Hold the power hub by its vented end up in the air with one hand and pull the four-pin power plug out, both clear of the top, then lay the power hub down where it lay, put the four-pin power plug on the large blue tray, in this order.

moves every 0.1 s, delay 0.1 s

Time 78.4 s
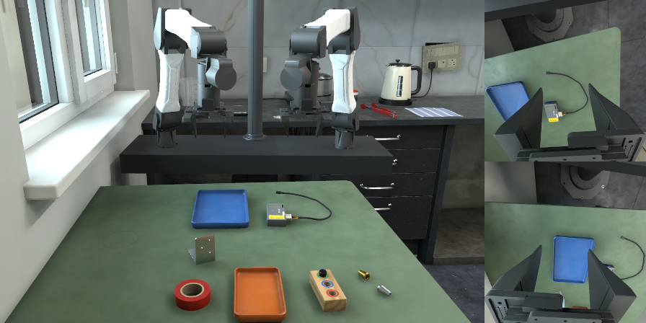C518 R479573521500600498600500500075 L538572521498600500600502496075

hold
L495511485494499500500
L488527461485497501500
L479542438476496502500
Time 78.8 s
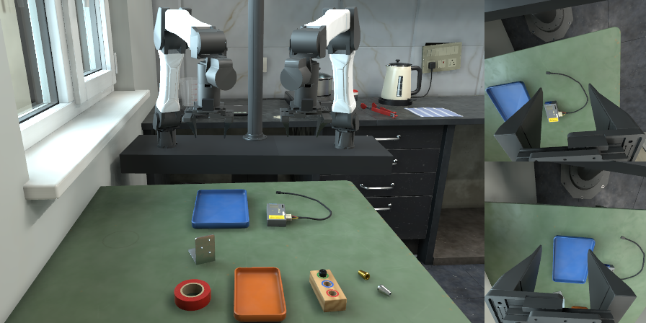C518 R479573521500600498600500500075 L538573520497600499600503496075

L471555421469496502500
L465560414465496501500
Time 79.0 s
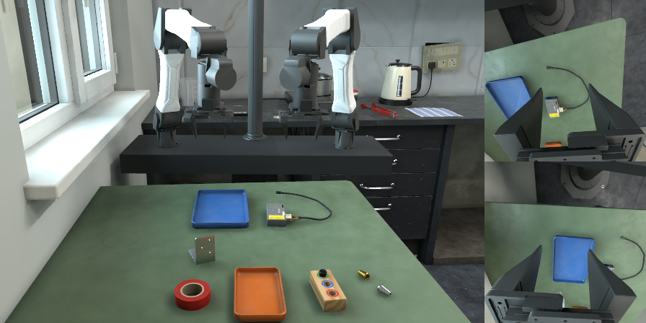C518 R479573521500600498600500500075 L536577514496599490600504497075

L460558412462497501500
L458550421462499501500
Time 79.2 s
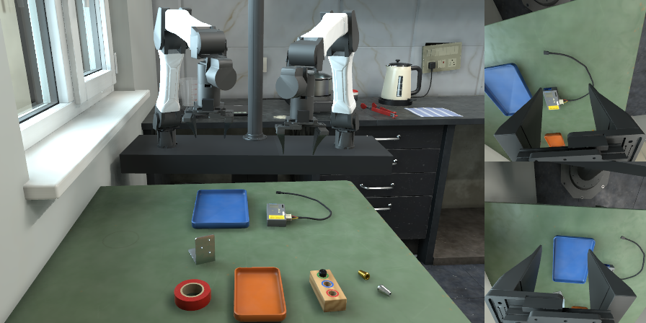C518 R479573521500600498600500500075 L532586504496597477600503497075

L459542434464501501500
L467536450471501500500
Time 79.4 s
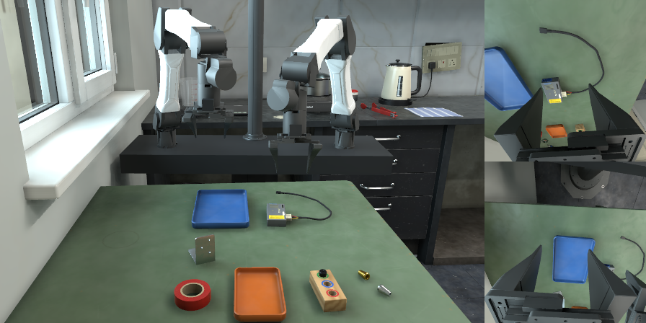C518 R479573521500600498600500500075 L526593494496592462600503496075

L477533466479501499500
L487527478486500498500
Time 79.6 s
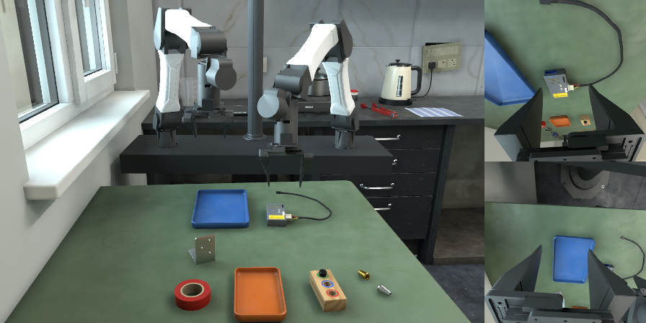C518 R479573521500600498600500500075 L521597488494587451600503495075

L495521486
hold
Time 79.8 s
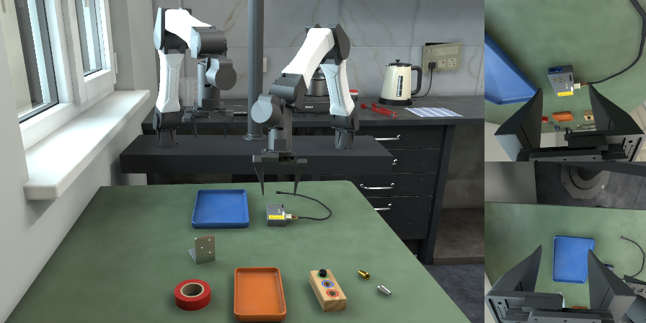C518 R479573521500600498600500500075 L519600486494584445600504495075

hold
L501512498
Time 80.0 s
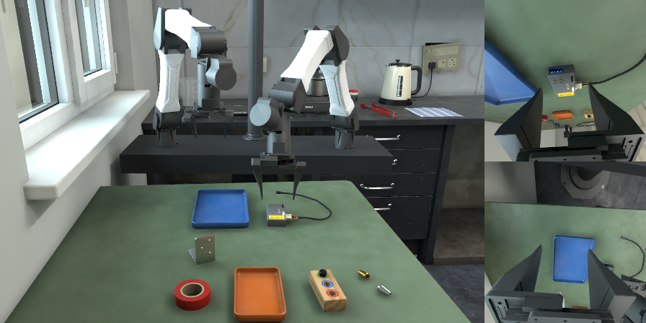C518 R479573521500600498600500500075 L518601484494582443600504495075

L499518498497499499500
L496524497497497500500
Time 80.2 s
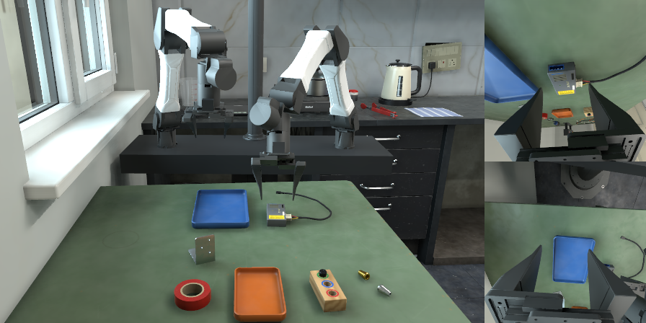C518 R479573521500600498600500500075 L518600483494581442600504496075

L497531499497496500500
L498535501499496499493
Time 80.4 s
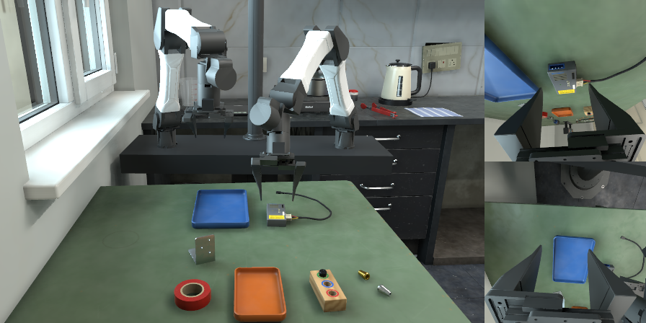C518 R479573521500600498600500500075 L518602483494580441600505496075

L500533503
L501527503
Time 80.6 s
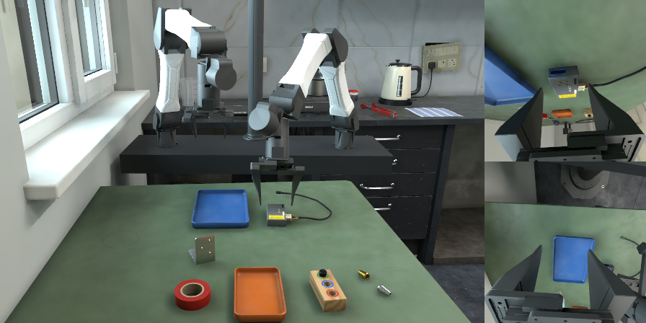C518 R479573521500600498600500500075 L517606483494580441600505497068

L501520502
hold
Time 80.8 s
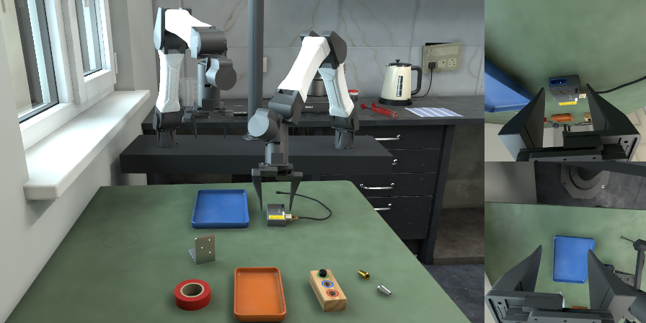C518 R479573521500600498600500500075 L517608483495580441600505498068

hold
L501512502500499499492
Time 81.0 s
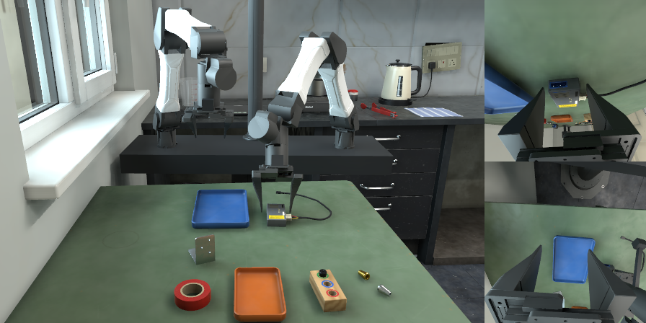C518 R479573521500600498600500500075 L517608483495580440600505498068

hold
L502513504
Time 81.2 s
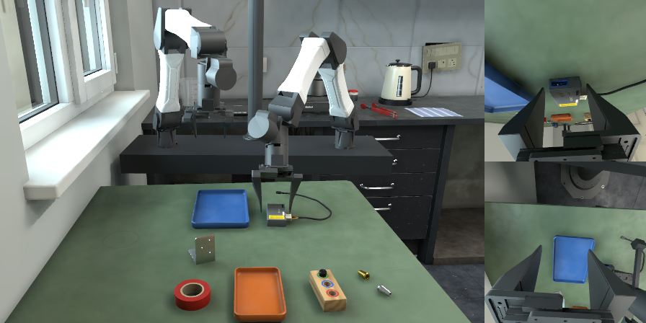C518 R479573521500600498600500500075 L517608483494580440600505498060

hold
L502514504501499498460
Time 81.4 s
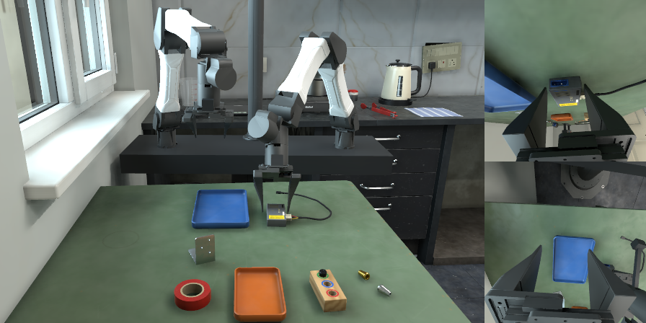C518 R479573521500600498600500500075 L517608483494580440600506498060

L502513504501499498460
L502513504501499498490
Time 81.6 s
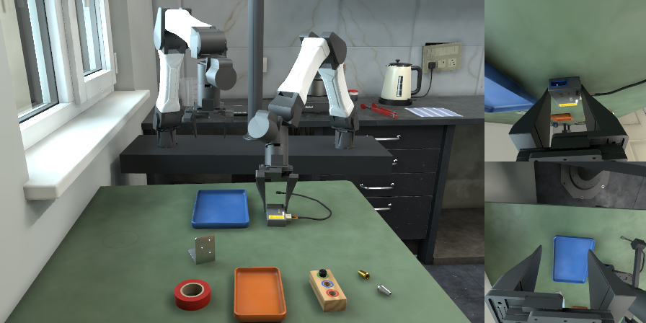C518 R479573521500600498600500500075 L517608483494580440600506498045

L502513504501499498490
L502513505501499498490
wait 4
R501491501500493485475 L505492504500502494500
R501481502499487470500 L507472505498506489500
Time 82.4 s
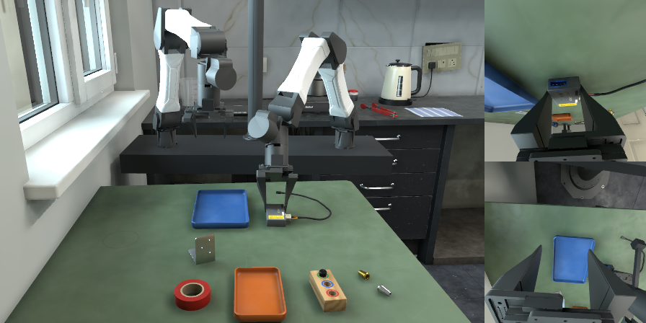C518 R479573521500600498600500500075 L517608483494579440600505498045

R491471505496484457500 L505454510496512483500
R481461506491484449500 L501439518494519477500
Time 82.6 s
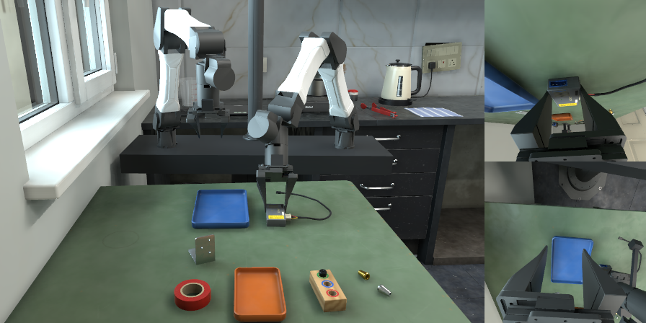C518 R478572522509600501600491503050 L517607483496580440600503497045

R478459509485485448500 L492423524490526473500
R480463513481485450500 L485414528486533470500
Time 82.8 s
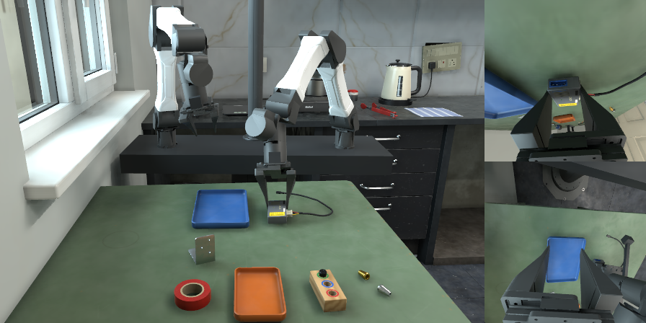C518 R473567522530595498595470505050 L518603487500581441599492488045

R487471516479486455500 L483414531484536467500
R493476515477488459500 L488421534484537463500
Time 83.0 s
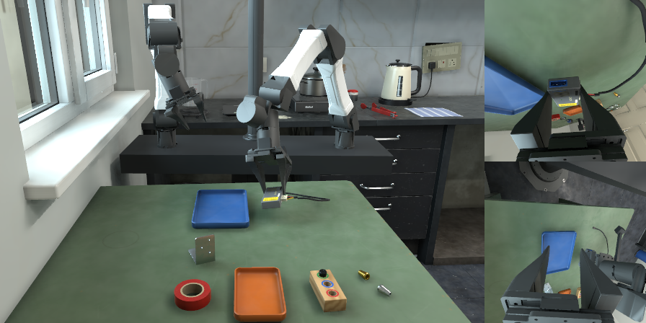C518 R467563524549587493587452510050 L514593492499577437595480474045

R498479513476491464500 L494429534484536460500
R501480510475493468500 L498433531484535457500
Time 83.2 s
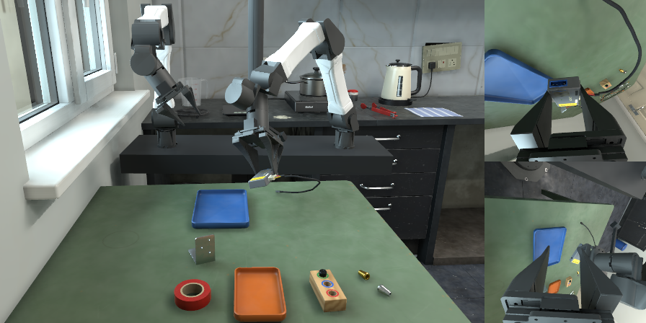C518 R465561527563577488577439516050 L510584498497573432584465459045

R502482507475496472500 L500434528483534456500
R503483505475497475500 L499432525482533456500
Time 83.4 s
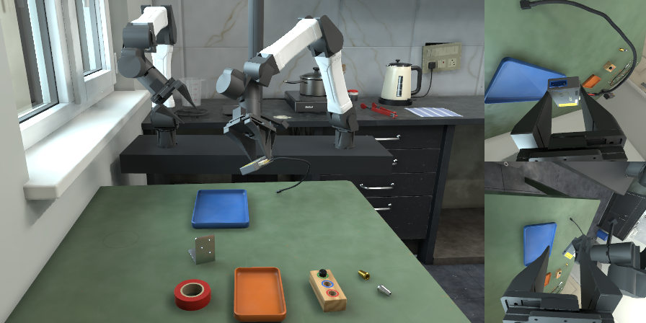C518 R464559529573566483568430522050 L508579504498570429568449448045

R503486503476499477500 L497430524481532456500
R503487502477500480500 L495431523480531456500
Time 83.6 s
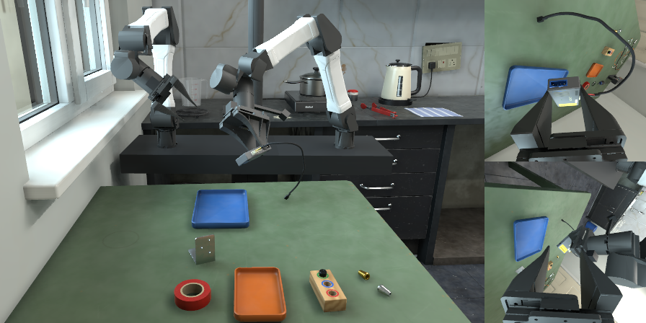C518 R463558531579557477561426528050 L507574509499566425548434442045

R503488501480502481500 L491439521480530453500
R504488500483503483500 L488448520480529450500
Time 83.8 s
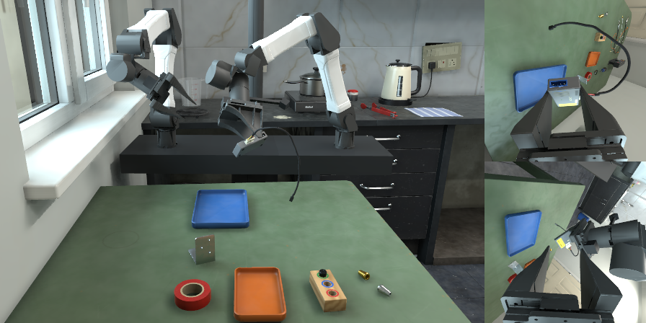C518 R463557532583548472555423533050 L505568513499561421525423441045

R504488499485503485500 L485451519480527449500
R504489498486503486500 L482452519479526448500
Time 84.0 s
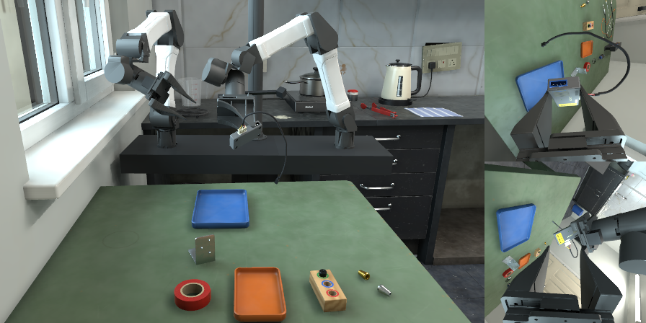C518 R464556532586540467550422537050 L503563517499555417500417445045

R505489497488503488500 L477455519478523448500
R506491497489502489500 L474460519478521447500
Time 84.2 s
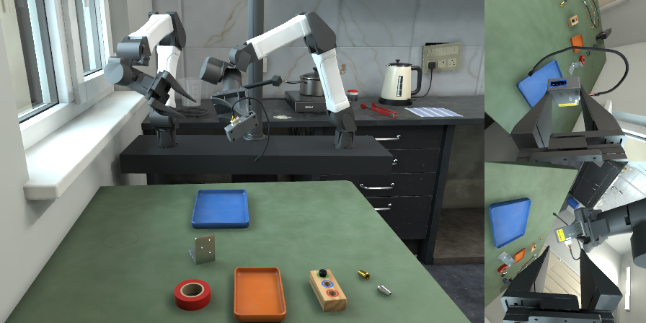C518 R464555533587533464547421540050 L500557521499548413476415453045

R508491498491501490500 L470468520478519446500
R510491499492500491500 L468474520478517448500
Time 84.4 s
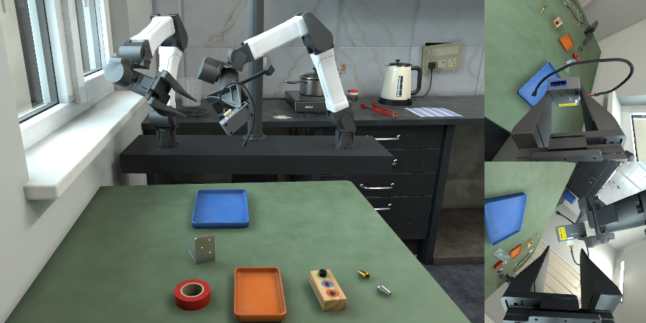C518 R465555533588528462544421543050 L496553524499541409454419464045

R511491499494499493500 L469481518480514452500
R511491499 L471486515481510458500
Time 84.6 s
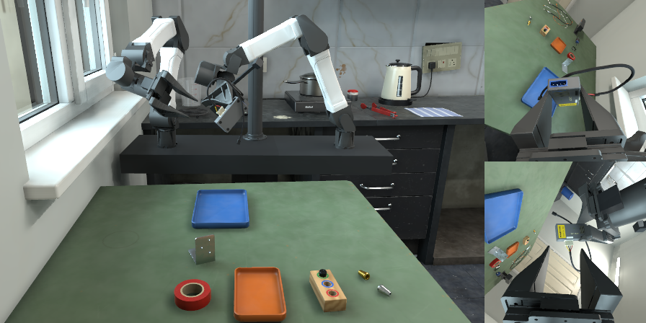C518 R466554533589524461542421544050 L492551527499534406434429475045

R510492499 L474491511484507467500
R508495499 L478493508487505476500
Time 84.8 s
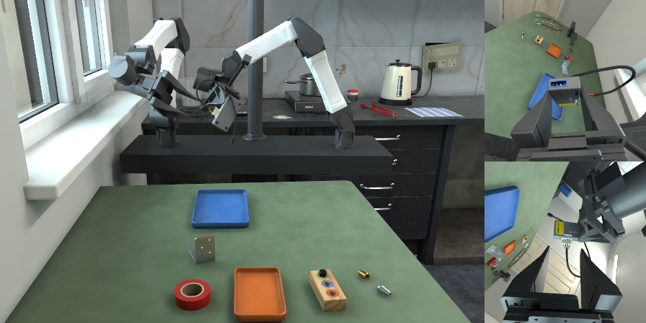C518 R467553533589522461540421546050 L488551529500528404421442483045

L484492506490503485500
hold
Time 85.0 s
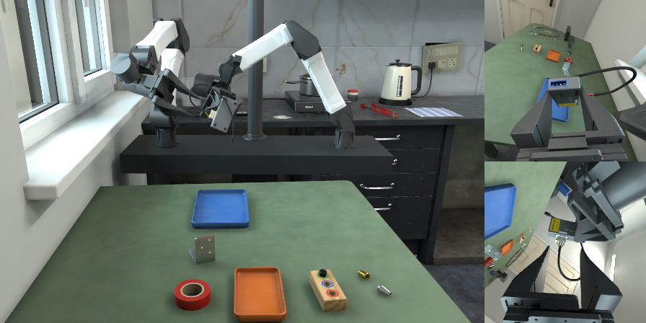C518 R468553532590521461539421547050 L487552530501524403414451487045

R503499501499500499500
hold
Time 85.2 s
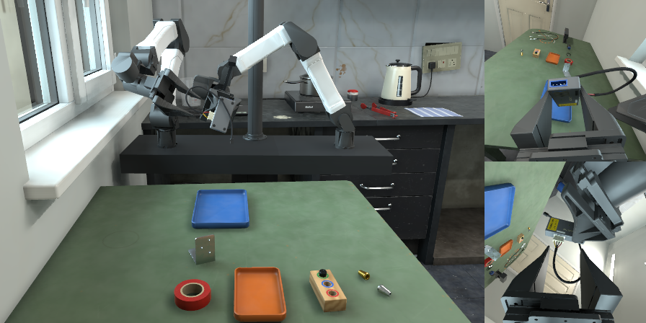C518 R469553532590521461539421547050 L486551531501522403411455489045

hold
hold
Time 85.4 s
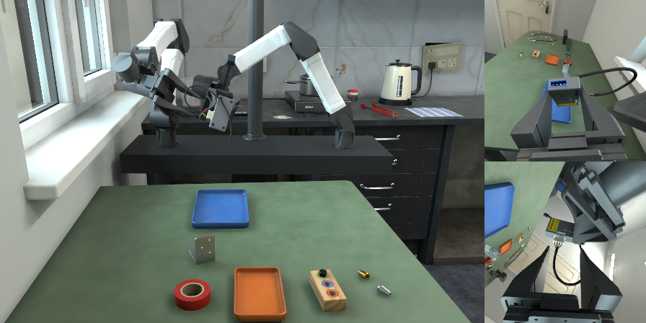C518 R469552532590520461539421547050 L486551531501522402411456489045

hold
hold
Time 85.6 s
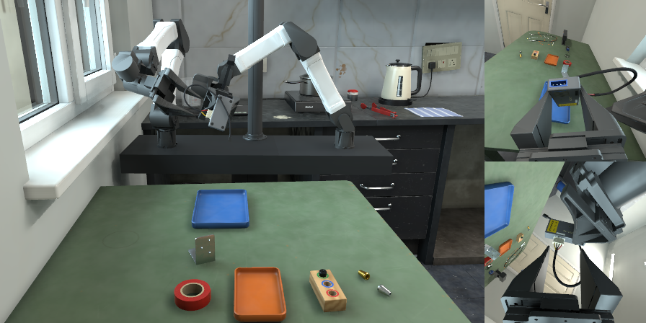C518 R469552532590520460539421547050 L486550530501522402411456489045

hold
hold
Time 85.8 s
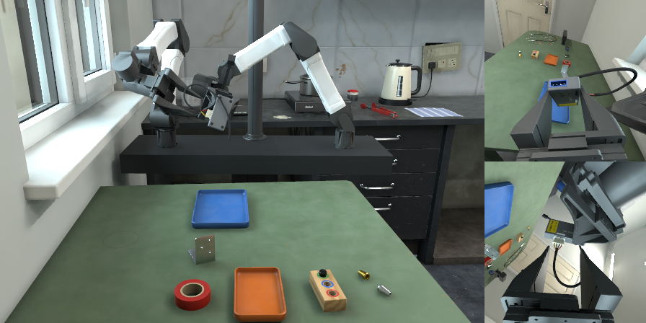C518 R469552532590520460539421547050 L486550530501522402411456489045

R505501488502500500494
R508501476504500499500
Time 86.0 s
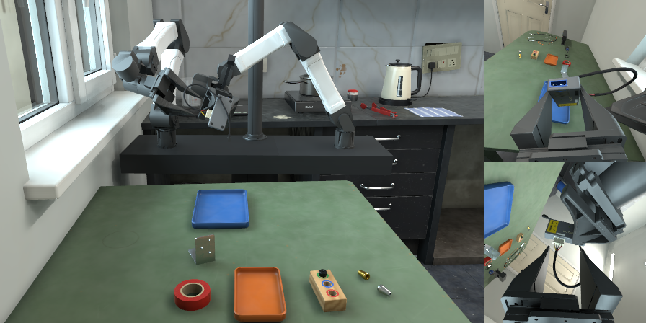C518 R469552532590520460539421547050 L486550530501522402411456489045

R512504470507499499500
R513506469508499499500
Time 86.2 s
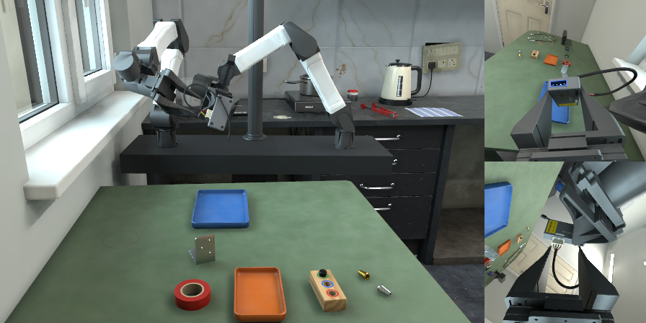C518 R471553531591520463537419545044 L485550531501522402411456489045

R511502474505500500500
R509499480503500500500
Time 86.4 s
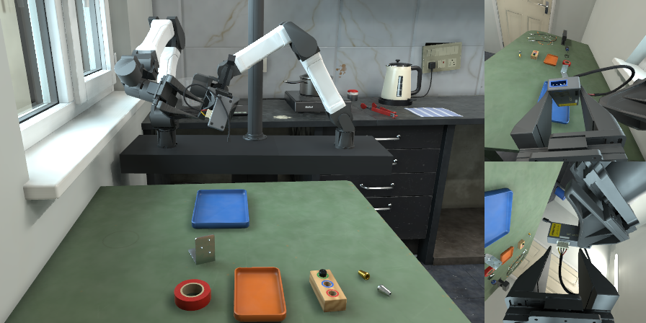C518 R472555527591522466535416541044 L485550531501522402411456489045

hold
R503496488
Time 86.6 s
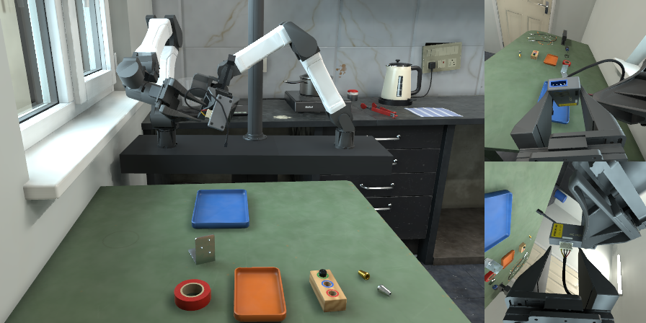C518 R474556526592522467534415539044 L485550531501522402411456490045

R501496490
hold
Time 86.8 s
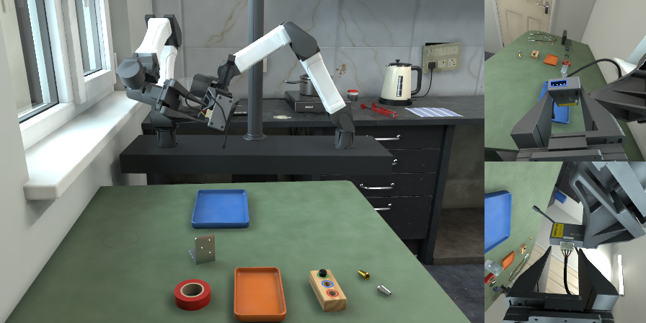C518 R474556525592522467534414538044 L485550531501522402411456490045

hold
hold
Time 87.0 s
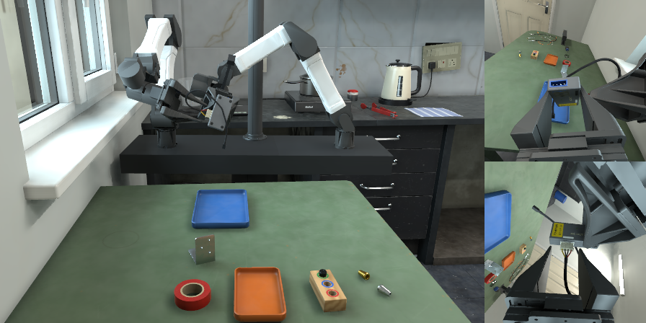C518 R474556525592522467534414538044 L485550531501522402411456490045

hold
R501497492498501501497
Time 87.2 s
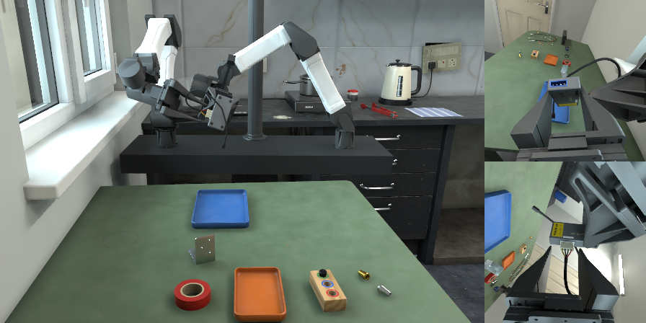C518 R474556525592522467534414538044 L485550531501522402411456490045

R505499493497502500497
R510500495
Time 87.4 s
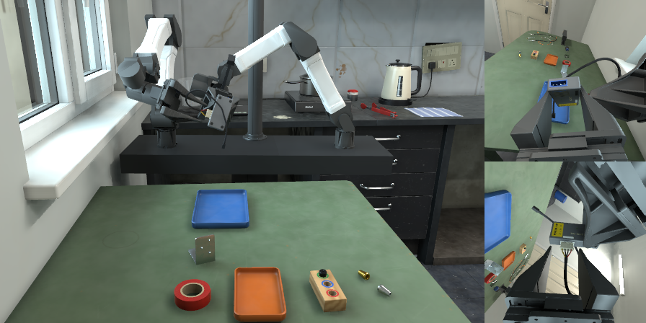C518 R474556525592522467534414538041 L485550531501522402411456490045

R512503497498502499500
R511506500
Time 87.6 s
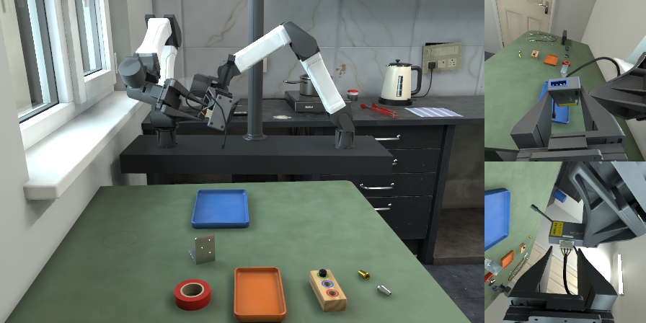C518 R476555524592521467534415540041 L485550531501521402411456490045

R507504499
R504500498498502500500
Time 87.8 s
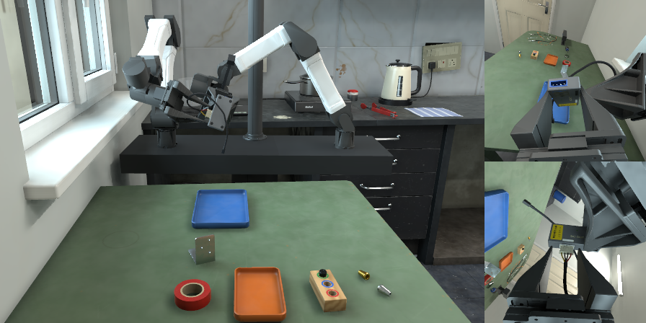C518 R477557525592521468533414539041 L485550531501521402411456490045

hold
R502499498498501501497
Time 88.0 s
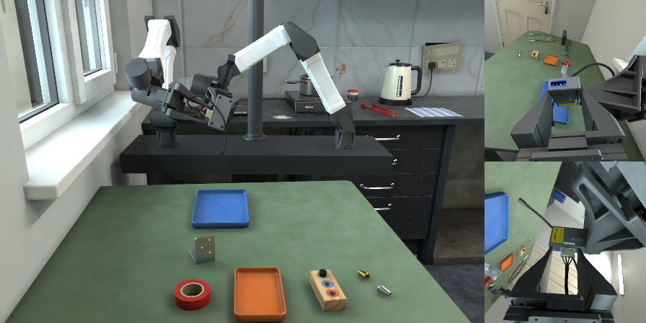C518 R478557525592520467533414539041 L485550531501521402411456490045

hold
hold
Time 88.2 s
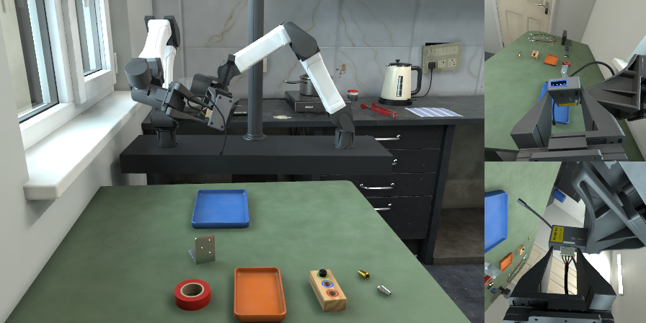C518 R478556524592520467533414539038 L485550531501521402411456490045

R501500499499501501462
hold
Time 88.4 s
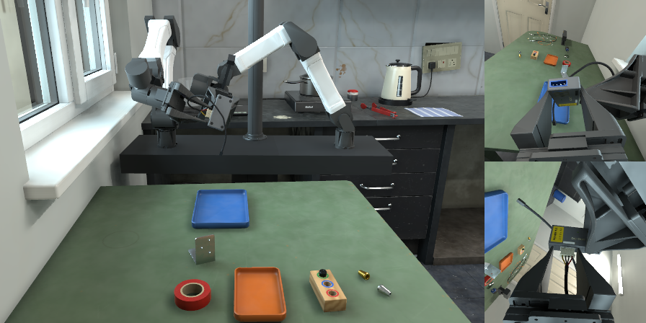C518 R478556524592520467533414539027 L485551531501522402411456490045

R500501498499502501500
hold
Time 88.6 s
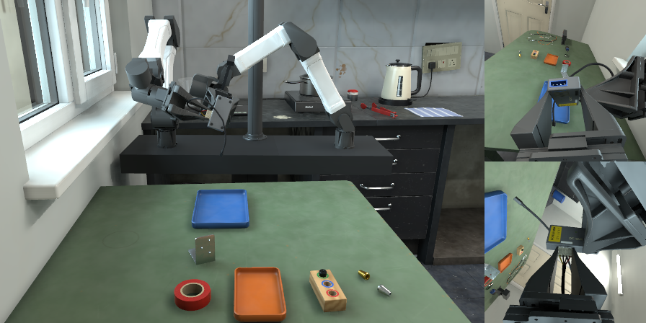C518 R478556525592520468532414539022 L485551531501522402411456490045

hold
hold
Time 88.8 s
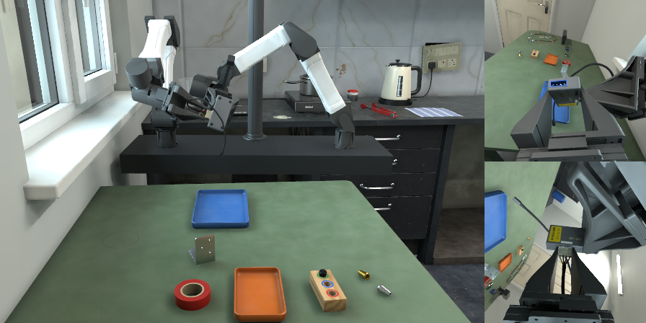C518 R478556525592520468532414539022 L485551531501522402411456490045

hold
R495496492495504501500 L504507497500499493500
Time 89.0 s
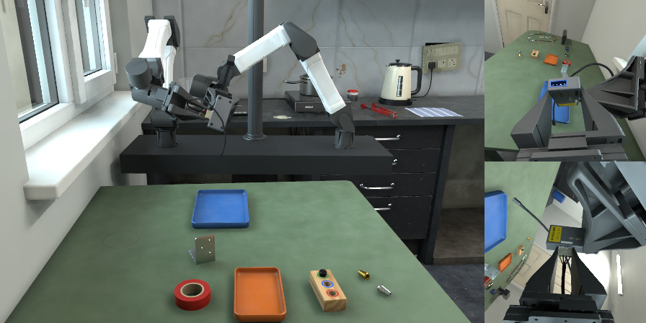C518 R478556525592520468532414539022 L485551531501522402411456490045

R491491485492506502500 L515519492504497486500
R487486479489508503500 L523527489507496479500
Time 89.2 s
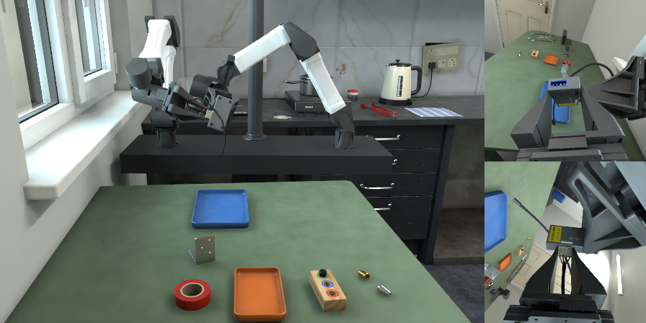C518 R478556524592520467533414539022 L486551530501522402411457489045

R484482474486510503500 L529533488509495474500
R481479470483512504500 L535537486510494470500
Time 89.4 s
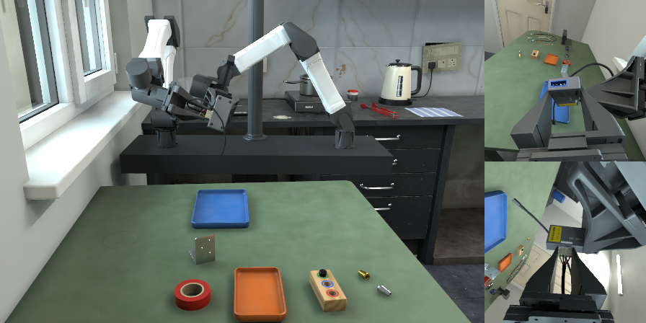C518 R478556524592520467533414539022 L486552530501523403410458489045

R478476467481513504500 L540540484511492467500
R475473464479515505500 L546543483511491463500
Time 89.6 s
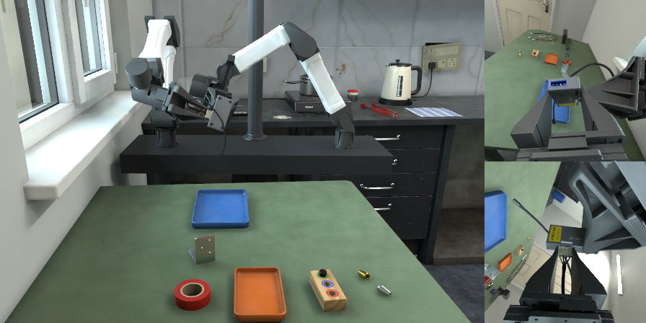C518 R477556524592520466533414539022 L486552530501524403410458489045

R473470461477516505500 L551546482512491459500
R473469461 L552546482512491458500
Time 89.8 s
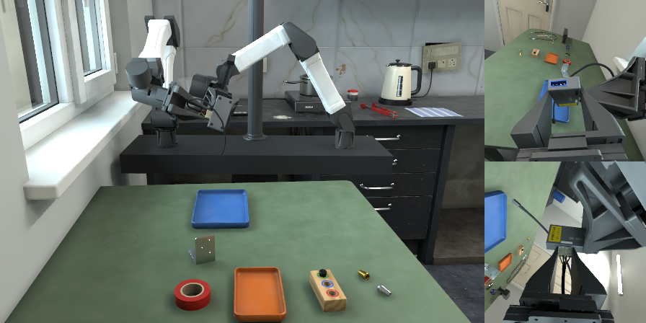C518 R477556524592520466533414539022 L486553530501525403410458488045

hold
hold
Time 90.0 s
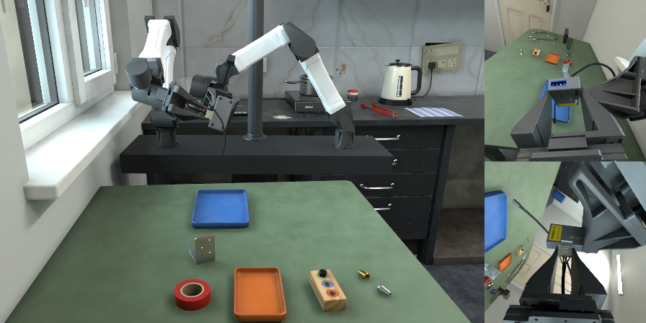C518 R477556524592520466534414539022 L486553530501525403410459488045

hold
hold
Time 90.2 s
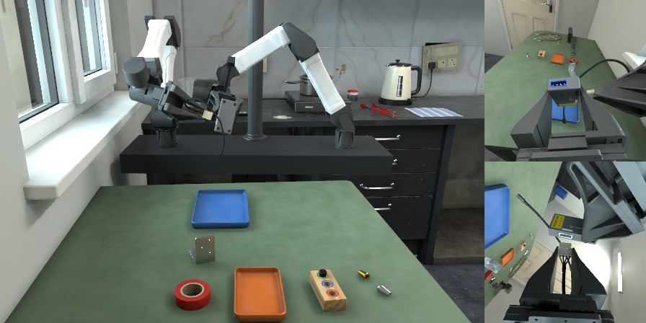C518 R472554518588519456539418543023 L495560526512528405404480482045

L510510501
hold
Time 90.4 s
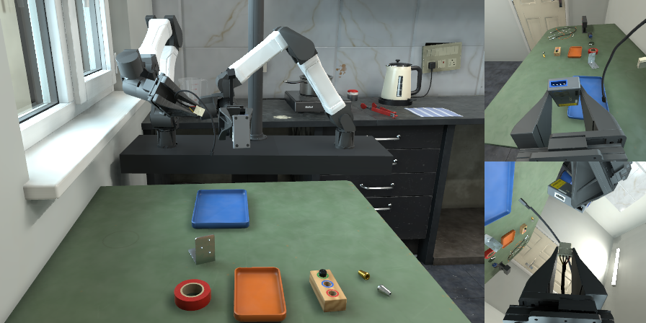C518 R471551516586517453541422547024 L498563525517530406403491479045

hold
hold
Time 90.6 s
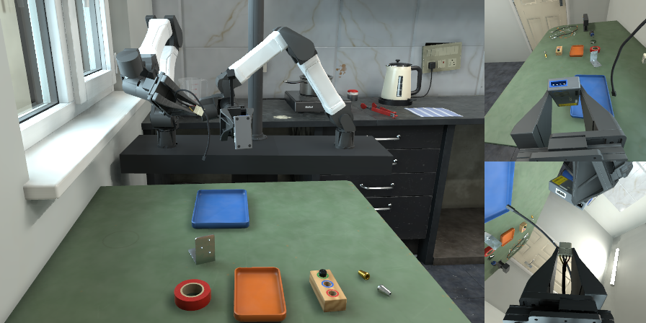C518 R471551516586517453541422547022 L498563525518530406403493479045

hold
hold
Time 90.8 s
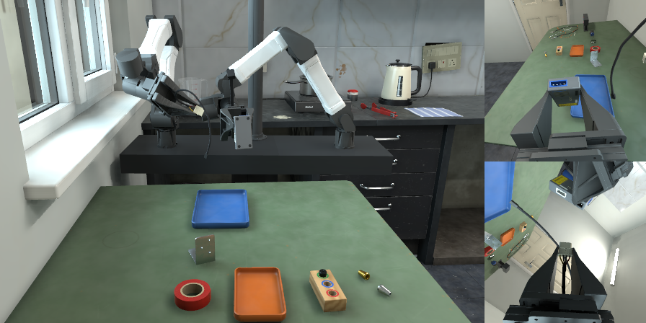C518 R471551516586517453541422547022 L498563525518531406402493479045

hold
hold
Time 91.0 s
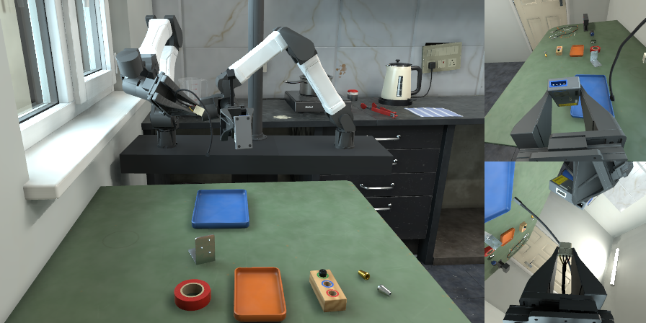C518 R471551516586517453541422547022 L498563525518531406402493479045

hold
hold
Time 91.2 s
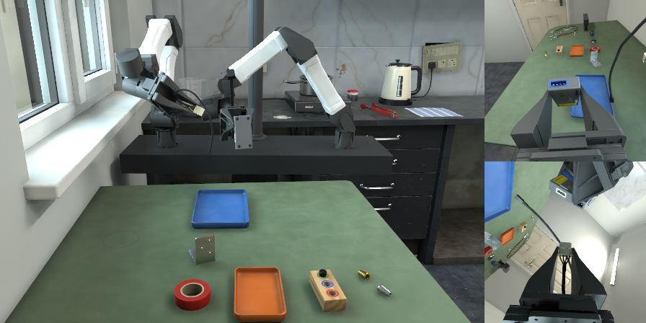C518 R471551516586517453541422547022 L498563525518531406402493479045

hold
hold
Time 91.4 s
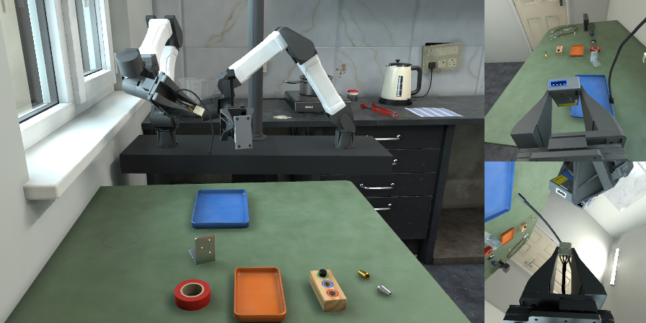C518 R471551516586517453541422547022 L498563525518531406402493479045

hold
hold
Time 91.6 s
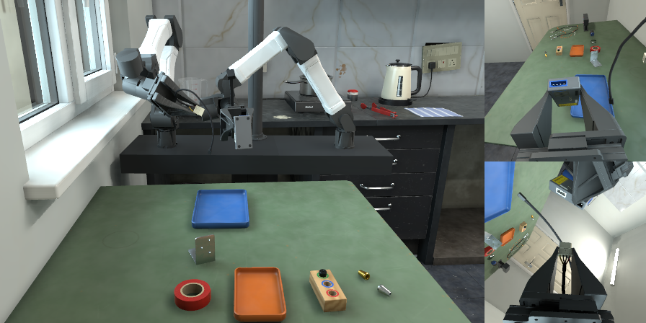C518 R471551516586517453541422547022 L498563525518531406402493479045

hold
hold
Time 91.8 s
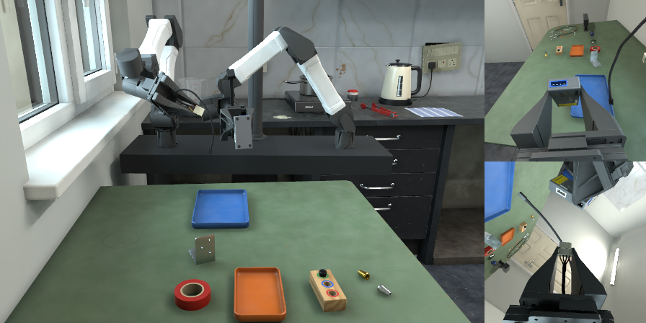C518 R471551516586517453541422547022 L498563525518531406402493479045

hold
R498501492508505500500 L503501496502495517500
R498512489521507500500 L505499491504490534500
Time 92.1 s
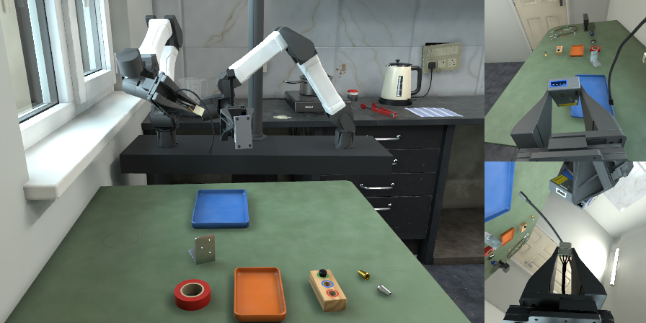C518 R471551516586517453541422547022 L498563525518530406403493479045

R497519484530510500500 L508497485505485548500
R496525480537512500500 L512493480506480556500
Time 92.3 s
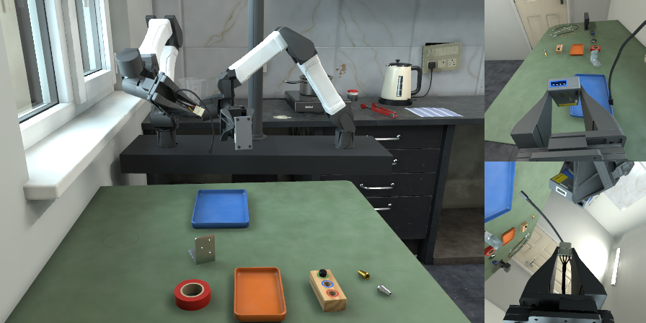C518 R471552514585520452542420542022 L499565524518534407404485476045

R496527480539512501500 L514489477506477559500
R497527480539512502500 L514487478505476560500
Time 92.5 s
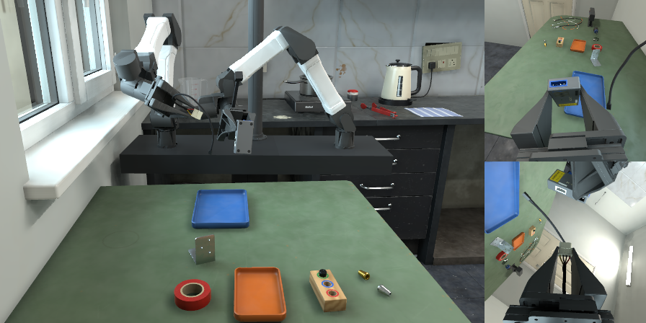C518 R470555511583527451544414528022 L501566521518540410412467467045

R497525481538512503500 L511489480505476559500
R498525482538513504500 L509494482505476558500
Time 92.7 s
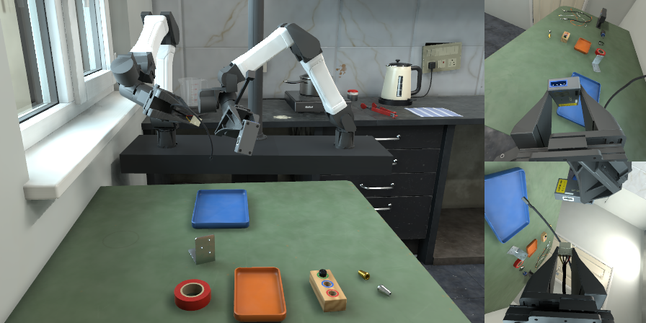C518 R470558508581535453545411512022 L504565518518546413426448457045

R499525485538513505500 L507499482505475556500
R499525487539513506500 L505501482505474556500
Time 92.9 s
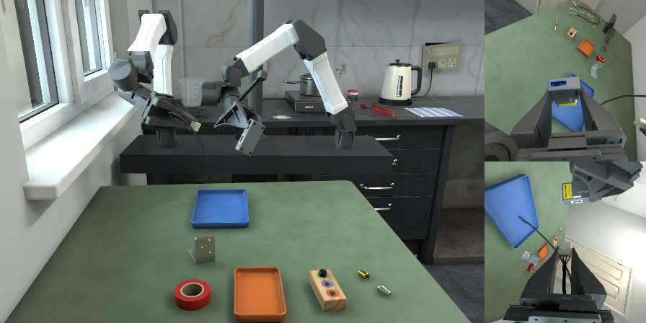C518 R469561505578543455546411496022 L507565515516552416444435449045

R499525490539512507500 L504504482504473555500
R499524491539512507500 L502505482504473554500
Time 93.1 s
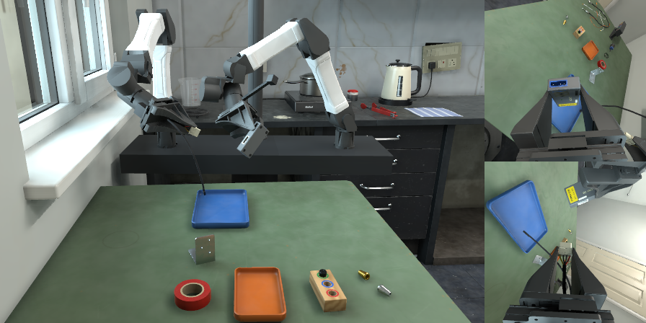C518 R470564502575551459547414481022 L509567512515558420464427441045

R500524494538512508500 L499505482504472553500
R501523497538512509500 L497507482504471553500
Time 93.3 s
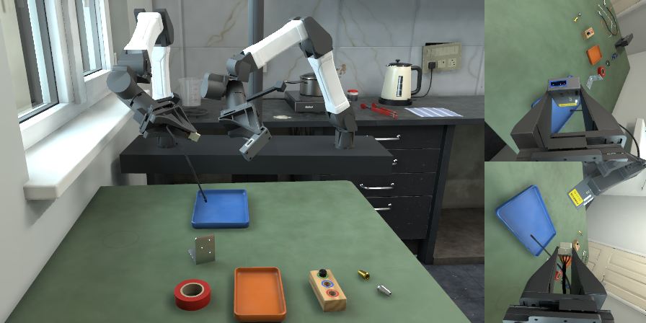C518 R469567500572559464548419466022 L511569509513562423488424437045

R502522499538511511500 L495507481504471552500
R502520500538511512500 L492507480504470552500
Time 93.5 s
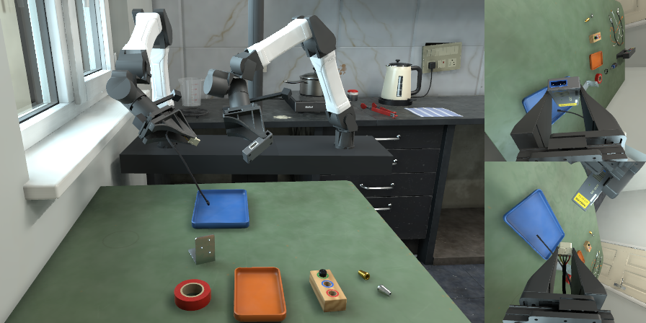C518 R470569498569566470549427452022 L512572506510566426511425435045

R502519501537511513500 L490509478504469551500
R502518504537511514500 L489513476504468550500
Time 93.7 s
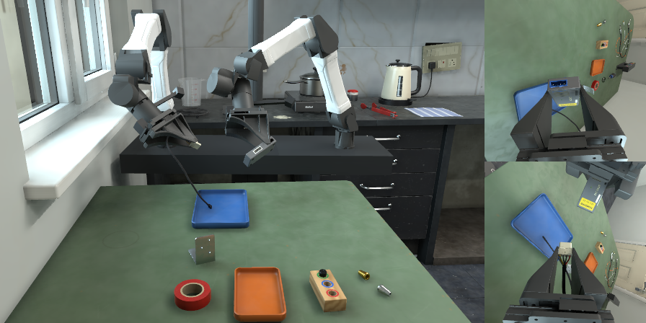C518 R471571497565573477550437441022 L513575503507569428534431436045

R503517507537511515500 L488520474505467549500
R503516508536511517500 L487527473505466547500
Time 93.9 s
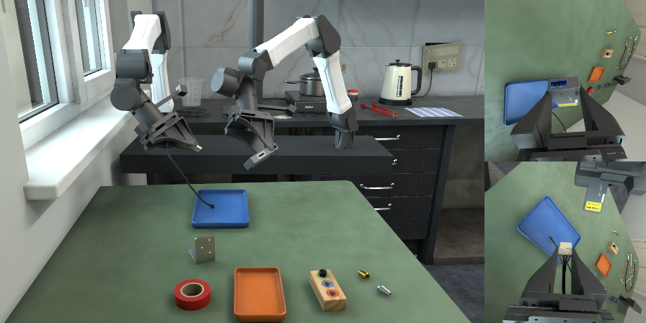C518 R471573496560578485550448431022 L513577500504572431556441442045

R503515509535511518500 L487531471506466546500
R504514510533511519500 L488536470507466545500
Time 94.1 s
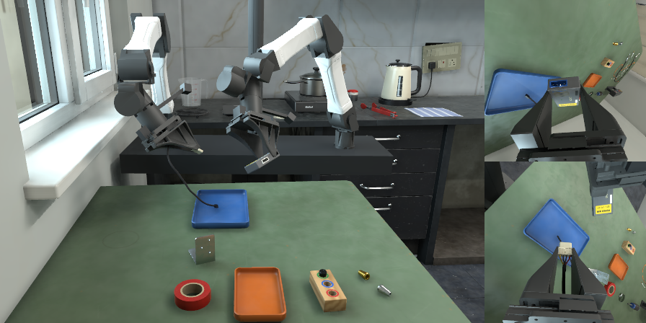C518 R472575496555583494550461423022 L513579496500573432575455451045

R505513509531510519500 L492545468508466542500
R506514508527509519500 L497553468509467539500
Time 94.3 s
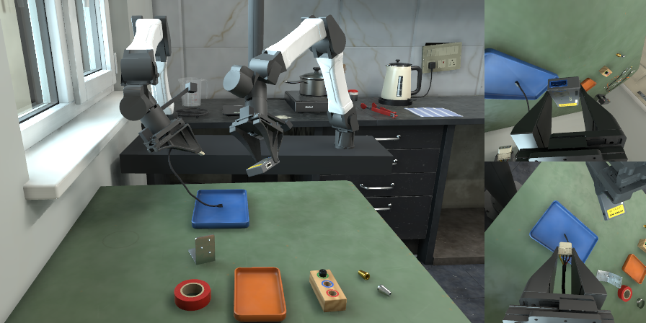C518 R473576496549587503549475417022 L513582491496574433588472463045

R506516506523507518500 L502559472509470533500
R506520505518506516500 L505562478508474528500
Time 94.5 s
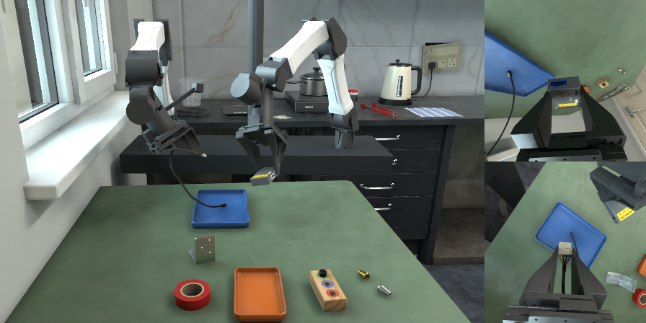C518 R475577496543589511548487413022 L514589486494576435596487476045

R503526505 L504558486506480520500
R501532505510504509500 L501552494505486515500
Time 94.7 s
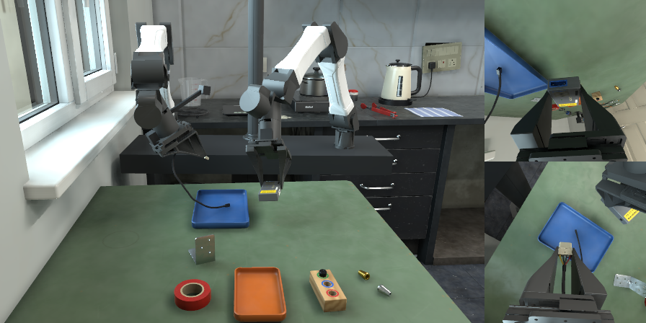C518 R477579496538591516547496412022 L517598483494578438599498489045

R499531504508503507500 L498541498503492510500
R498528505 L496530499
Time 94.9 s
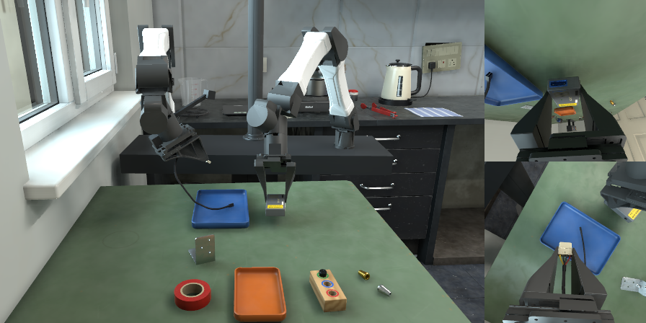C518 R477582496536592519546500411022 L518605483495580440600503495045

R498524504 L495520499
L496513498500498504519
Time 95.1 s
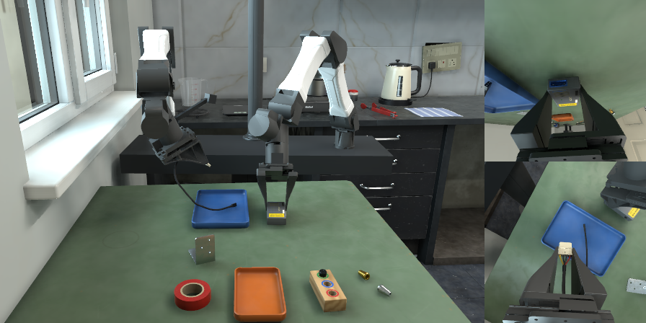C518 R477584497535592521545503411022 L518608483494580440600506497045

hold
L499513501
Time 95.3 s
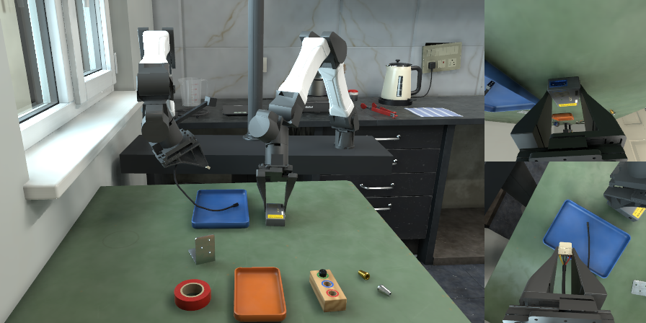C518 R476585497534592521545504411022 L517608482493579439600507497061

hold
hold
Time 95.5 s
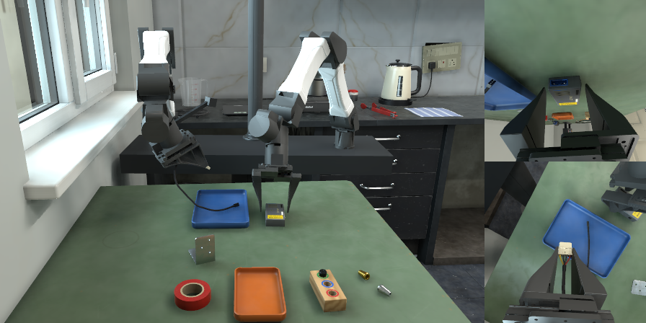C518 R476585497534592521545504411022 L517608482493579439600507498064

hold
hold
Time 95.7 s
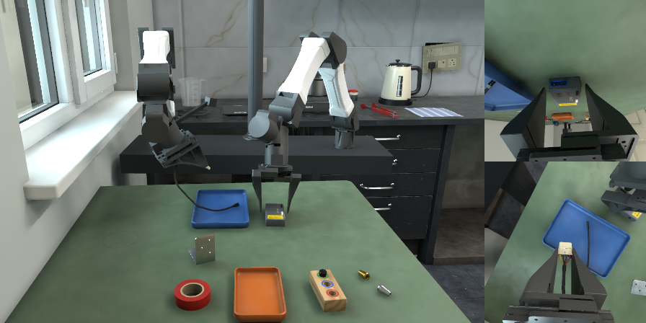C518 R476585497534592521545504411022 L517608482493579439600507498064

R506523496499501501500 L502488503
R512532492496501500500 L504464506503499500500
R517544494495500499500 L506444509502498500500
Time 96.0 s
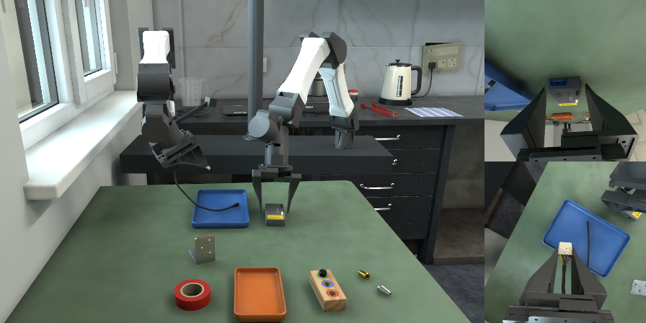C518 R477586497534592520545503411022 L517608482493579439600507498064

R521552496495499499500 L507427511500498502511
R523556501496498498500 L509425514497498503500
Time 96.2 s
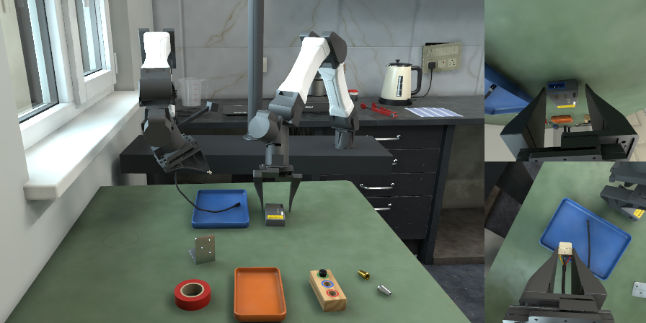C518 R479590497534592519545501411022 L519605485495582442600504498064

R523557505498499498500 L513438519
R520552508500499499500 L515460522
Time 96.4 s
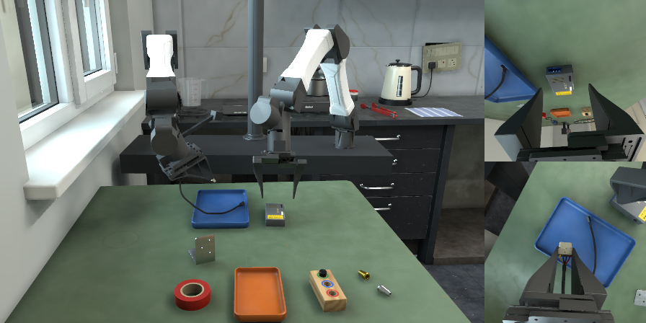C518 R482597498534592518547500412022 L519593486493579440600507498075

R516544509 L517480523
R513534507
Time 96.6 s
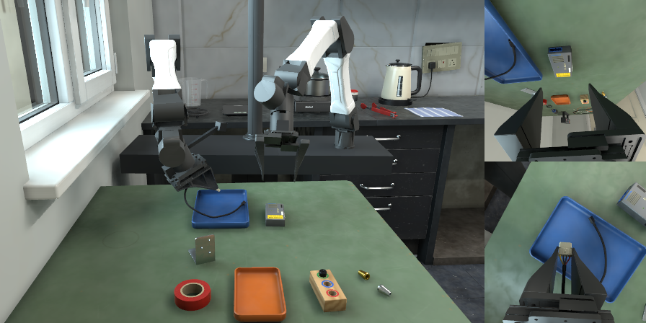C518 R484604500534592519548501412022 L520585487491577437600510498075

R509526506501501499500 L512500516
hold
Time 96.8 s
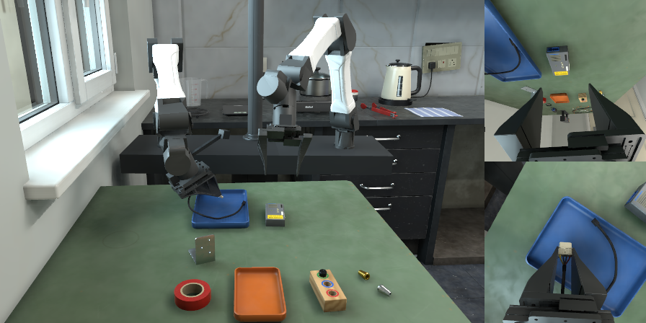C518 R485608501534592519548500412022 L522586489493579439600508498075

hold
hold
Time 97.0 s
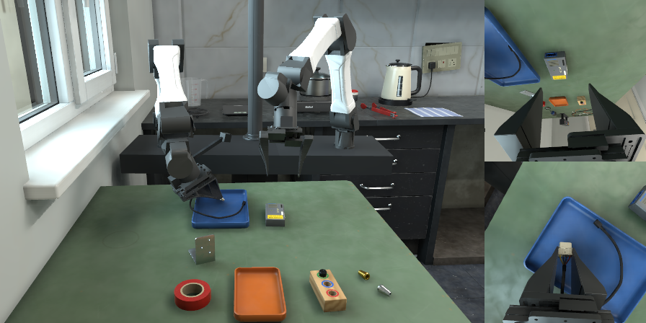C518 R486609501534592518548500412022 L522587490493580440600507498075

R504511502502501499500
hold
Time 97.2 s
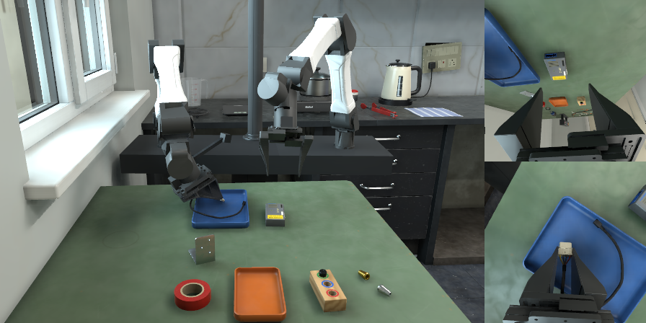C518 R486609501534592518548500412022 L522587490493580440600507498075

R504511503502501499512
hold
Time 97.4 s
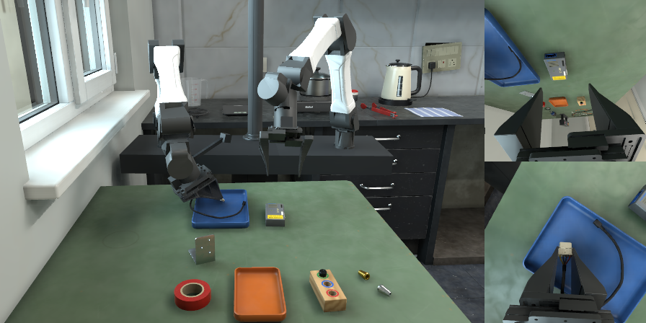C518 R486609501534592518548500412023 L522587490493580440600507498075

hold
hold
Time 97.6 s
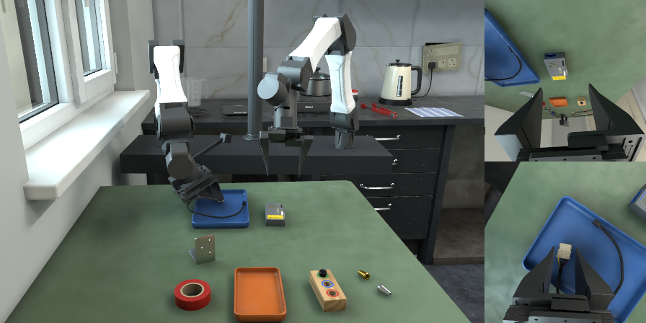C518 R486609501534592518548499412034 L522587490493580440600507498075

R503511504503501499516
hold
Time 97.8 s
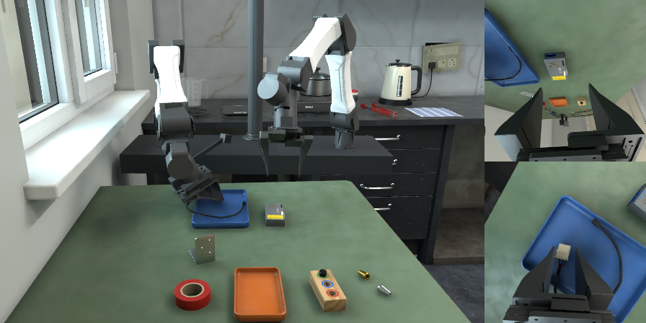C518 R486609500534592517548499412046 L522587490493580440600507498075

hold
hold
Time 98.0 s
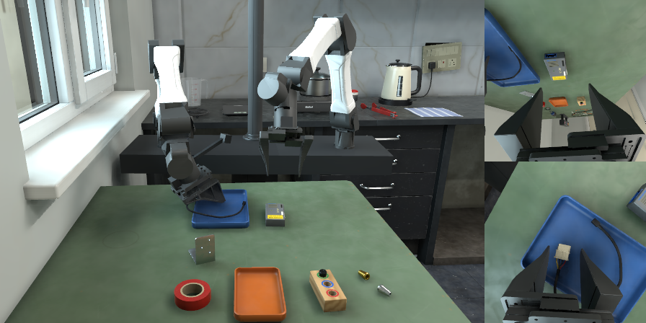C518 R486609500534592518548499412050 L522587490493580440600507498075

R503500506504501500512
R502481508505501500500
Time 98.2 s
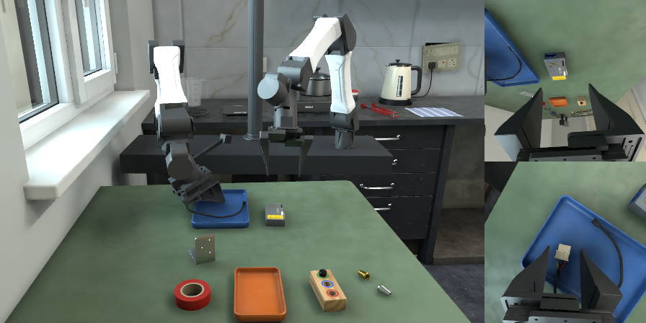C518 R486609500534592518548499412061 L522587490494580440600507498075

R502462508
R503443505
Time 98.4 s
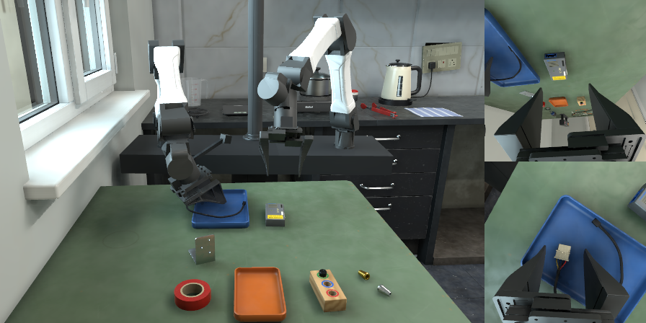C518 R486609501534592519548500412062 L522587490494580440600507498075

R505429500500501499513
R506424496497501498500
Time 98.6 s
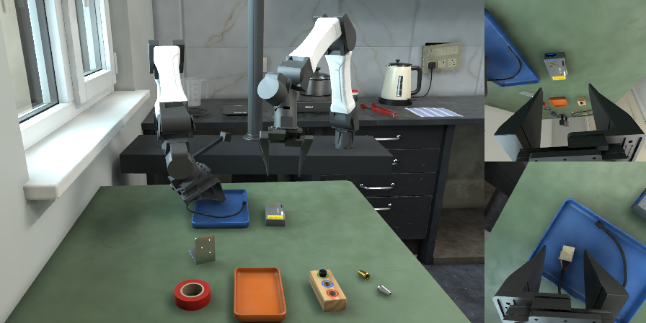C518 R485605502533592522548504412073 L522587490494580440600507498075

R505430498496501497500
R504445502498501498500
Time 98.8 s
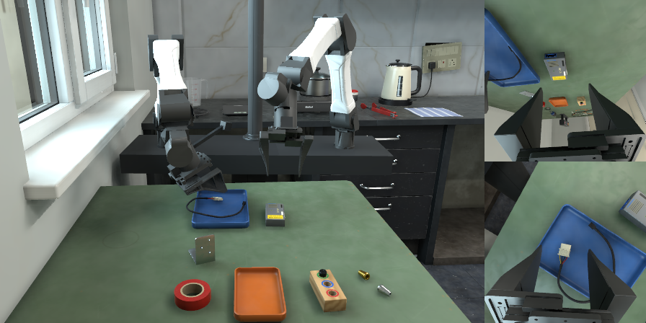C518 R486595500534592519548500412075 L522587490494580440600507498075

R503463505500501498500
R503476506501501499500
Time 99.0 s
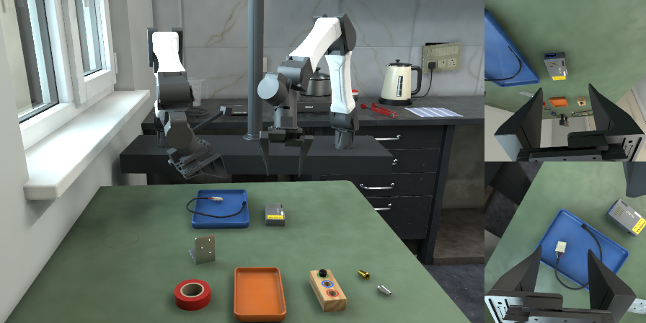C518 R486588500534592517548498412075 L522587490494580440600507498075

hold
hold
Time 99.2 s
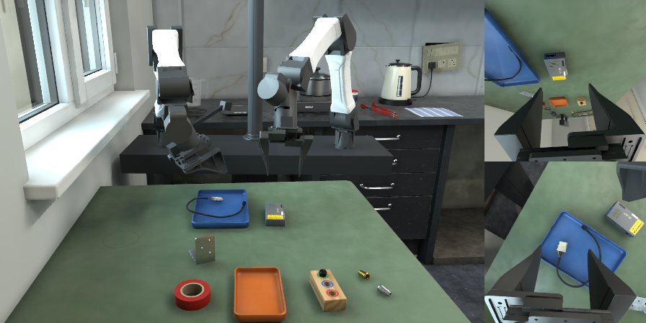C518 R486587501534592519548500412075 L522587490494580440600507498075

hold
hold
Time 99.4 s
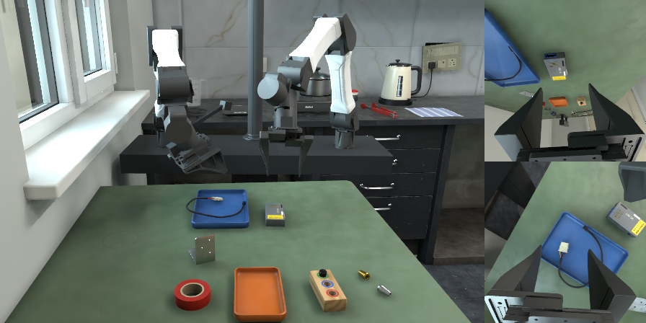C518 R486587501534592519548501412075 L522587490494580440600507498075

hold
hold
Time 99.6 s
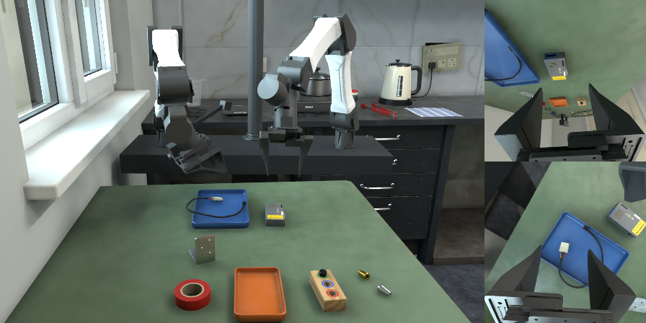C518 R486587501534592519548501412075 L522587490494580440600507498075

hold
hold
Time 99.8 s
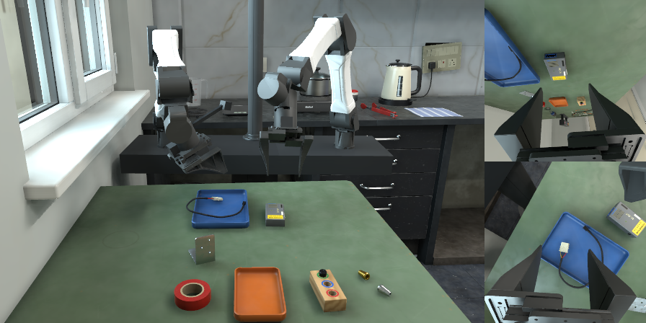C518 R486587501534592519548501412075 L522587490494580440600507498075

hold
hold
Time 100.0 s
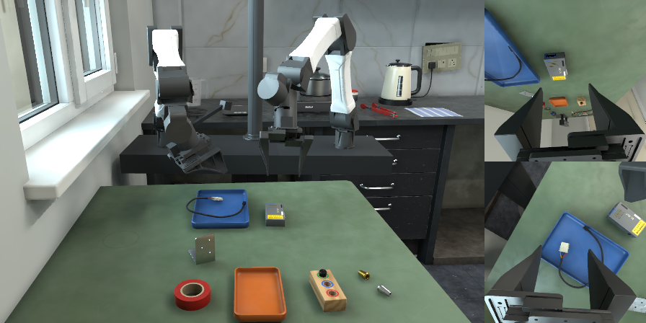C518 R486587501534592519548501412075 L522587490494580440600507498075

hold
hold
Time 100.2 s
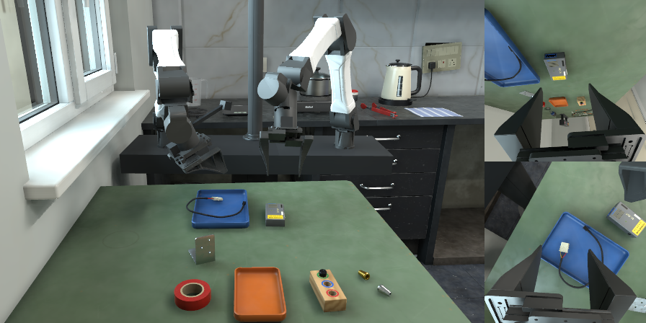C518 R486587501534592519548501412075 L522587490494580440600507498075

done
